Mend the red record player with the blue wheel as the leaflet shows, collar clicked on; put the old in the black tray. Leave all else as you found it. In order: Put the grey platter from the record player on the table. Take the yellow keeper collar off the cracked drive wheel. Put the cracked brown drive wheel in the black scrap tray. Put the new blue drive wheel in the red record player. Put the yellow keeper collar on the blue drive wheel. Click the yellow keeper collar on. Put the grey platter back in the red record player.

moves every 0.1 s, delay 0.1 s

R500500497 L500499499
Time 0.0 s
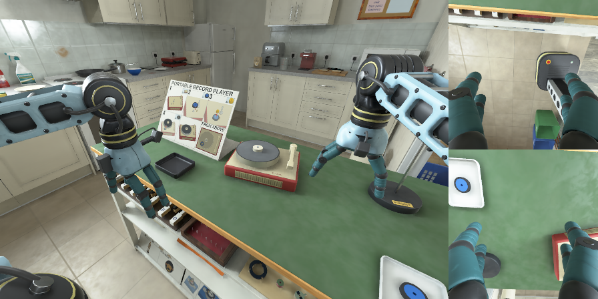C531 R569571336500600500417500555112t519434631i519566631m481566631r481434631e563537263 L452577331500600500583500445111t519566631i519434631m481434631r481566631e391535286 E532531

B501502501
B504509505
L500500499 B508518511
B511528516
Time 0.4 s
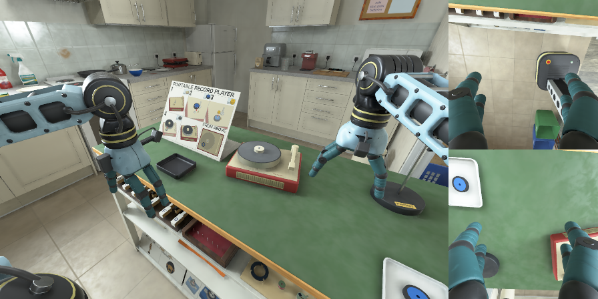C531 R569571337500600500417500555112t519434631i519566631m481566631r481434631e562537264 L451577332500600500583500445111t519566631i519434631m481434631r481566631e390535288 E532531

B514536521
B517544525
B520550529
B522556532
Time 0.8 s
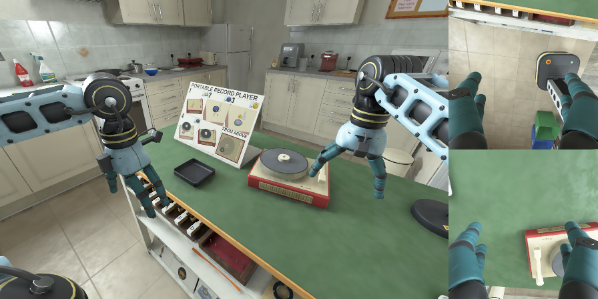C531 R569571336500600500417500555112t519434631i519566631m481566631r481434631e565537260 L451577332500600500583500445111t519566631i519434631m481434631r481566631e393535285 E532531

B523560534
B524563536
B524563537
B524563537
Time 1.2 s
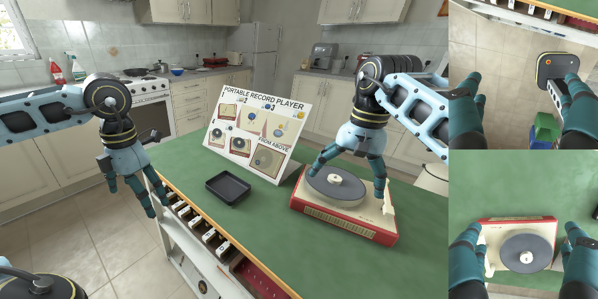C531 R569571336500600500417500555112t519434631i519566631m481566631r481434631e565537259 L451577331500600500583500445111t519566631i519434631m481434631r481566631e394535284 E532531

R501499497 B524561535
B523558533
B521553530
B518547527
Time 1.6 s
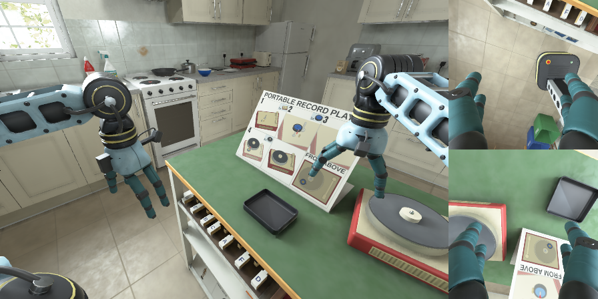C531 R569571336500600500417500555112t519434631i519566631m481566631r481434631e565537259 L452577331500600500583500445111t519566631i519434631m481434631r481566631e394535284 E532531

B516540523
B513532519
B510523514
B506514508
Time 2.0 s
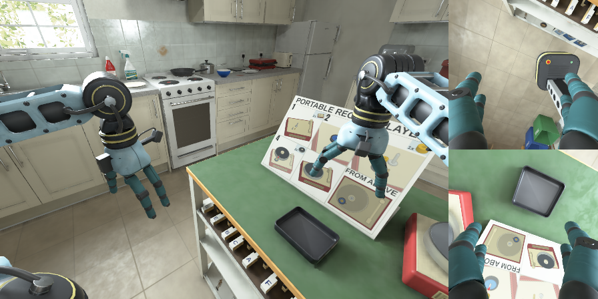C531 R570571336500600500417500555112t519434631i519566631m481566631r481434631e564537261 L452577331500600500583500445111t519566631i519434631m481434631r481566631e393535285 E532531

hold
hold
hold
hold
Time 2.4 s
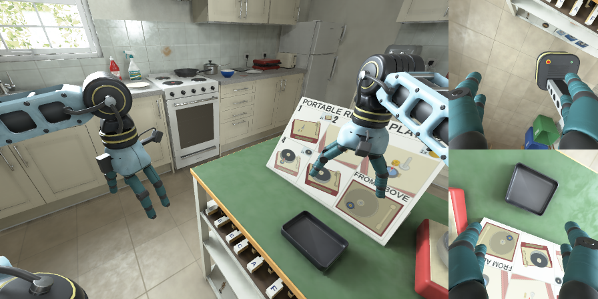C531 R570571336500600500417500555112t519434631i519566631m481566631r481434631e562537263 L452577331500600500583500445111t519566631i519434631m481434631r481566631e391535286 E532531

hold
hold
hold
hold
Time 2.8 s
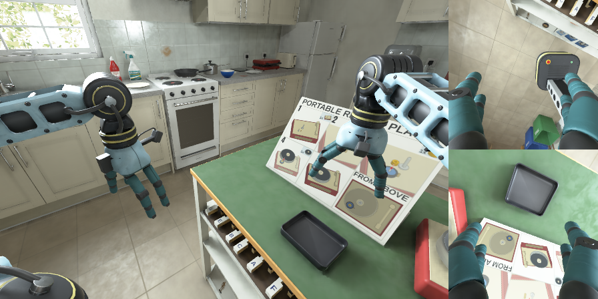C531 R569571336500600500417500555112t519434631i519566631m481566631r481434631e562537263 L452577331500600500583500445111t519566631i519434631m481434631r481566631e391535286 E532531

E497500
E482503
E456507
E423512
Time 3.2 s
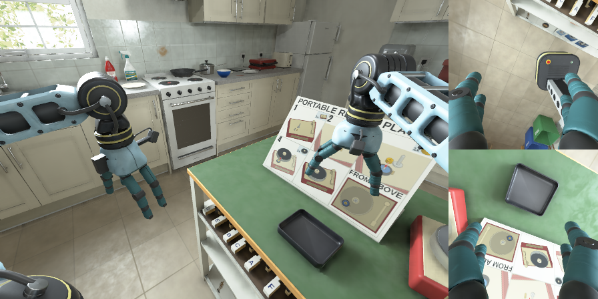C531 R566571339500600500415500552112t519434631i519566631m481566631r481434631e561537265 L448577330500600500585500448111t519566631i519434631m481434631r481566631e389535282 E531531

E391516
E366520
E348523
E339524
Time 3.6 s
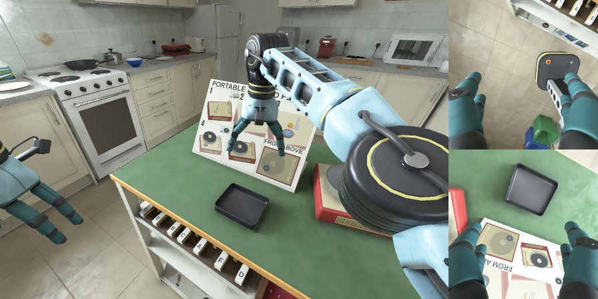C535 R511569358500600500401500510112t519434631i519566631m481566631r481434631e539536290 L409576298500600500600500490111t519566631i519434631m481434631r481566631e377533230 E505535

E340524
E352522
E372519
E401515
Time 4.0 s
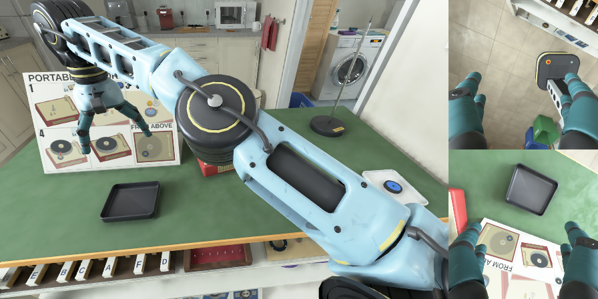C541 R429567339500600500415500447112t519434631i519566631m481566631r481434631e493534303 L385574230500600500585500553111t519566631i519434631m481434631r481566631e402531156 E467541

E435510
hold
hold
hold
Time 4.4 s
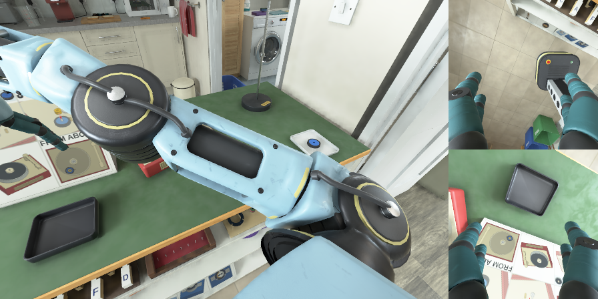C543 R401566316500600500434500425112t519434631i519566631m481566631r481434631e473533299 L390573198500600500566500575111t519566631i519434631m481434631r481566631e426530132 E450543

hold
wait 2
R503499501500499500500t500501500i500499500m500499500r500501500
R508495508500493500500t500512500i500488500m500488500r500512500
R515491516500487500500
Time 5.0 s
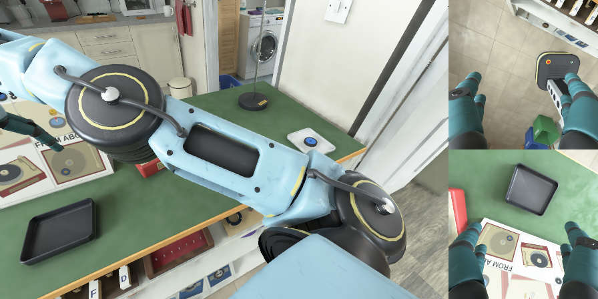C543 R401566316500600500435500424112t519435631i519565631m481565631r481435631e472533298 L390573198500600500566500575111t519566631i519434631m481434631r481566631e427530132 E450543

R522490525500480500500t500511500i500489500m500489500r500511500
R526492531500475500500t500511499i500490499m500490499r500510499
R528496534500472500500t500511500i500489500m500489500r500511500
R529498534499471500500t500511500i500489500m500489500r500511500
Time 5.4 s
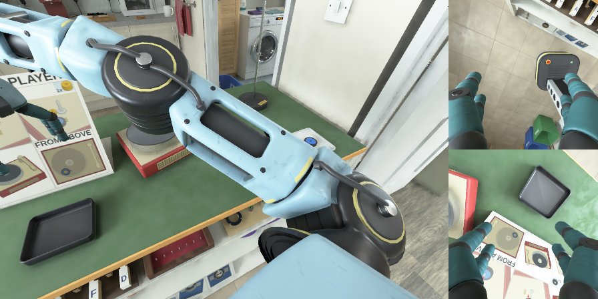C543 R406564323500600500452501412083t519451631i519550631m481550631r481450631e478529308 L390573198500600500566500575111t519566631i519434631m481434631r481566631e427530132 E450543

R529500534499471500500t500512500i500489500m500489500r500511500
R529501535499471500500t500512500i500489500m500489500r500511500
R529502536500471500500t500512500i500489500m500489500r500511500
R528503536500471500500t500511500i500488500m500488500r500512500
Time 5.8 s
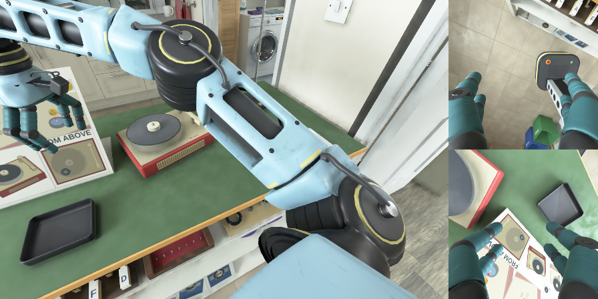C543 R416564335500600500485500401053t519467631i519536631m481536631r481464631e489526322 L390573198500600500566500575111t519566631i519434631m481434631r481566631e427530132 E450543

R528503535500471500500t500505500i500489500m500489500r500511500
R528504535500471500500t500504500i500495500m500495500r500505500
R528504535500471500500i500498499m500498499r500502499
R529505536500471500500t500507499i500491498m500491498r500509498
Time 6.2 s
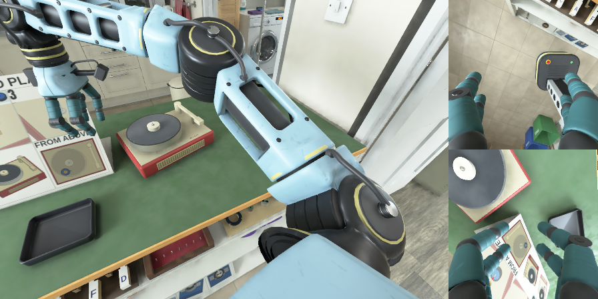C543 R423565344500600500512500401038t519473631i519528632m481528632r481472632e495527327 L390573198500600500566500575111t519566631i519434631m481434631r481566631e427530132 E450543

R529505536500471500500t500501500i500498500m500498500r500502500
R528506536501471500500t500505498i500491498m500491498r500509498
R528507535501471500500t500498500i500502500m500502500r500498500
R528508535501471500500
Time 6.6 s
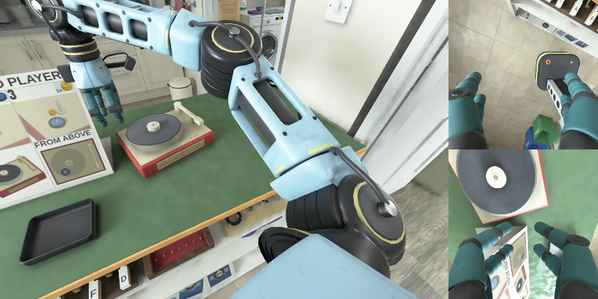C543 R431567355500600500542500409028t519478630i519522630m481522630r481478630e502529333 L390573198500600500566500575111t519566631i519434631m481434631r481566631e427530132 E450543

R528509535500471500500i500504501m500504501r500496501
R528510535500472500500i500502501m500502501r500498501
R526512534500473499500
R524513530501475500500
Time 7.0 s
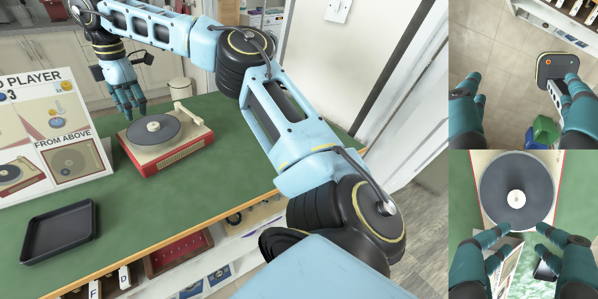C543 R441570367500600499571500429034t519475631i519525631m481525631r481475631e510532338 L390573198500600500566500575111t519566631i519434631m481434631r481566631e427530132 E450543

R520514524501480500500
R515513517501485500500
R510509511500491500500
hold
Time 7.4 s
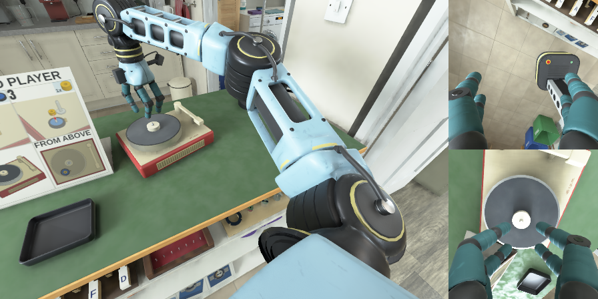C543 R445574373500600500582500443034t519475631i519525631m481525631r481475631e513534339 L390573198500600500566500575111t519566631i519434631m481434631r481566631e427530132 E450543

R502502502500498500500
hold
hold
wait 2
R502499499
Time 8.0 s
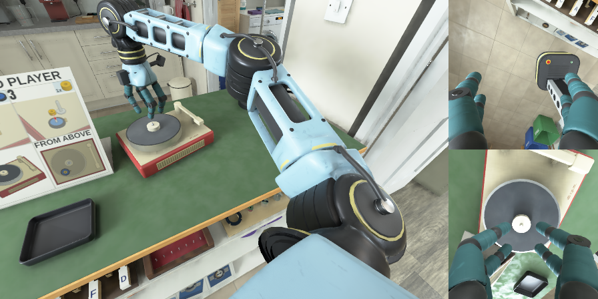C543 R446575374500600500584500445034t519475631i519525631m481525631r481475631e513534340 L390573198500600500566500575111t519566631i519434631m481434631r481566631e427530132 E450543

hold
hold
R502499499
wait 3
R499512501
R498525502
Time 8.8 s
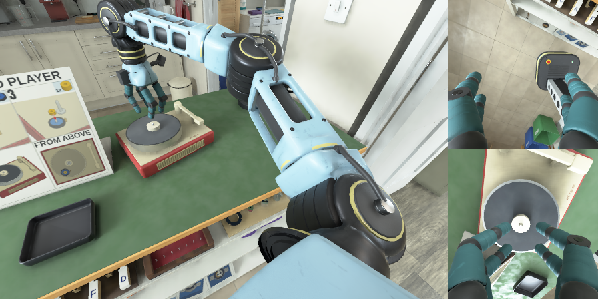C543 R446575374500600500584500445034t519475631i519525631m481525631r481475631e514535340 L390573198500600500566500575111t519566631i519434631m481434631r481566631e427530132 E450543

R498534502
R499534501
R500528500
R501521499
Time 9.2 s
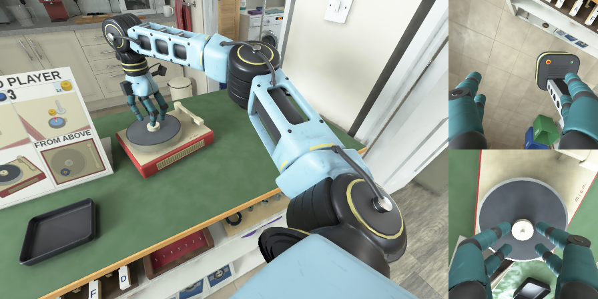C543 R445583375500600500584500445034t519475631i519525631m481525631r481475631e514538341 L390573198500600500566500575111t519566631i519434631m481434631r481566631e427530132 E450543

R501513499
hold
hold
hold
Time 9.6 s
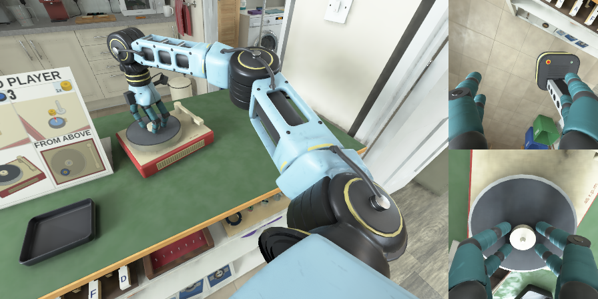C543 R445589375500600500584500445034t519475631i519525631m481525631r481475631e514540342 L390573198500600500566500575111t519566631i519434631m481434631r481566631e427530132 E450543

hold
Rt500504500i500495500m500495500r500505500
hold
Rt500504500i500495500m500495500r500505500
Rt500504500i500495500m500495500r500505500
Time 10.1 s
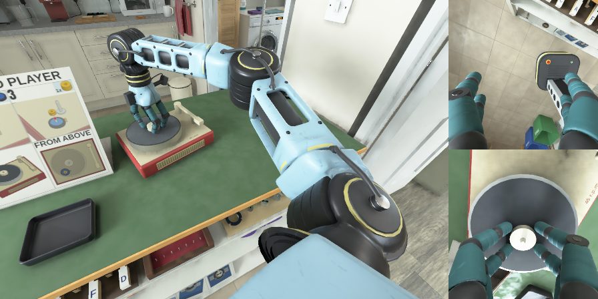C543 R445589375500600500584500445028t519478631i519522631m481522631r481478631e514540342 L390573198500600500566500575111t519566631i519434631m481434631r481566631e427530132 E450543

Rt500504500i500495500m500495500r500505500
Rt500504500i500495500m500495500r500505500
Rt500504500i500495500m500499500r500501500
Rt500502499i500495498m500495498r500505498
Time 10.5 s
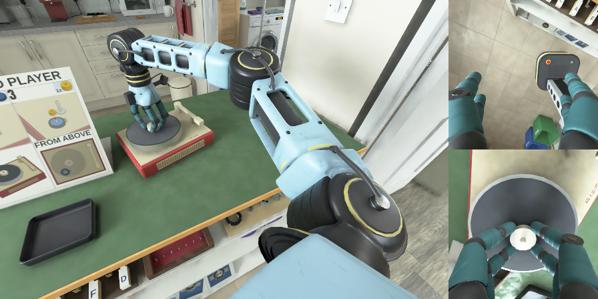C543 R445589375500600500584500445019t519483631i519517631m481518632r481482632e514540342 L390573198500600500566500575111t519566631i519434631m481434631r481566631e427530132 E450543

Rt500508497i500487495m500486495r500515495
Rt500510495i500483492m500481492r500519492
R501498500t500510496i500484493m500483493
R501489499e497492497
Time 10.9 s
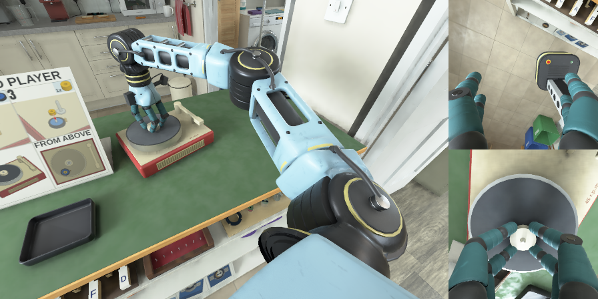C543 R445589375500600500584500445014t519485630i519515630m481516631r481484631e515540342 L390573198500600500566500575111t519566631i519434631m481434631r481566631e427530132 E450543

R502476499
R502458499t499509496i500483492m500482492r500519491
R505446497t499511496i500480491m500480491r500521490
R515442489t499512495i500478490m500477489r500523489
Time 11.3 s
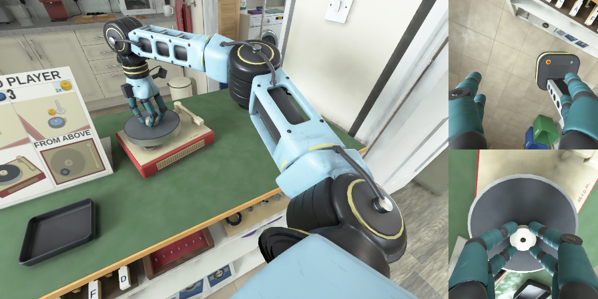C543 R445582374500600500584500445013t519485630i519515630m481515631r481484631e514537341 L390573198500600500566500575111t519566631i519434631m481434631r481566631e427530132 E450543

R529449479
R543465469r500523489
R553483463
R558500460
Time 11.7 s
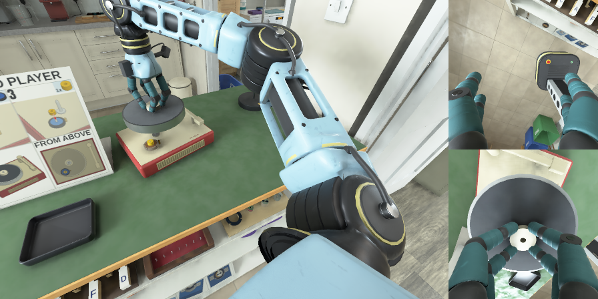C543 R453567368499600501584501445012t519486629i519514630m481515631r481484631e521531341 L390573198500600500566500575111t519566631i519434631m481434631r481566631e427530132 E450543

R559512458
R557522459
R555530460
R551537463
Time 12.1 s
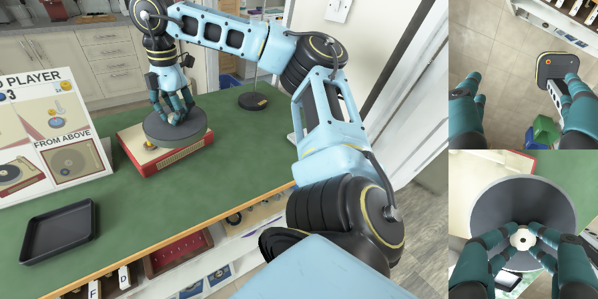C543 R470571356499600501584501445012t519486629i519514630m481515631r481484631e541534343 L390573198500600500566500575111t519566631i519434631m481434631r481566631e426530132 E450543

R547544465
R541551469
R534556474
R525555481
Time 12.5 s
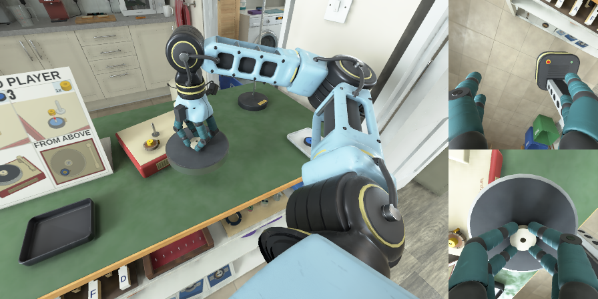C543 R485587345499600501584501445012t519486629i519514630m481515631r481484631e560546340 L390573198500600500566500575111t519566631i519434631m481434631r481566631e426530132 E450543

R516549488
R508538493
R504527496
R502515498
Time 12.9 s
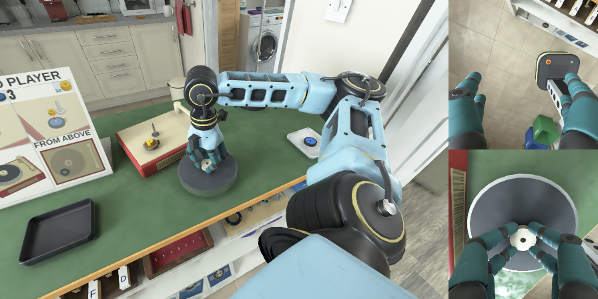C543 R489601342500600500584500445012t519486629i519514630m481515631r481484631e565551338 L390573198500600500566500575111t519566631i519434631m481434631r481566631e426530132 E450543

hold
hold
hold
hold
R500499499t500506498i500489495m500488495r500512495
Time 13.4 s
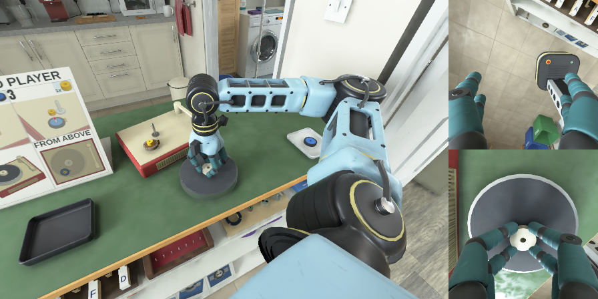C543 R489603342500600500584500445013t519485630i519515630m481515631r481483631e565551338 L390573198500600500566500575111t519566631i519434631m481434631r481566631e426530132 E450543

Rt500501500i500499500m500501500r500499500
R500498499t500498500i500502500m500502500r500498500
R500495499t500496500i500504500m500504500r500496500
R500486499t500491500i500509500m500509500r500492500
R496476501t499490501i500510500m500510500r500491500e493490502
R481470505m500507500r500494500e479480507
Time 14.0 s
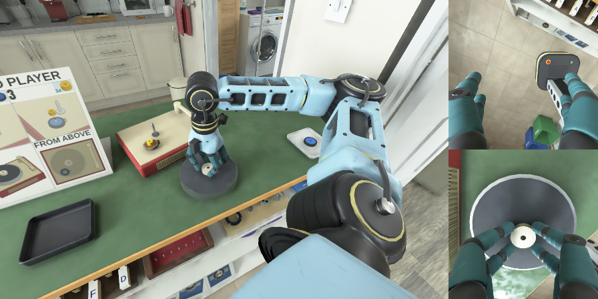C543 R489601342500600500584500445026t519479630i519521631m481522631r481478631e565551338 L390573198500600500566500575111t519566631i519434631m481434631r481566631e426530132 E450543

R463470511t500497501i500503500m500503500r500498500e461473512
R447472515
R439474517
R435477518
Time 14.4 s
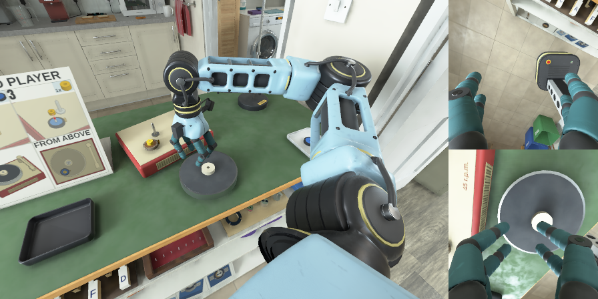C543 R478592346501600500584499445036t519474631i519526631m481527631r481474631e556544342 L389573198500600500566500575111t519566631i519434631m481434631r481566631e426530132 E450543

R435479518
R434481518
R435484518
R443490515
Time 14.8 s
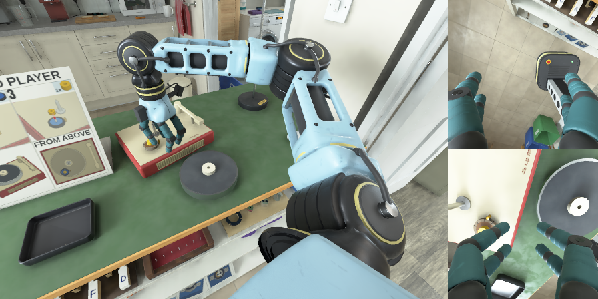C543 R458585352501600499584499445036t519474631i519526631m481527631r481474631e536537344 L390572198500600500566500575111t519566631i519434631m481434631r481566631e426530132 E450543

R454495512
R470498508
hold
hold
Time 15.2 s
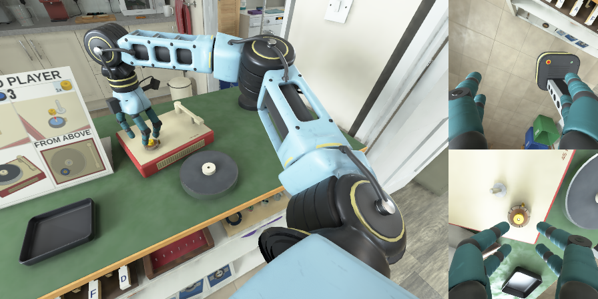C543 R444583356501600499584499445036t519474631i519526631m481527631r481474631e520535342 L390573198500600500566500575111t519566631i519434631m481434631r481566631e427530132 E450543

hold
hold
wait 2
R501511500t500505500i500495500m500495500r500505500
R501521500
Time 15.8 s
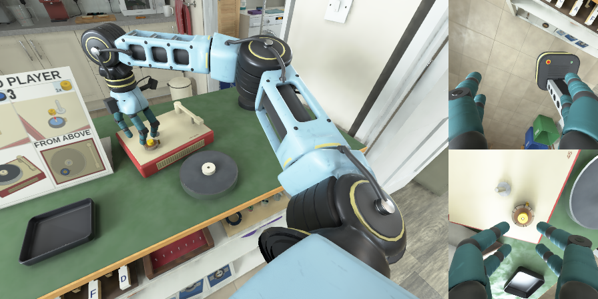C543 R443583356500600500584500445036t519474631i519526631m481527631r481474631e518535342 L390573198500600500566500575111t519566631i519434631m481434631r481566631e427530132 E450543

R501525500e499506502
R501522500t500507498i500491498m500490498r500510498
R501514500t500501500i500499500m500499500r500501500
hold
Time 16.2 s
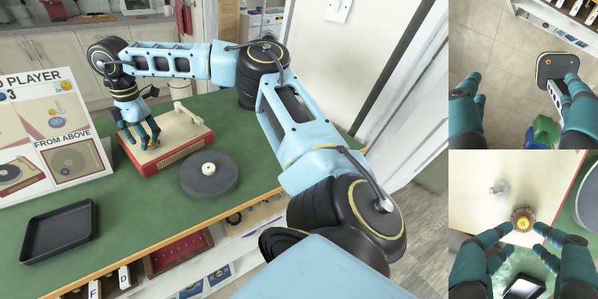C543 R443590356500600500584500445022t519481630i519519630m481519630r481482630e518537342 L390573198500600500566500575111t519566631i519434631m481434631r481566631e427530132 E450543

Rm500503501
hold
hold
Rt500505500i500496500m500495500r500504500
Rm500495500
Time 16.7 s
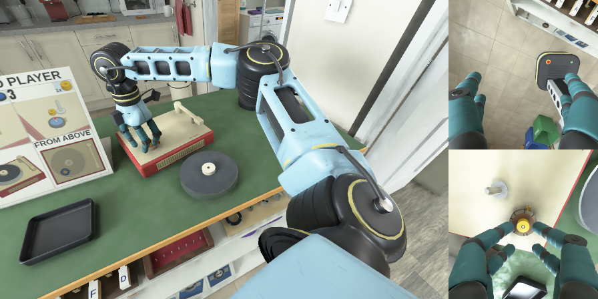C543 R443592356500600500584500445025t519479631i519521631m481521631r481479631e518538342 L390573198500600500566500575111t519566631i519434631m481434631r481566631e427530132 E450543

Rt500505500i500496500m500495500r500504500
Rt500505500i500496500m500495500r500504500
Rt500505500i500496500m500495500r500504500
Rt499500500i500496500m500495500r500504500
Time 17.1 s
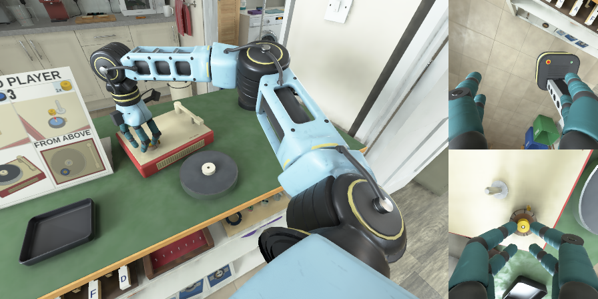C543 R443592356500600500584500445015t519485631i519516631m481516631r481484631e518538342 L390573198500600500566500575111t519566631i519434631m481434631r481566631e427530132 E450543

Ri500501500m500495500r500504500
Rt500499499m500495500r500504500
Rm500495500r500504500
Rm500495500r500504500
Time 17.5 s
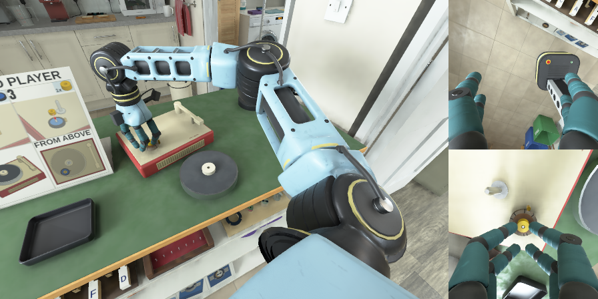C543 R443592356500600500584500445015t518485631i519516631m481510631r481488631e518537342 L390573198500600500566500575111t519566631i519434631m481434631r481566631e427530132 E450543

Rm500496500r500504500
Rm500497500r500504500
Rr500505500
Rt500510496i500484494m500484492r500515493
Rt500521490i500469483m500470479r500529480
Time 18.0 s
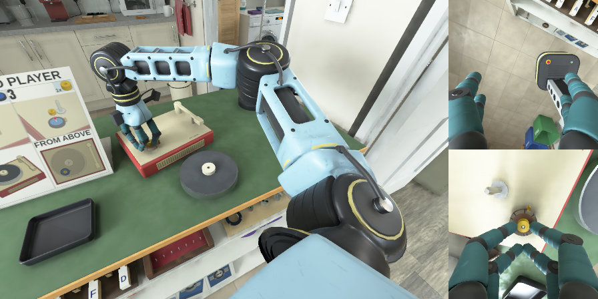C543 R443592356500600500584500445016t519485631i519516631m481506632r481492631e518538342 L390573198500600500566500575111t519566631i519434631m481434631r481566631e427530132 E450543

Rt500527485i500462474m500461468r500537470
Rt500519490i500470481m500466474r500533475
Rt500518490i500472481m500465473r500533475
R501501500t499519489i500471480m500464471r500534473
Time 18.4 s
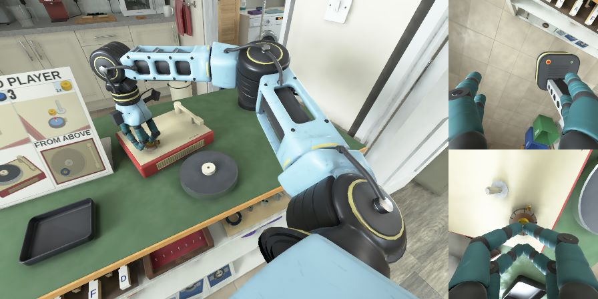C543 R443591356500600500584500445000t519492628i519508628m481504631r481495630e518537343 L390573198500600500566500575111t519566631i519434631m481434631r481566631e426530132 E450543

Ri500470479
R501500500t499520488i500469478m500463469r500535471
R501496500
R501490500
R499480501
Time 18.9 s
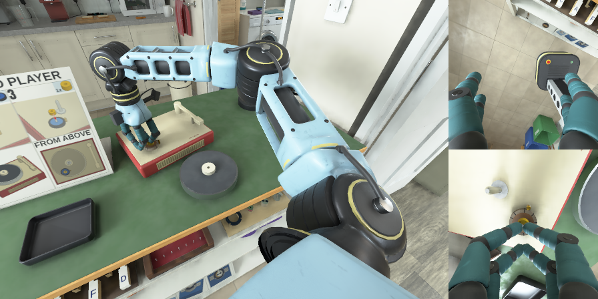C543 R443591356500600500584500445000t519492628i519508628m481504631r481495630e518537342 L390573198500600500566500575111t519566631i519434631m481434631r481566631e426530132 E450543

R495473504
R481483515i500468476m500462468r500536470
R467499527
R461515532
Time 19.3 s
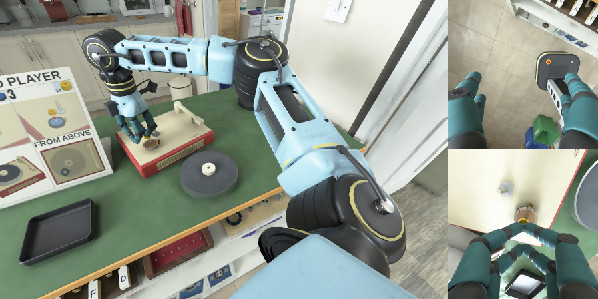C543 R441585358500600500584500445000t519492628i519508628m481504631r481495630e516536341 L390573198500600500566500575111t519566631i519434631m481434631r481566631e426530132 E450543

R463522530
R475523521
R486520512
R494514506
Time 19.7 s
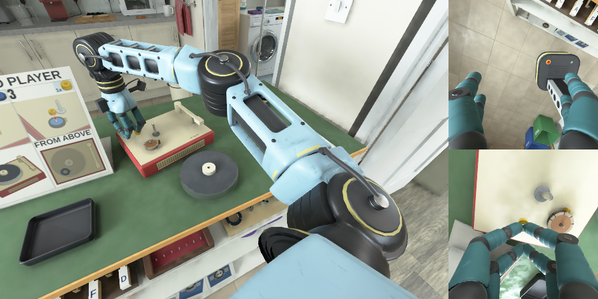C543 R430590367501600499584499445000t519492628i519508628m481504631r481495630e500540335 L390573198500600500566500575111t519566631i519434631m481434631r481566631e427530132 E450543

hold
hold
hold
hold
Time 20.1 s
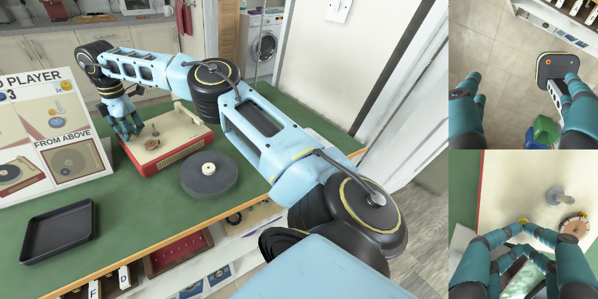C543 R428594369500600500584500445000t519492628i519508628m481504631r481495630e497543334 L390573198500600500566500575111t519566631i519434631m481434631r481566631e427530132 E450543

hold
R502499499i500468477m500463469r500535471
R501499499t499512493i500478486m500474480r500525482
Rt499495500i500500498m500500495r500500496
Rt500483503i500517502m500520500r500481500
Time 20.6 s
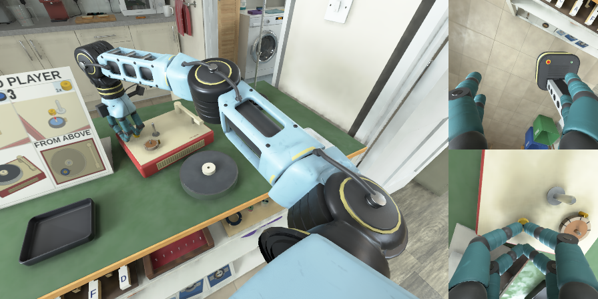C543 R428594369500600500584500445000t519492628i519508628m481504631r481495630e497542334 L390573198500600500566500575111t519566631i519434631m481434631r481566631e427530132 E450543

R501499499t500481503i500521503m500522501r500479501
R502497499t500485503
R507490497t500494501i500509502r500490501
R513482495
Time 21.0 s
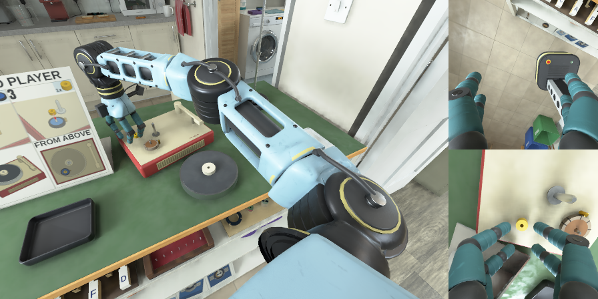C543 R428594368500600500584500445034t519474631i519524631m481523631r481477630e497542334 L390573198500600500566500575111t519566631i519434631m481434631r481566631e427530132 E450543

R524475490
R535473485
R543484482
R545499481
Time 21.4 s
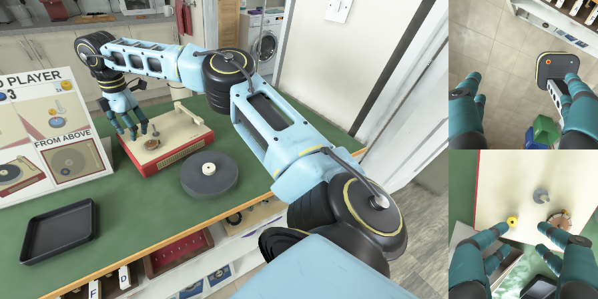C543 R433588366500600500584501445039t519472631i519527631m481526631r481473631e505538338 L390573198500600500566500575111t519566631i519434631m481434631r481566631e427530132 E450543

R536516485
R524526490
R512527494e512507505
R506523497
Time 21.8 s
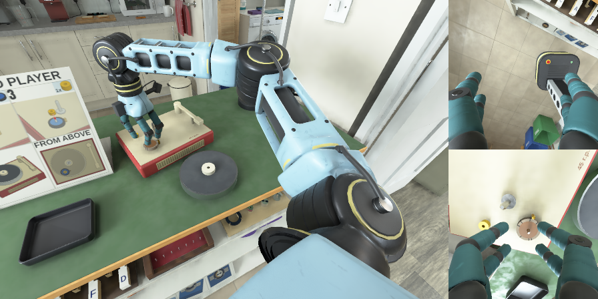C543 R445591361499600501584501445039t519472631i519527631m481526631r481473631e520539343 L390573198500600500566500575111t519566631i519434631m481434631r481566631e426530132 E450543

hold
R502507499
hold
hold
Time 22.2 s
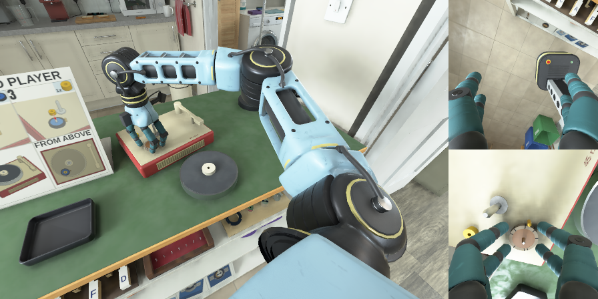C543 R445595360500600500584500445039t519472631i519527631m481526631r481473631e520539343 L390573198500600500566500575111t519566631i519434631m481434631r481566631e427530132 E450543

hold
hold
Rt500505500i500494500m500496501r500504501
hold
Rt500505500i500494500m500495500r500505500
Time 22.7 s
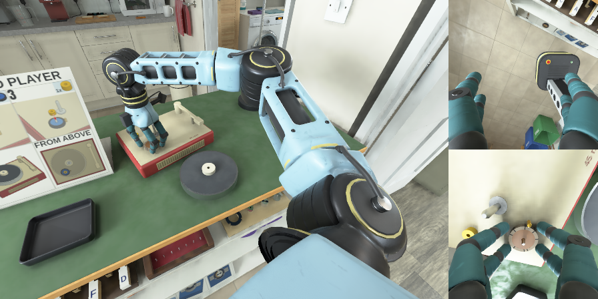C543 R445596360500600500584500445034t519475631i519525632m481525631r481474631e520540343 L390573198500600500566500575111t519566631i519434631m481434631r481566631e427530132 E450543

Rt500505500i500494500m500494500r500506500
Rt500505500i500494500m500494500r500506500
Rt500501500i500494500m500499500r500501500
Rt500504499i500493498m500493498r500506498
Rt500508497i500488495m500487495r500513495
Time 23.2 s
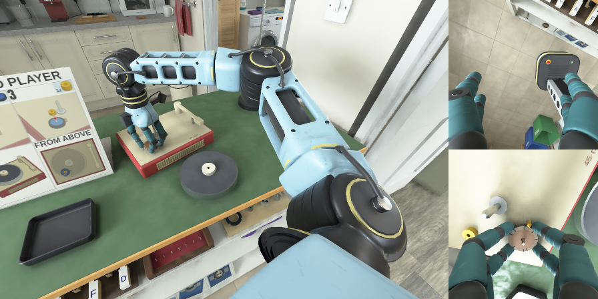C543 R445596360500600500584500445024t519479632i519519632m481522632r481478632e520540343 L390573198500600500566500575111t519566631i519434631m481434631r481566631e427530132 E450543

Rt500512496i500483493m500482493r500519493
hold
R501495500t500509497r500517494
R501488500
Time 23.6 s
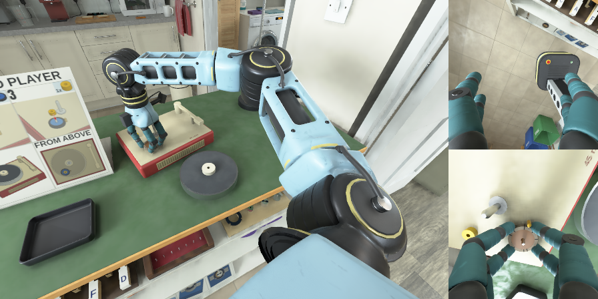C543 R445596360500600500584500445020t519481631i519518631m481519631r481480631e520540343 L390573198500600500566500575111t519566631i519434631m481434631r481566631e427530132 E450543

R500477499
R499465497
R492463486
R482471469
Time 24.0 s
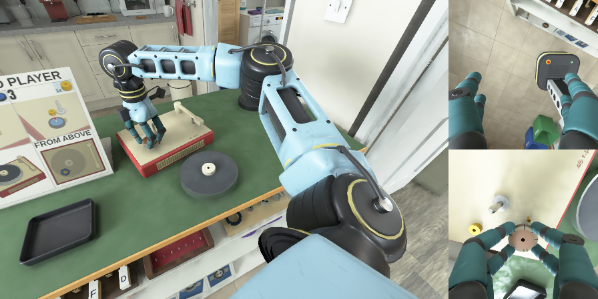C543 R445590360500600500584500445020t519481631i519518631m481519631r481480631e520538343 L390573198500600500566500575111t519566631i519434631m481434631r481566631e427530132 E450543

R472484454
R466495445
R464503441
R464507440e464495483
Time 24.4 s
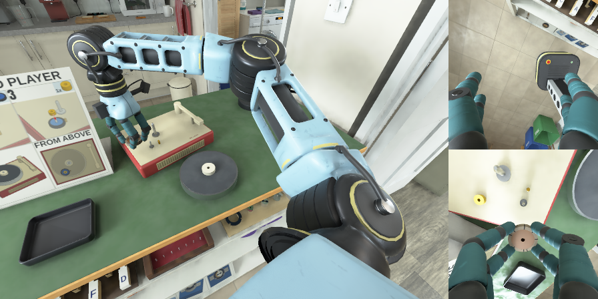C543 R438583349500600500584500445020t519481631i519518631m481519631r481480631e514534340 L390573198500600500566500575111t519566631i519434631m481434631r481566631e426530132 E450543

R464510440
R464511440
R464513441
R465515441
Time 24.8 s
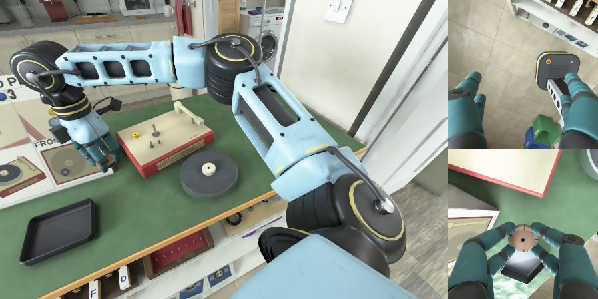C543 R426586331501600500584500445020t519481631i519518631m481519631r481480631e502533335 L390573198500600500566500575111t519566631i519434631m481434631r481566631e427530132 E450543

R465517442
R466520442
R469521448
R476523458
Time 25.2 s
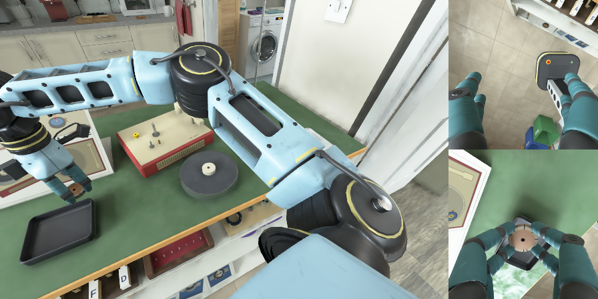C543 R414591313501600500584500445020t519481631i519518631m481519631r481480631e490535327 L390573198500600500566500575111t519566631i519434631m481434631r481566631e427530132 E450543

R484519471
R492513484
R497506493
hold
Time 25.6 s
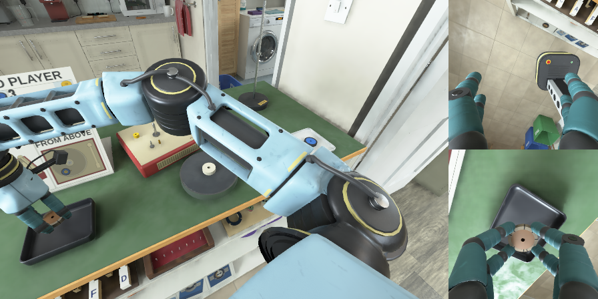C543 R408597302501600500584499445020t519481631i519518631m481519631r481480631e482538320 L390573198500600500566500575111t519566631i519434631m481434631r481566631e427530132 E450543

hold
hold
hold
R501512501
R502524501
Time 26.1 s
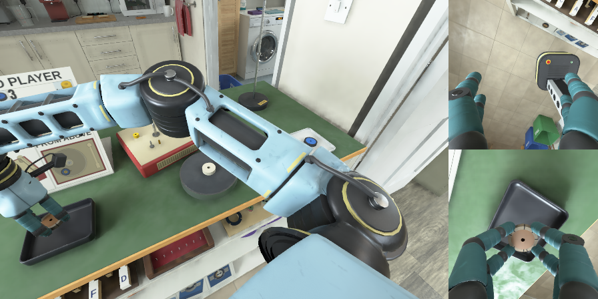C543 R407598302500600500584500445020t519481631i519518631m481519631r481480631e482539320 L390573198500600500566500575111t519566631i519434631m481434631r481566631e427530132 E450543

R502530501
R502526500
R501517500
hold
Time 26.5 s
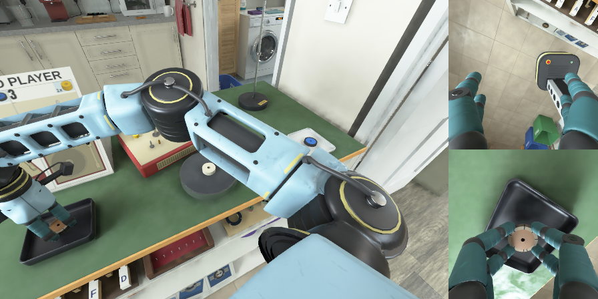C543 R407605302500600500584500445020t519481631i519518631m481519631r481480631e481542320 L390573198500600500566500575111t519566631i519434631m481434631r481566631e427530132 E450543

hold
Rt499508497i501484493m501485494r501516494
hold
hold
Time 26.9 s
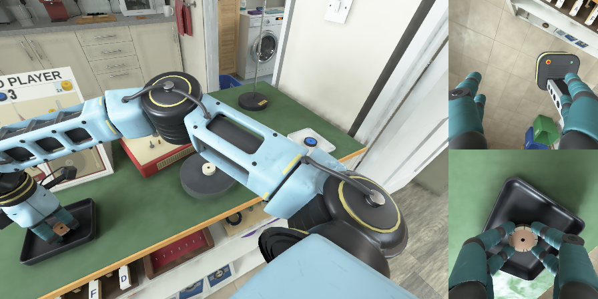C543 R407608302500600500584500445020t519481630i519518631m481519631r481480631e481543320 L390573198500600500566500575111t519566631i519434631m481434631r481566631e427530132 E450543

Rt500505499i501492498m501492498r501508498
R502498500t500501500i500500501m500501500r500501500
R502497500t500498500i500502500m500502500r500498500
R502495500t500496500i500504500m500504500r500496500
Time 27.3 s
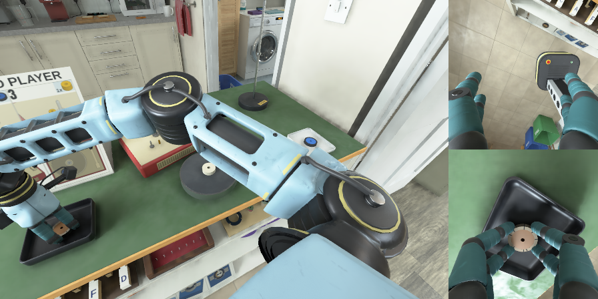C543 R407608302500600500584500445022t519480631i519519631m481520631r481479631e481543320 L390573198500600500566500575111t519566631i519434631m481434631r481566631e427530132 E450543

R501485500t500493500i500508500m500506500r500494500
R503473501t500493500i500509499m500507500r500494499
R514462506t500496500i500505500m500504500r500496500
R529457513m500501500r500499500
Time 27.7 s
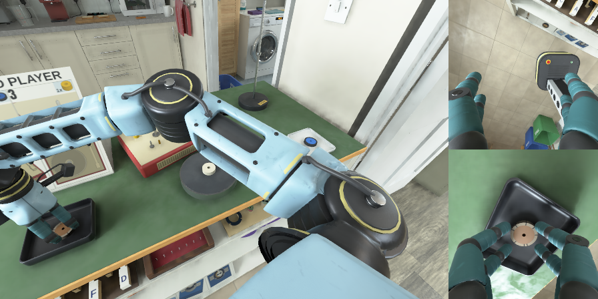C543 R407604302500600500584500445035t519474631i519526631m481526631r481474631e482542320 L390573198500600500566500575111t519566631i519434631m481434631r481566631e427530132 E450543

R545461521
R557468527e550477536
R564477530
R568482531
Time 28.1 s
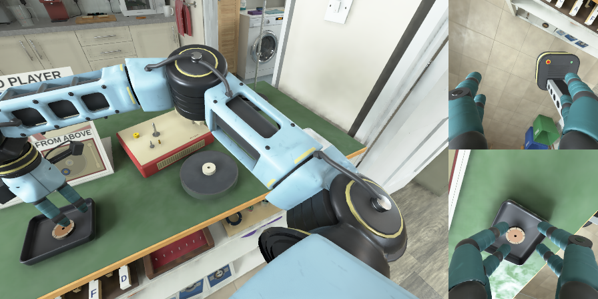C543 R418592307499600500584501445039t519473631i519528631m481527631r481473631e492534328 L390573198500600500566500575111t519566631i519434631m481434631r481566631e427530132 E450543

R569487531
R570489531
R570491532
R571492532
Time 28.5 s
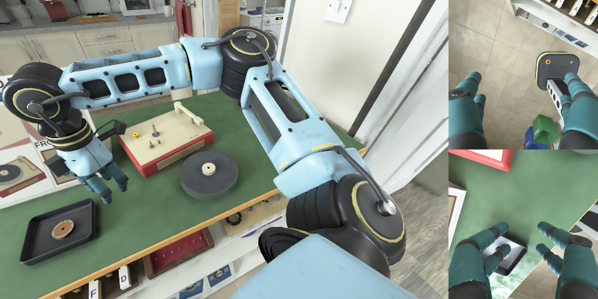C543 R438587316498600500584501445039t519473631i519528631m481527631r481473631e512531339 L390573198500600500566500575111t519566631i519434631m481434631r481566631e427530132 E450543

R571494532
R571495532e571512507
R570497532
R570497532
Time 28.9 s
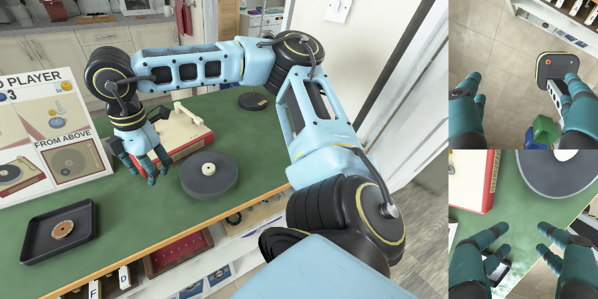C543 R462585327498600500584501445039t519473631i519528631m481527631r481473631e540535343 L390573198500600500566500575111t519566631i519434631m481434631r481566631e426530132 E450543

R570498532
R570499532
R570499532
R570500531
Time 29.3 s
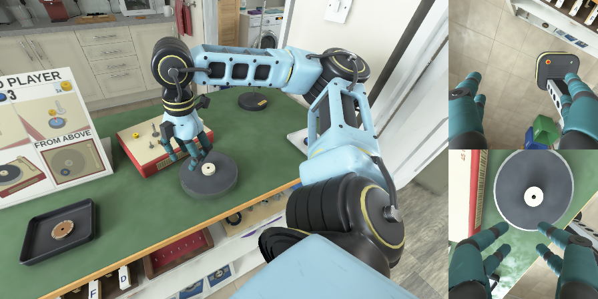C543 R480584335498600500584501445039t519473631i519528631m481527631r481473631e556542341 L390573198500600500566500575111t519566631i519434631m481434631r481566631e426530132 E450543

R570501531
R570501531
R570502531
R570503531
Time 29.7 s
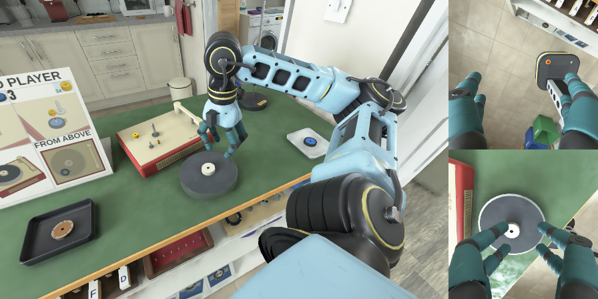C543 R501584345498600500584501445039t519473631i519528631m481527631r481473631e574553333 L389573198500600500566500575111t519566631i519434631m481434631r481566631e426530132 E450543

R570504532
R570505532e529518467
R571506531e530508464
R571506531e527498465
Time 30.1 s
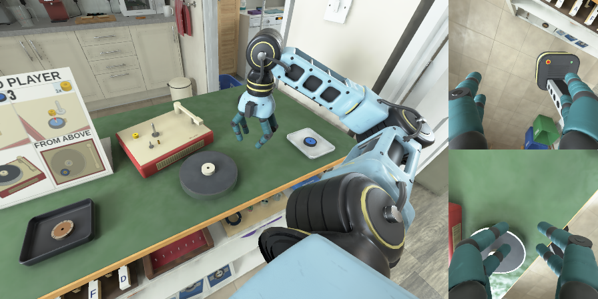C543 R522585355498600500584501445039t519473631i519528631m481527631r481473631e585562323 L389573198500600500566500575111t519566631i519434631m481434631r481566631e426531132 E450543

R571507531e525489466
R570507531e522482468
R570510532e518477472
R570512532e514472476 Le501497500
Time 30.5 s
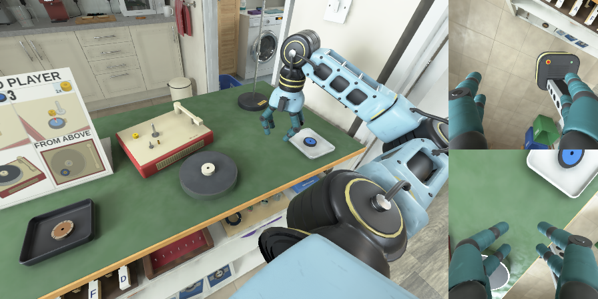C543 R543588364498600499584501445039t519473631i519528631m481527631r481473631e592561312 L389573198500600500566500575111t519566631i519434631m481434631r481566631e426531132 E450543

R569516531e510474480
R566519529e506482487
R555523524
R541525518
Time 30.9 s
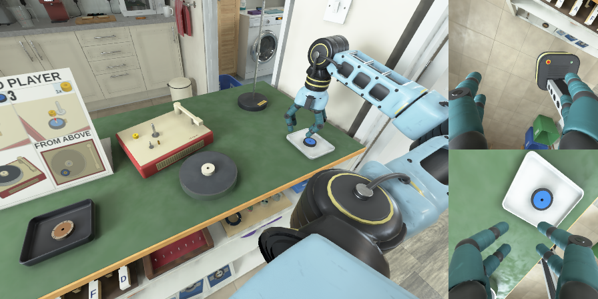C543 R564592373499600499584500445039t519473631i519528631m481527631r481473631e596553306 L389573198500600500566500575111t519566631i519434631m481434631r481566631e426530132 E450543

R525520511
hold
hold
hold
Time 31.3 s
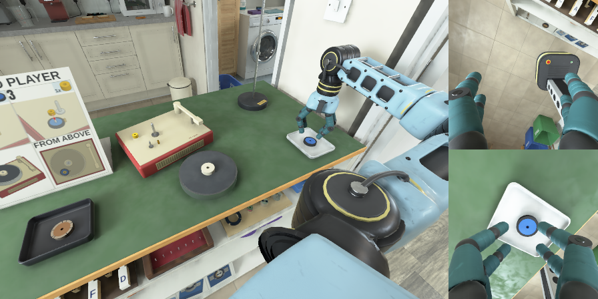C543 R574598378499600499584500445039t519473631i519528631m481527631r481473631e596552305 L389572198500600500566500575111t519566631i519434631m481434631r481566631e426530132 E450543

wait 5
R499499500
hold
hold
hold
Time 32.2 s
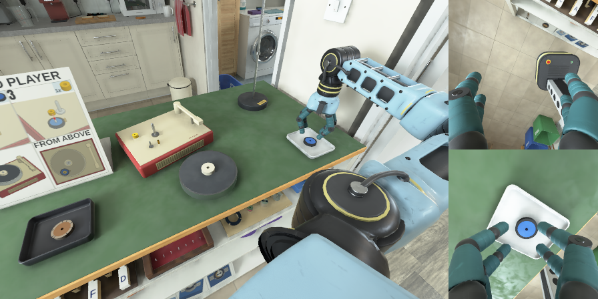C543 R574599378500600500584500445039t519473631i519528631m481527631r481473631e596552305 L389573198500600500566500575111t519566631i519434631m481434631r481566631e426530132 E450543

R502512496
R504522494
R504528494
R503525496
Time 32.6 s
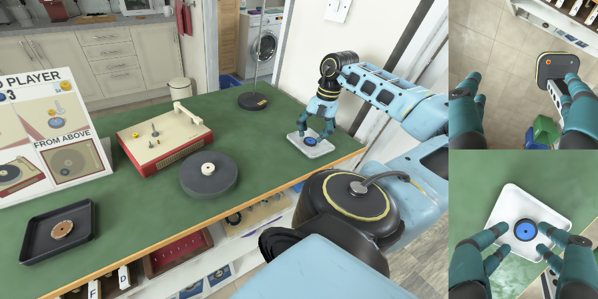C543 R575604377500600500584500445039t519473631i519528631m481527631r481473631e597552304 L389573198500600500566500575111t519566631i519434631m481434631r481566631e426530132 E450543

hold
R500508498
R500503499
hold
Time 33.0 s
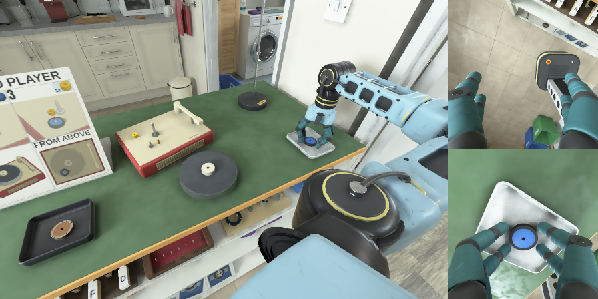C543 R576608377500600500584500445039t519473631i519527631m481527631r481473631e597552303 L389573198500600500566500575111t519566631i519434631m481434631r481566631e426530132 E450543

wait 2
Rt500504500i500495500m500495500r500505500
hold
Rt500504500i500495500m500495500r500505500
Rt500504500i500495500m500495500r500505500
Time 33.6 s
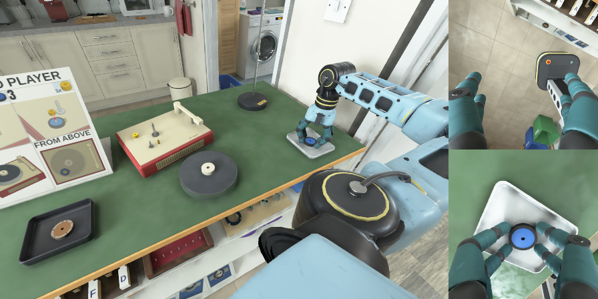C543 R576608377500600500584500445032t519476631i519524631m481523631r481477631e597552303 L389573198500600500566500575111t519566631i519434631m481434631r481566631e426530132 E450543

Rt500504500i500495500m500495500r500505500
Rt500504500i500495500m500495500r500505500
Rt499499500i500494500m500500499r500502500
Rt499502500i500496499m500496499r500504499
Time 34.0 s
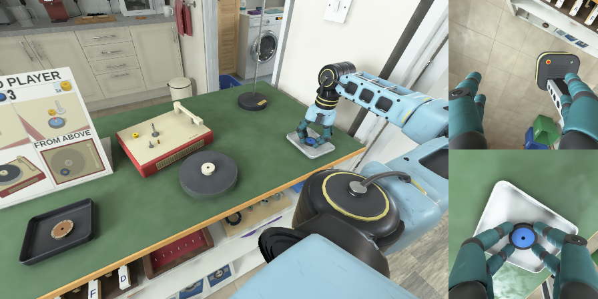C543 R576608377500600500584500445026t519479631i519522632m481520631r481479632e597552303 L389573198500600500566500575111t519566631i519434631m481434631r481566631e426530132 E450543

Rt500505498i500491497m500491497r500509497
Rt500507498i500491497m500489497r500511497
R500496500i500491497r500510497
R499488499e500504501
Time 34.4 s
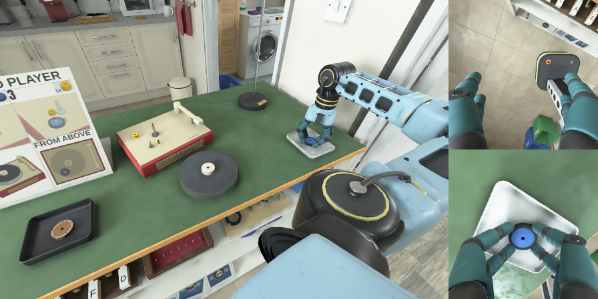C543 R576608377500600500584500445024t519480631i519520631m481519631r481481631e597552303 L389573198500600500566500575111t519566631i519434631m481434631r481566631e426530132 E450543

R491478497e500503500
R477468493
R461465488
R446466484
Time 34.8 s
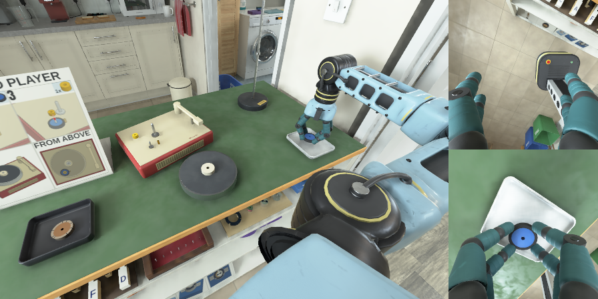C543 R572602376500600500584500445024t519480631i519520631m481519631r481480631e597553303 L389573198500600500566500575111t519566631i519434631m481434631r481566631e426530132 E450543

R436470482
R430475481
R428479481e485501528
R426482482e480502534
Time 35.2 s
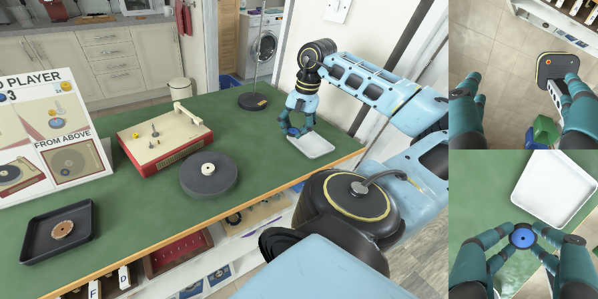C543 R553592371500600501584500445024t519480631i519520631m481519631r481480631e595552307 L389573198500600500566500575111t519566631i519434631m481434631r481566631e426530132 E450543

R425485483e475503538
R424486484
R423488484
R423489485
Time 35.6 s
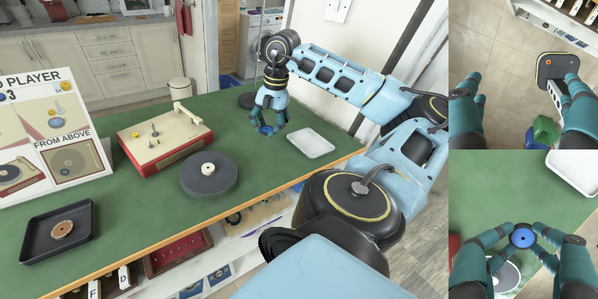C543 R530587367501600500584500445024t519480631i519520631m481519631r481480631e588552318 L389572198500600500566500575111t519566631i519434631m481434631r481566631e426530132 E450543

R423491486
R423492487
R423493488
R423494489e437501533
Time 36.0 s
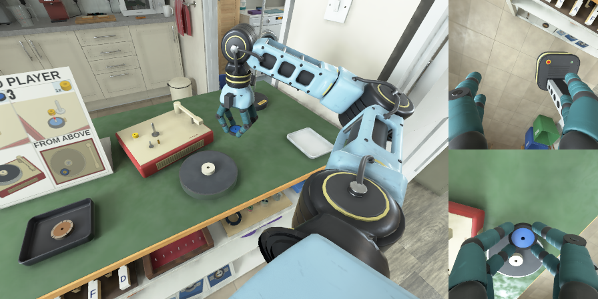C543 R506584363501600500584499445024t519480631i519520631m481519631r481480631e575553333 L389572198500600500566500575111t519566631i519434631m481434631r481566631e426530132 E450543

R423496490
R423497491
R423498492
R422500494
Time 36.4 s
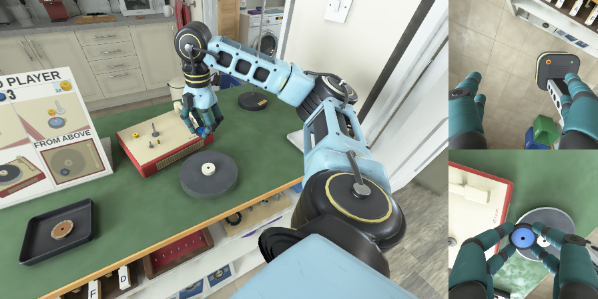C543 R482583361501600499584499445024t519480631i519520631m481519631r481480631e555553343 L390573198500600500566500575111t519566631i519434631m481434631r481566631e426530132 E450543

R422502495e427495506
R423506496e429490500 Le499501500
R431510497e438491495
R443515498
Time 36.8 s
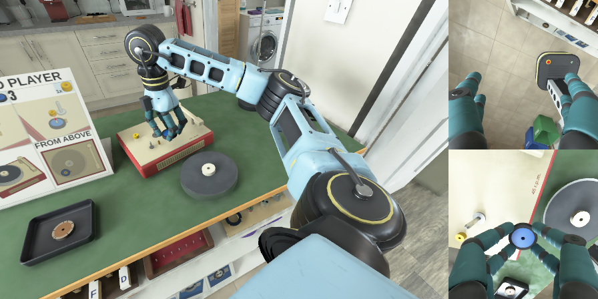C543 R458585360501600499584498445024t519480631i519520631m481519631r481480631e532553346 L390573198500600500566500575111t519566631i519434631m481434631r481566631e427530132 E450543

R461515500
R478511500
hold
hold
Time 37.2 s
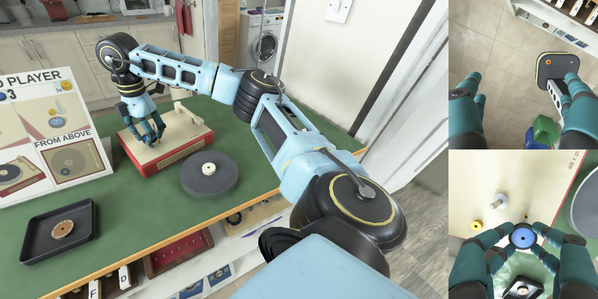C543 R446588360501600499584499445024t519480631i519520631m481519631r481480631e519551345 L390573198500600500566500575111t519566631i519434631m481434631r481566631e427530132 E450543

hold
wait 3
R502500500
hold
hold
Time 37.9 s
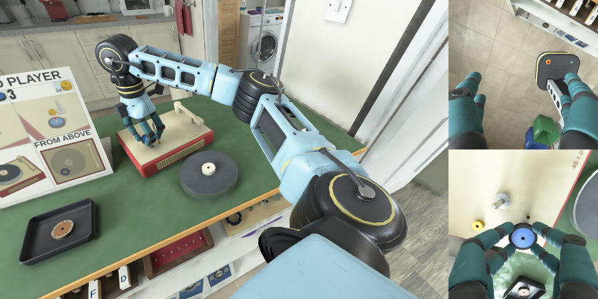C543 R445589360500600500584500445024t519480631i519520631m481519631r481480631e518551345 L390573198500600500566500575111t519566631i519434631m481434631r481566631e427530132 E450543

R502499500
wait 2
R501501500
R501503500
R501506500
R501507500
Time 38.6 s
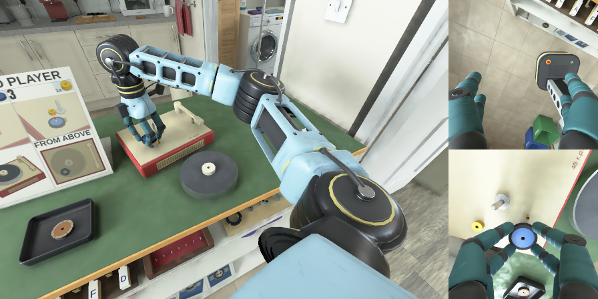C543 R445589360500600500584500445024t519480631i519520631m481519631r481480631e519551345 L390573198500600500566500575111t519566631i519434631m481434631r481566631e427530132 E450543

R501507500
R501507500
R502507499
R502508499
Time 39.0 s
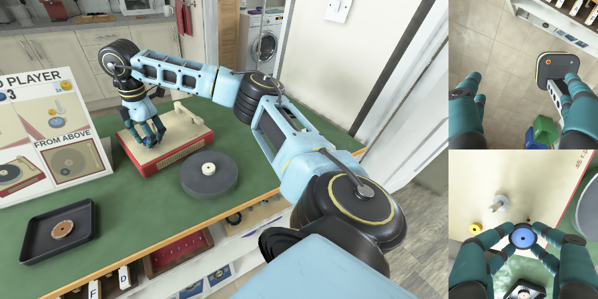C543 R445591360500600500584500445024t519480631i519520631m481519631r481480631e519552345 L390573198500600500566500575111t519566631i519434631m481434631r481566631e427530132 E450543

R501508499
R501508500
R501506500
hold
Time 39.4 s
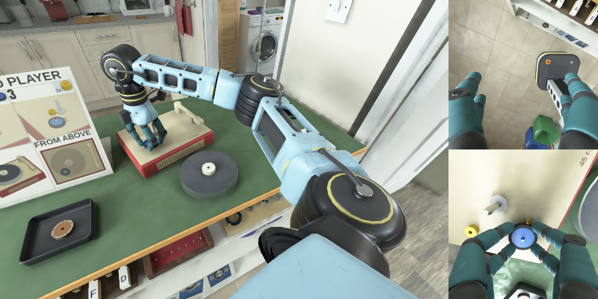C543 R445594360500600500584500445024t519480631i519520631m481519631r481480631e519554345 L390573198500600500566500575111t519566631i519434631m481434631r481566631e427530132 E450543

hold
hold
hold
Rt500503500i500496499m500496499r500505499
R501499500t500501500i500501500m500501500r500501500
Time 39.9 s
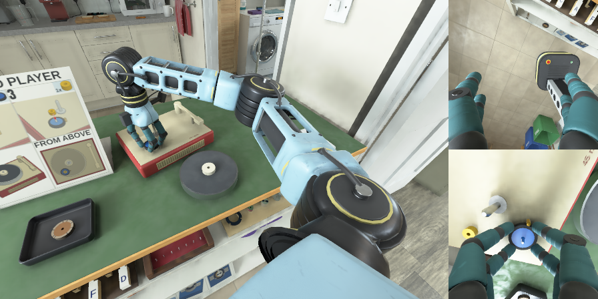C543 R445595360500600500584500445024t519480631i519520631m481519631r481480631e519554345 L390573198500600500566500575111t519566631i519434631m481434631r481566631e427530132 E450543

R501498500t500498500i500502500m500502500r500498500
R501496500t500496500i500504500m500504500r500496500
R500489500t500495500i500504500m500504500r500495500
R496482502
R485477507i500503500m500503500r500497500
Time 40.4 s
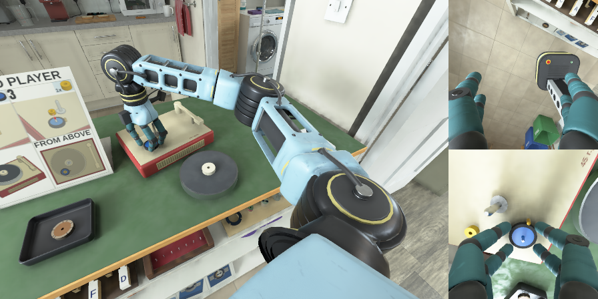C543 R445593360500600500584500445033t519475631i519524631m481523631r481476631e519553345 L390573198500600500566500575111t519566631i519434631m481434631r481566631e427530132 E450543

R473476513m500503500
R462480517
R458487519
R464498516
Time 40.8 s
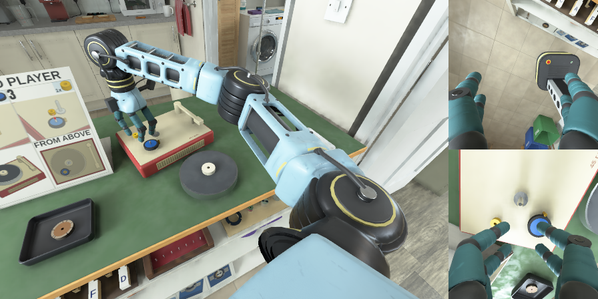C543 R437587364500600499584499445036t519474631i519526631m481526631r481474631e510550342 L390573198500600500566500575111t519566631i519434631m481434631r481566631e426530132 E450543

R474506512
R485509507
hold
Rt500499500
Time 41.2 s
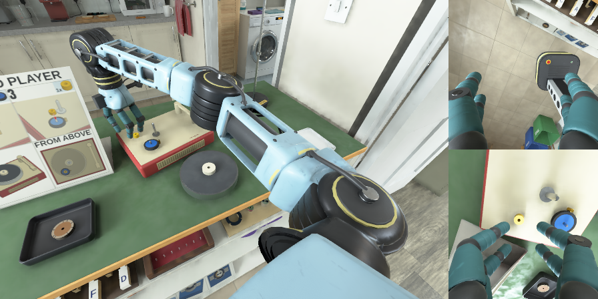C543 R429588368500600499584499445036t519474631i519526631m481527631r481474631e497547335 L390573198500600500566500575111t519566631i519434631m481434631r481566631e427530132 E450543

hold
hold
hold
R500508500t500505500i500495500m500495500r500505500
R498517500
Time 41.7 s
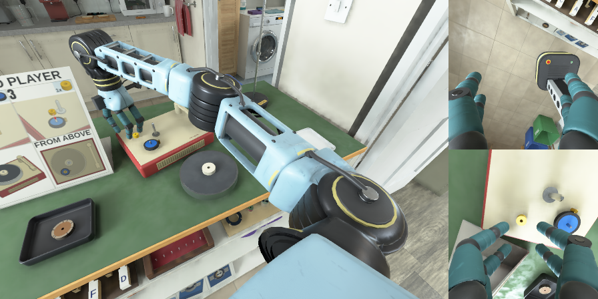C543 R428588368500600500584500445037t519473631i519526631m481526631r481474631e496548334 L390573198500600500566500575111t519566631i519434631m481434631r481566631e427530132 E450543

R498521500t500505500i500495500m500495500
R499519500t500503499i500495499m500495499r500506498
R500512500t499500500i500499500m500499500r500501500
Rt499500500
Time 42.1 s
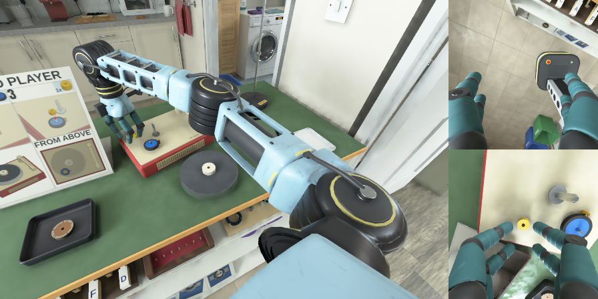C543 R427595369500600500584500445025t519479631i519520631m481520631r481480631e495550334 L390573198500600500566500575111t519566631i519434631m481434631r481566631e427530132 E450543

R502502500
hold
Rt501500500
hold
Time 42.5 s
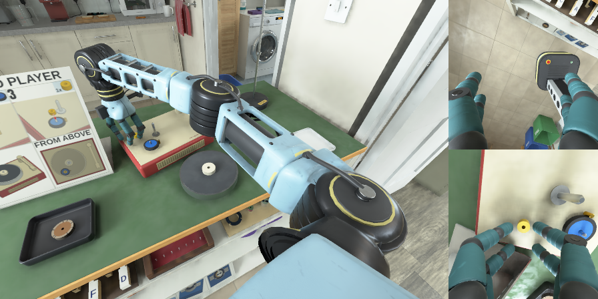C543 R427595369500600500584500445026t518479631i519521631m481521631r481479631e495551335 L390573198500600500566500575111t519566631i519434631m481434631r481566631e427530132 E450543

Rt500504500i500495500m500495500r500506500
hold
Rt500504500i500495500m500495500r500506500
Rt500504500i500495500m500495500r500506500
Rt500504500i500495500m500495500r500506500
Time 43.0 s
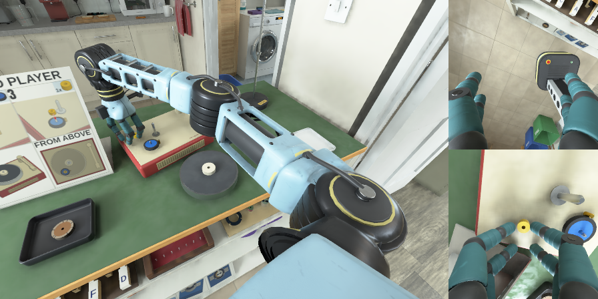C543 R427595369500600500584500445018t518482631i519517631m481517631r481484631e495551335 L390573198500600500566500575111t519566631i519434631m481434631r481566631e427530132 E450543

Rt500504500i500495500m500495500r500506500
Rt500499500i500500499m500495500r500506500
Rm500495500r500506500
Rm500495500r500505500
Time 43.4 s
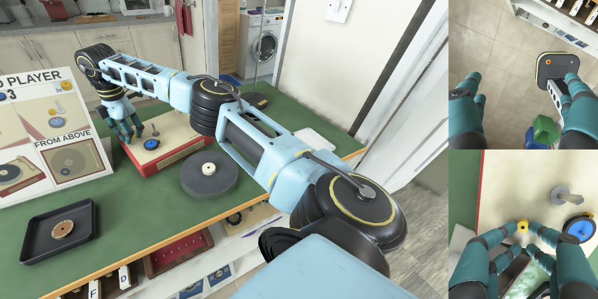C543 R427595369500600500584500445014t518484631i519515632m481511631r481491631e495551335 L390573198500600500566500575111t519566631i519434631m481434631r481566631e427530132 E450543

Rm500495500
Rt500501500i500499500m500499500r500502499
Rt500505498i500494498m500494497r500507496
R502498499t500506498i500492497m500492496r500510495
R503494498
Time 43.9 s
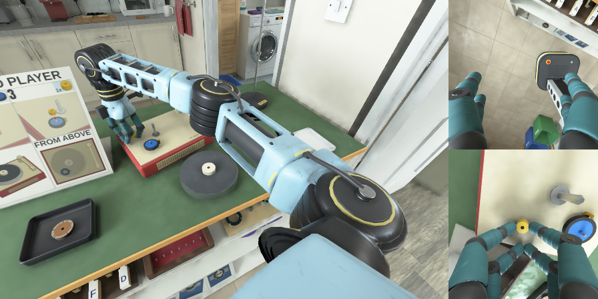C543 R427595369500600500584500445014t518484631i519514631m481508631r481495631e495551335 L390573198500600500566500575111t519566631i519434631m481434631r481566631e427530132 E450543

R506488496
R513482491i500493498
R521479485
R531479477
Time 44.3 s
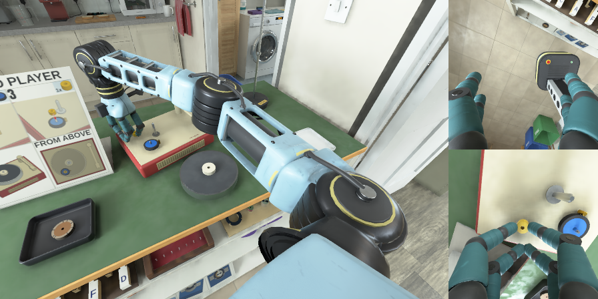C543 R429592367500600500584500445013t518485630i519514630m481507631r481495631e500550337 L390573198500600500566500575111t519566631i519434631m481434631r481566631e427530132 E450543

R539483472
R539491473
R533499477
R522503484
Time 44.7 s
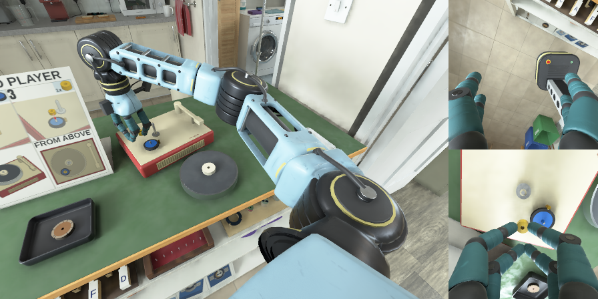C543 R439587359499600501584501445012t518485630i519514630m481507631r481495631e514550343 L390573198500600500566500575111t519566631i519434631m481434631r481566631e427530132 E450543

hold
hold
hold
hold
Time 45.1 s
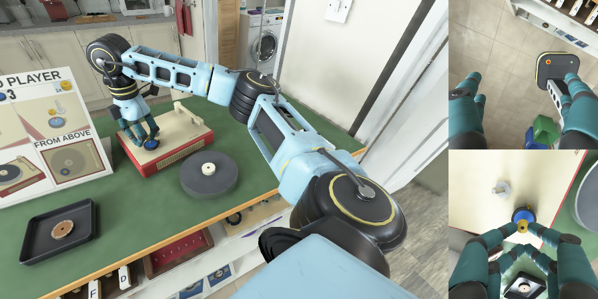C543 R443588356500600500584500445012t518485630i519514630m481507631r481495631e517551344 L390573198500600500566500575111t519566631i519434631m481434631r481566631e427530132 E450543

hold
R502500500
R502502500
R502505500
R502506500
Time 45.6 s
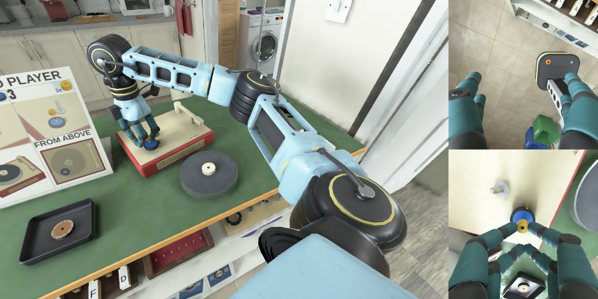C543 R443588356500600500584500445012t518485630i519514630m481507631r481495631e517552344 L390573198500600500566500575111t519566631i519434631m481434631r481566631e427530132 E450543

R502507500
R501507500
R501508500
R501506500
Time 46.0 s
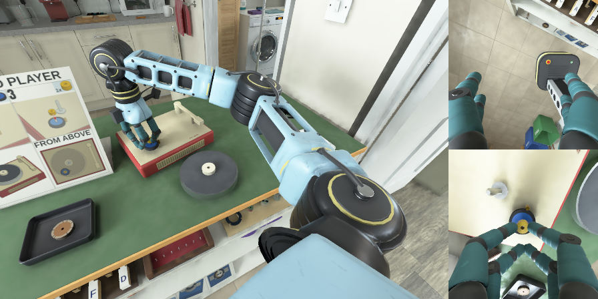C543 R443591356500600500584500445012t518485630i519514630m481507631r481495631e517553344 L390573198500600500566500575111t519566631i519434631m481434631r481566631e427530132 E450543

hold
hold
hold
R501501500t500504499m500493497r500507497
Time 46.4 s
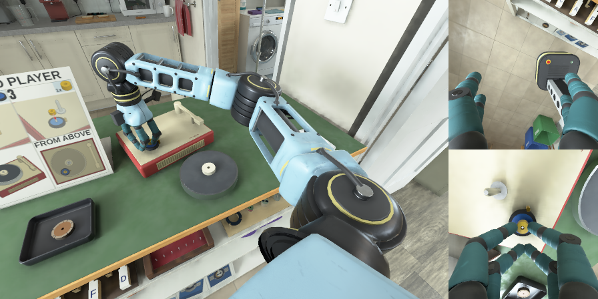C543 R443592356500600500584500445012t518485630i519514630m481507631r481495631e517553345 L390573198500600500566500575111t519566631i519434631m481434631r481566631e427530132 E450543

R500501500t500502500i500497499m500497499r500503499
Rt500499500i500501500m500501500r500499500
Rt500497500i500503500m500503500r500497500
R501498499t500495500i500504500m500505500r500496500
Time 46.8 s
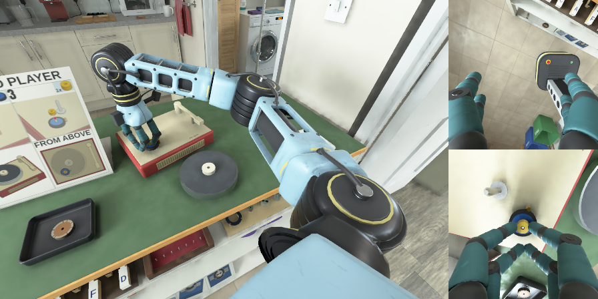C543 R443592356500600500584500445015t518484631i519515631m481508631r481494631e517553345 L390573198500600500566500575111t519566631i519434631m481434631r481566631e427530132 E450543

R501497499i500504500r500496500
R501496499t500499500m500507500r500493500
Rt500501500i500501500m500507500r500490500
Rm500506500
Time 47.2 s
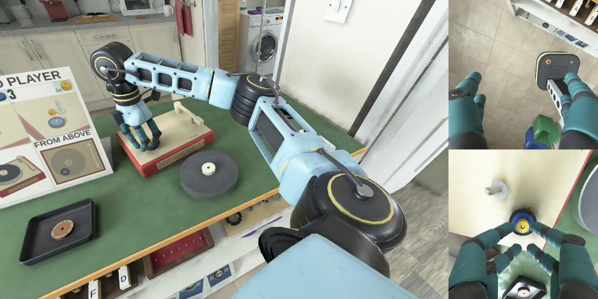C543 R443591356500600500584500445022t518480631i519519631m481514631r481489631e517553344 L390573198500600500566500575111t519566631i519434631m481434631r481566631e427530132 E450543

Rr500494500
hold
hold
Rt500504500i500496500m500495500r500505500
hold
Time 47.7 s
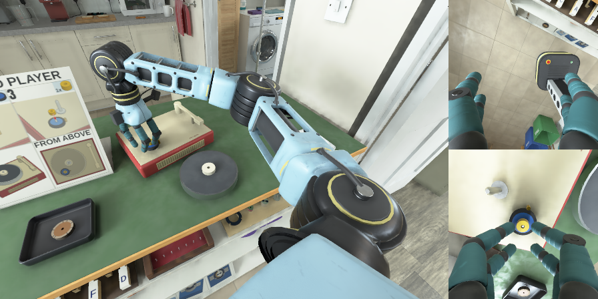C543 R443591356500600500584500445021t518481631i519519631m481519631r481481631e517553344 L390573198500600500566500575111t519566631i519434631m481434631r481566631e427530132 E450543

Rt500504500m500495500r500505500
Rt500504501i500496501m500495500r500506500
Rt500504500i500496500m500495500r500505500
Rt500499500i500501500m500495500r500505500
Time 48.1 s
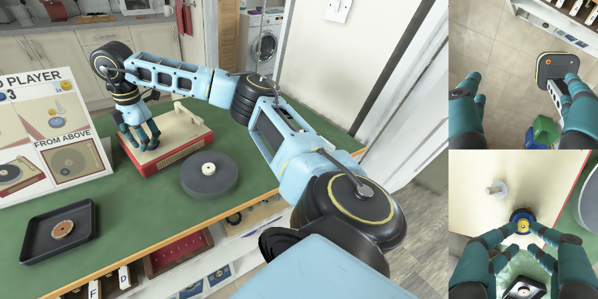C543 R443591356500600500584500445013t518486631i519515631m481513631r481487631e517553344 L390573198500600500566500575111t519566631i519434631m481434631r481566631e427530132 E450543

Ri500501500m500495500r500506500
Rm500495500r500506500
Rt500502499i500498499m500499499r500502499
Rt500508497i500489496m500491495r500509495
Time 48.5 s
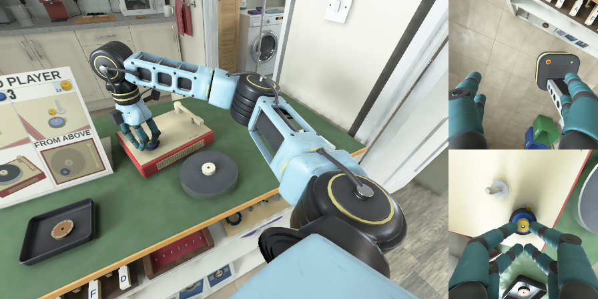C543 R443591356500600500584500445014t518485631i519515631m481508631r481493632e517553344 L390573198500600500566500575111t519566631i519434631m481434631r481566631e427530132 E450543

Rt500509497i500488495m500490494r500510494
Rt500506499i500492498m500493497r500506497
Rt500504499i500493498
hold
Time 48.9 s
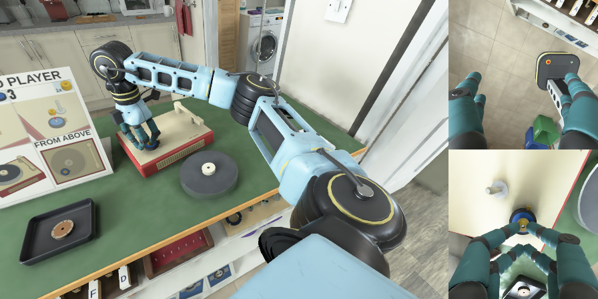C543 R443591356500600500584500445007t518488630i519512630m481507630r481494630e517553344 L390573198500600500566500575111t519566631i519434631m481434631r481566631e427530132 E450543

Rt500504498r500506497
Rm500493497
hold
R501502500
R501504500i500493498m500492497r500507497
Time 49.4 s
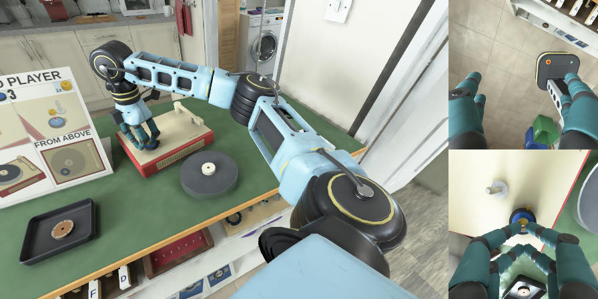C543 R443591356500600500584500445004t518491629i519511630m481507630r481494630e517553345 L390573198500600500566500575111t519566631i519434631m481434631r481566631e426530132 E450543

R501508500i500494498m500493497
R501511500t500502500i500493497m500492496r500508496
R501513500t500503500i500492497m500490496r500509496
Rt500504499i500491496m500489495r500511495
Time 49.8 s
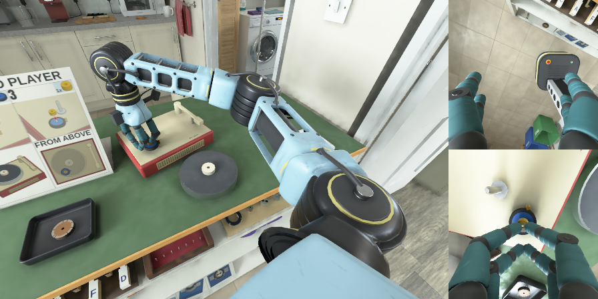C543 R443591357500600501584501445003t519491629i519509629m481506630r481494630e517553345 L390573198500600500566500575111t519566631i519434631m481434631r481566631e426531133 E450543

R501509501t500505499i500492497m500488495
R501503501i500491496m500487493r500513493
R501499501t500506498i500490496m500486493r500514493
R501498501t500507498i500488495m500485492r500516492
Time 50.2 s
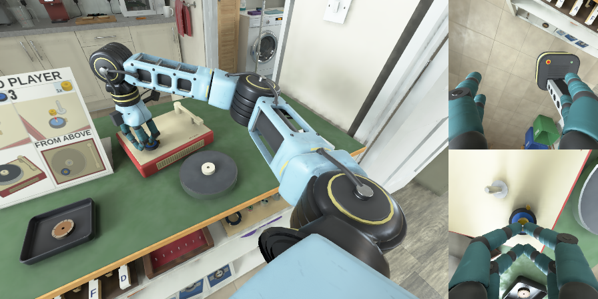C543 R443591357500600501584501445000t519491629i519508629m481506630r481494630e516553345 L389573198500600500566500575111t519566631i519434631m481434631r481566631e426531133 E450543

R502497501t500508497i500487494m500484491r500517491
Ri500485493m500483491
R502498500t500509496i500484492m500482490r500519490
Ri500483491m500481489r500520489
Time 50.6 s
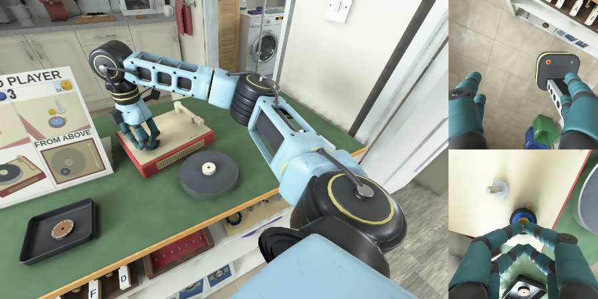C543 R443591356500600500584500445000t519492629i519508629m481505630r481495630e517553344 L390573198500600500566500575111t519566631i519434631m481434631r481566631e427530132 E450543

Rt500510495i500482490m500479488r500521488
Rt500511494i500481489m500478487r500522487
Rt500512494i500480489m500477486r500523486
Rt500513493i500479487m500476485r500524485
Ri500478487m500475484r500525484
Rt500511494i500481489m500479487r500521487
R502500500t500500498i500494496m500494495r500506495
Rt500488501i500511501m500513500r500487500
Rt500483502i500517502m500519501r500480501
R501499500t500484503i500519503m500518502
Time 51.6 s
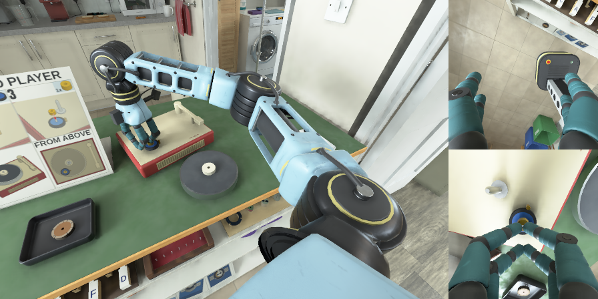C543 R443591356500600500584500445002t519490628i519508628m481507629r481493629e517553344 L390573198500600500566500575111t519566631i519434631m481434631r481566631e427530132 E450543

R500498500t500492501i500511501
R504492499
R510485497i500501500
R522481493
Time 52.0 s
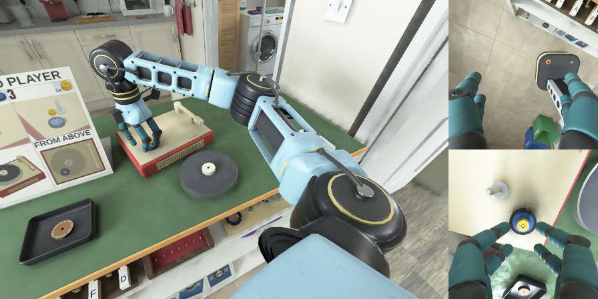C543 R443590356500600500584500445034t519475631i519525631m481524631r481475631e518552344 L390573198500600500566500575111t519566631i519434631m481434631r481566631e427530132 E450543

R538483489
R552488486
R561496483
R565502482
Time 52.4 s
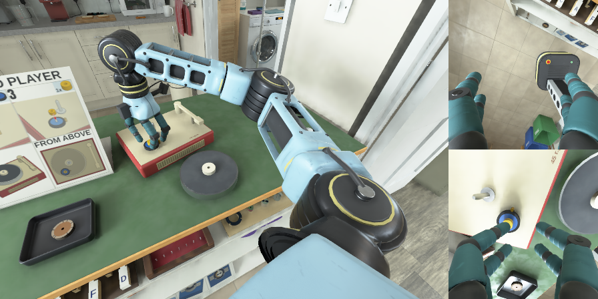C543 R454585353499600501584501445034t519475631i519525631m481525631r481475631e530552346 L390573198500600500566500575111t519566631i519434631m481434631r481566631e427530132 E450543

R566507481
R566511481
R565514481
R559517483
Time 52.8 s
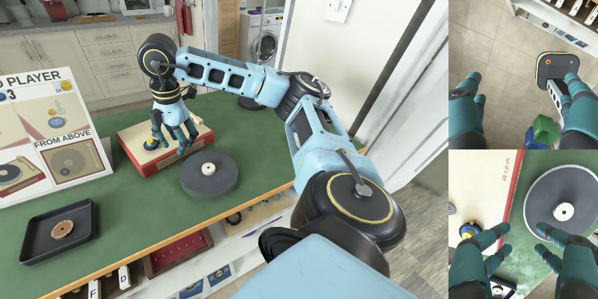C543 R474587347499600501584502445034t519475631i519525631m481525631r481475631e550554344 L390573198500600500566500575111t519566631i519434631m481434631r481566631e426530132 E450543

R549518485
R535515489
R520510493
hold
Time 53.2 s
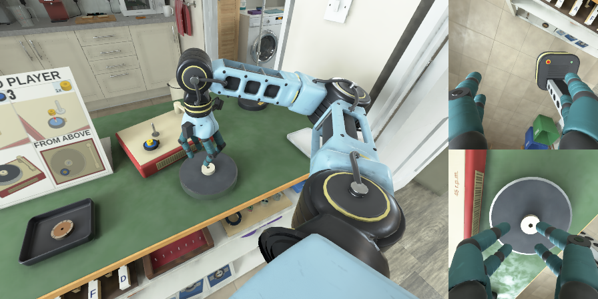C543 R487592343499600501584501445034t519475631i519525631m481525631r481475631e561554340 L390572198500600500566500575111t519566631i519434631m481434631r481566631e426530132 E450543

hold
R502500499
hold
hold
R501512499
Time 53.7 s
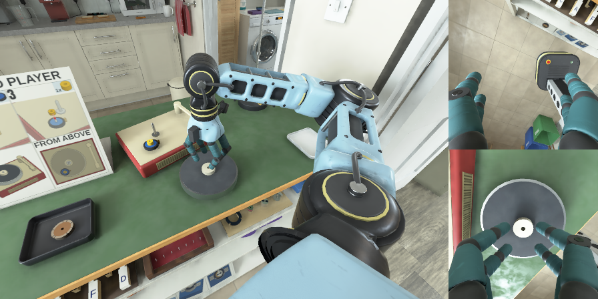C543 R489593342500600500584500445034t519475631i519525631m481525631r481475631e564554339 L390573198500600500566500575111t519566631i519434631m481434631r481566631e426530132 E450543

R500524498
R500529498
R501525499
R501516499
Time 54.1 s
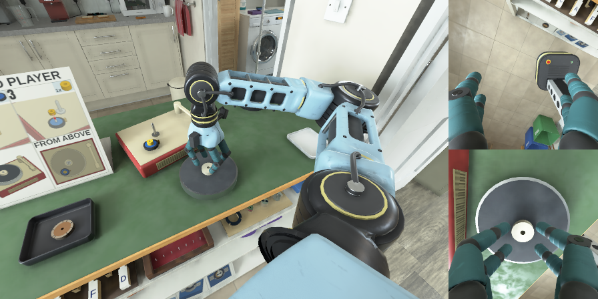C543 R489598342500600500584500445034t519475631i519525631m481525631r481475631e564555339 L390573198500600500566500575111t519566631i519434631m481434631r481566631e426530132 E450543

hold
hold
R501501499
hold
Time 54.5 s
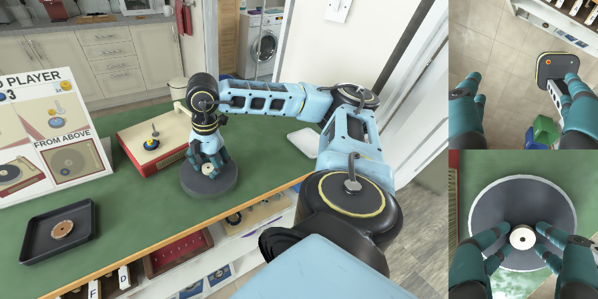C543 R489602342500600500584500445034t519475631i519525631m481525631r481475631e565556339 L390573198500600500566500575111t519566631i519434631m481434631r481566631e426530132 E450543

hold
Rt500504500i500495500m500495500r500505500
hold
Rt500504500i500495500m500495500
Rt500504500i500495500m500495500r500505500
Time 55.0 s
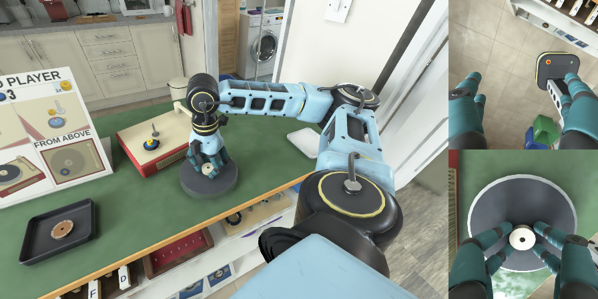C543 R489603342500600500584500445027t519478631i519522631m481521631r481479631e565556339 L390573198500600500566500575111t519566631i519434631m481434631r481566631e426530132 E450543

Rt500504500i500495500m500495500r500505500
Rt500504500i500495500m500495500
Rt500504500i500495500m500495500r500499500
Rt500499500i500499500m500499500r500501500
Rt500505498i500491496m500490496r500511496
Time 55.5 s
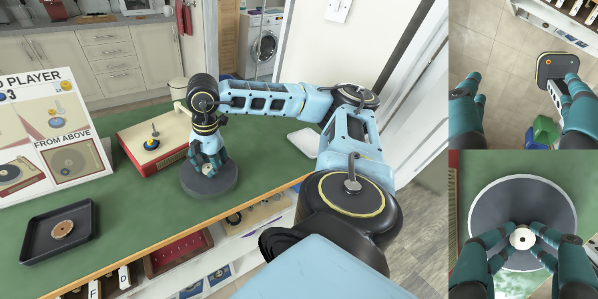C543 R489602342500600500584500445019t519481631i519516631m481517632r481480631e565556339 L390573198500600500566500575111t519566631i519434631m481434631r481566631e426530132 E450543

Rt500510496i500484493m500484493r500519493
R501498500t500511496i500484493m500483492r500519492
R501490500r500518493
R500479500m500485494
R496463501t500510496i500483492m500483492r500519492
R490451502t500509497i500484493m500484493r500518493e481491508
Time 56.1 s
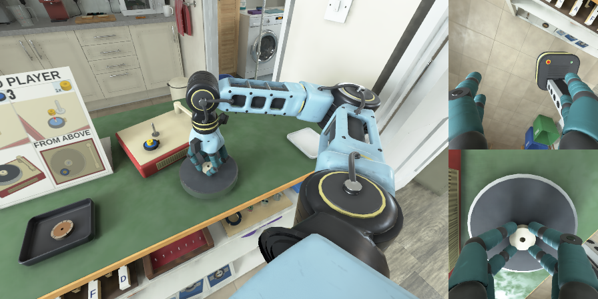C543 R489601342500600500584500445014t519484630i519514630m481515630r481483631e565556339 L390572198500600500566500575111t519566631i519434631m481434631r481566631e426530132 E450543

R477447507t499510496i500482492m500481492r500520491e467490513
R465450512t499512496i500480491m500479491r500523490e453488516
R455457518t499512495i500479490m500478490r500524489e443489516
R449464522e442483512
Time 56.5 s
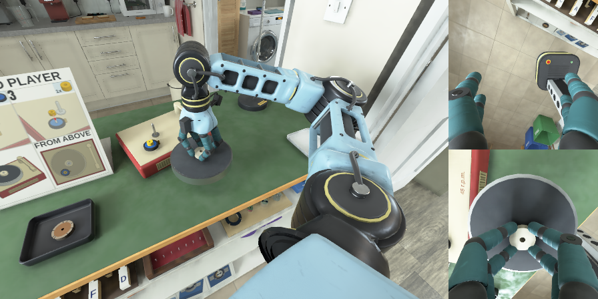C543 R483586344500600500584500445013t519485630i519514630m481514630r481483631e557553342 L389573198500600500566500575111t519566631i519434631m481434631r481566631e426530132 E450543

R446471526m500478489e443477507
R446475531e444473502
R447480536e444473498
R449484541e444475494
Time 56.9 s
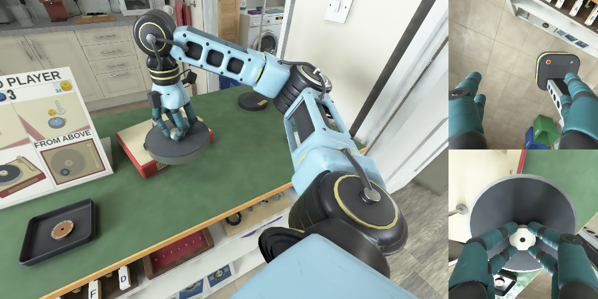C543 R468576352501600499584499445012t519485630i519514630m481514630r481483631e539547346 L390573198500600500566500575111t519566631i519434631m481434631r481566631e426530132 E450543

R451490545e444480490
R455495546
R464502541
R474507533
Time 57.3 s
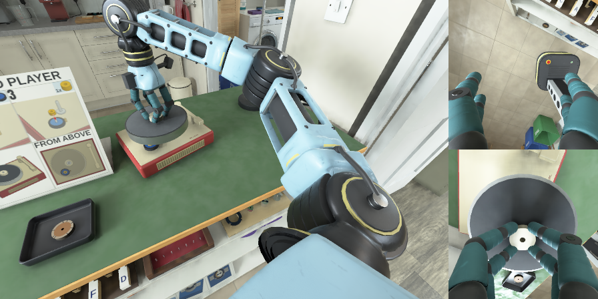C543 R452573365501600498584498445012t519485630i519514630m481514630r481484631e521541344 L390573198500600500566500575111t519566631i519434631m481434631r481566631e427530132 E450543

R486508521
R494505512
hold
hold
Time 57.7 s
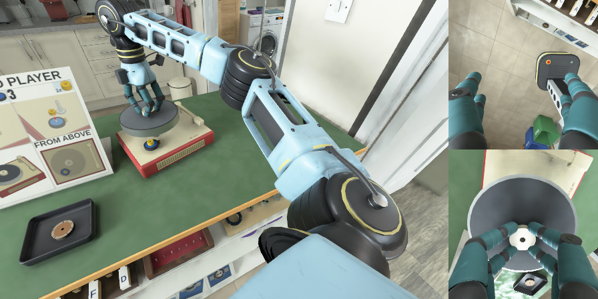C543 R446575374500600499584499445012t519485630i519514630m481514630r481484631e512540341 L390573198500600500566500575111t519566631i519434631m481434631r481566631e427530132 E450543

R501500500
R501499499501500500500
R501499499
R501499499
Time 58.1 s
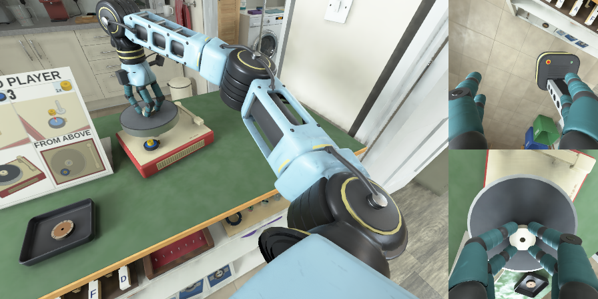C543 R445575374500600500584500445012t519485630i519514630m481514630r481484631e511540341 L390573198500600500566500575111t519566631i519434631m481434631r481566631e427530132 E450543

R501503499
R501509499
R501518499
R501524499
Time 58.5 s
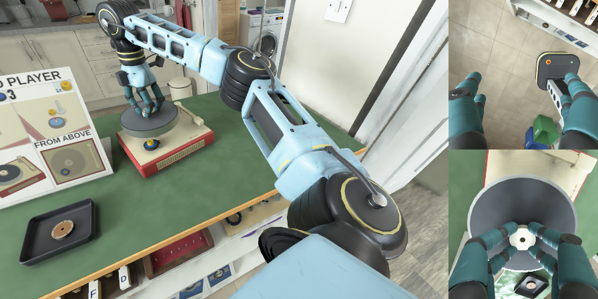C543 R445576374500600500584500445012t519485630i519514630m481514630r481484631e512541341 L390573198500600500566500575111t519566631i519434631m481434631r481566631e427530132 E450543

R501527499
R501527499
R501522500
R501517499
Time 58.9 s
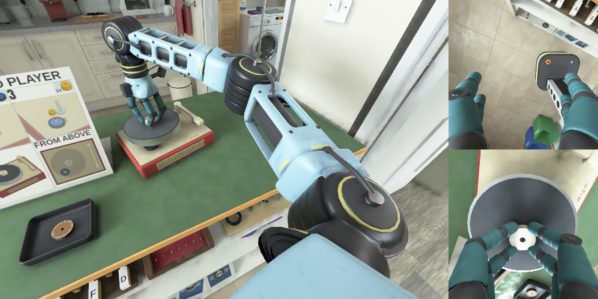C543 R445584374500600500584500445012t519485630i519514630m481514630r481484631e513544342 L390573198500600500566500575111t519566631i519434631m481434631r481566631e427530132 E450543

R501509499
hold
hold
hold
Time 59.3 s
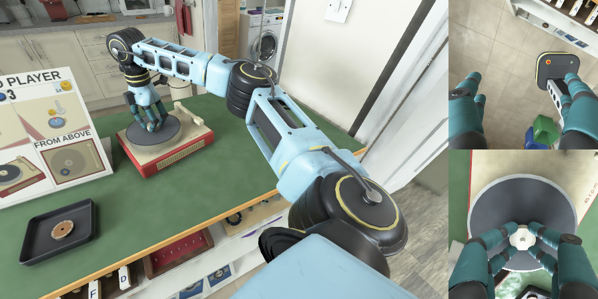C543 R445589374500600500584500445012t519485630i519514630m481514630r481484631e514546343 L390573198500600500566500575111t519566631i519434631m481434631r481566631e427530132 E450543

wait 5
R501499498t500506498i500489496m500488495r500513495
R501498498t500499500i500499500m500499500r500499500
Rt500498500i500502500m500502500r500498500
R501495499t500496500i500504500m500504500r500496500
R501486498t500490500i500512500m500512500r500490500
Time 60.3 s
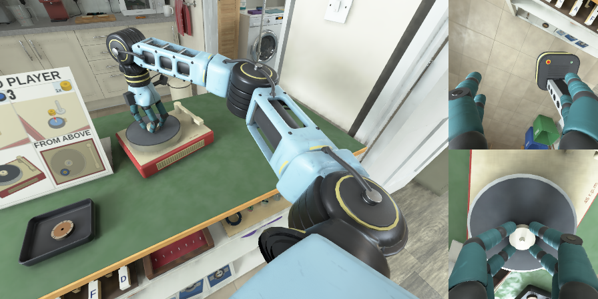C543 R445589374500600500584500445017t519482630i519516631m481516631r481481631e514546343 L390573198500600500566500575111t519566631i519434631m481434631r481566631e427530132 E450543

R502474496t499475500i500527499m500527499r500476499
R505460490t499465500i500535500m500534500r500468500
R508448483t499463501i500538500m500538500r500463500
R512441476t500477501i500528500m500529500r500473500
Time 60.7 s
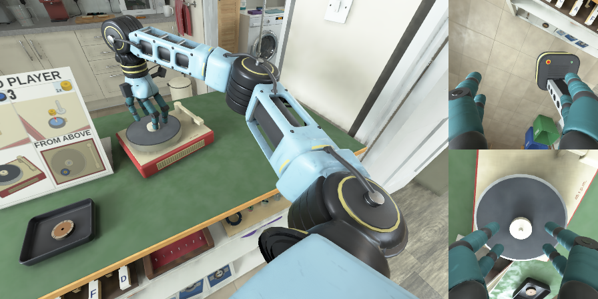C543 R446581373500600500584500445074t519453631i519543631m481543632r481456632e514544343 L390573198500600500566500575111t519566631i519434631m481434631r481566631e427530132 E450543

R514439471t500487500m500517499r500483499e510467494
R515443470e510465493
R514451471e511465491
R511467479i500501500m500501500e508476493
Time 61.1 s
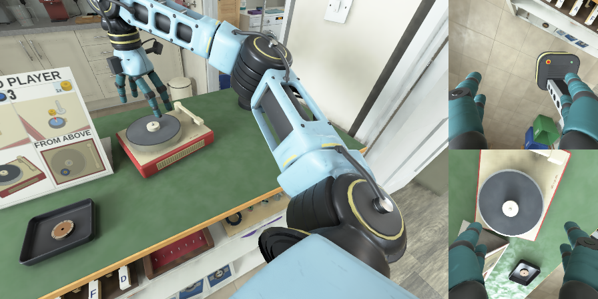C543 R449563364500600501584501445112t519434631i519565631m481565631r481434631e517535341 L390573198500600500566500575111t519566631i519434631m481434631r481566631e427530132 E450543

Re505485495
hold
hold
hold
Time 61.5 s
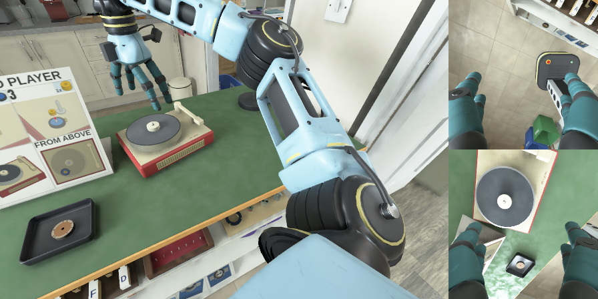C543 R451556360500600501584500445112t519434631i519566631m481566631r481434631e519529340 L390573198500600500566500575111t519566631i519434631m481434631r481566631e426530132 E450543

hold
hold
hold
hold
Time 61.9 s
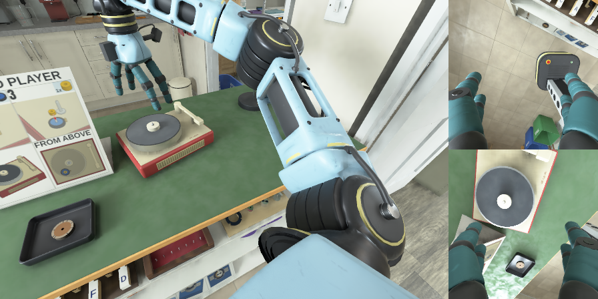C543 R451556360500600500584500445112t519434631i519566631m481566631r481434631e519529339 L390573198500600500566500575111t519566631i519434631m481434631r481566631e426530132 E450543

hold
hold
hold
hold
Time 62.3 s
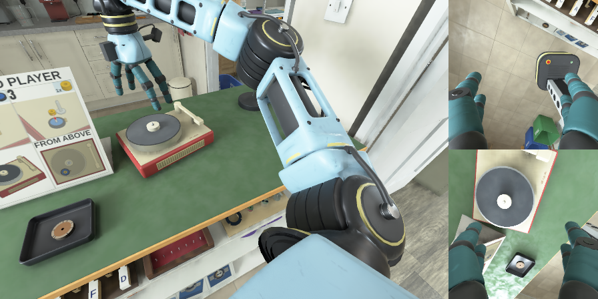C543 R451556360500600500584500445112t519434631i519566631m481566631r481434631e519529339 L390573198500600500566500575111t519566631i519434631m481434631r481566631e427530132 E450543

done
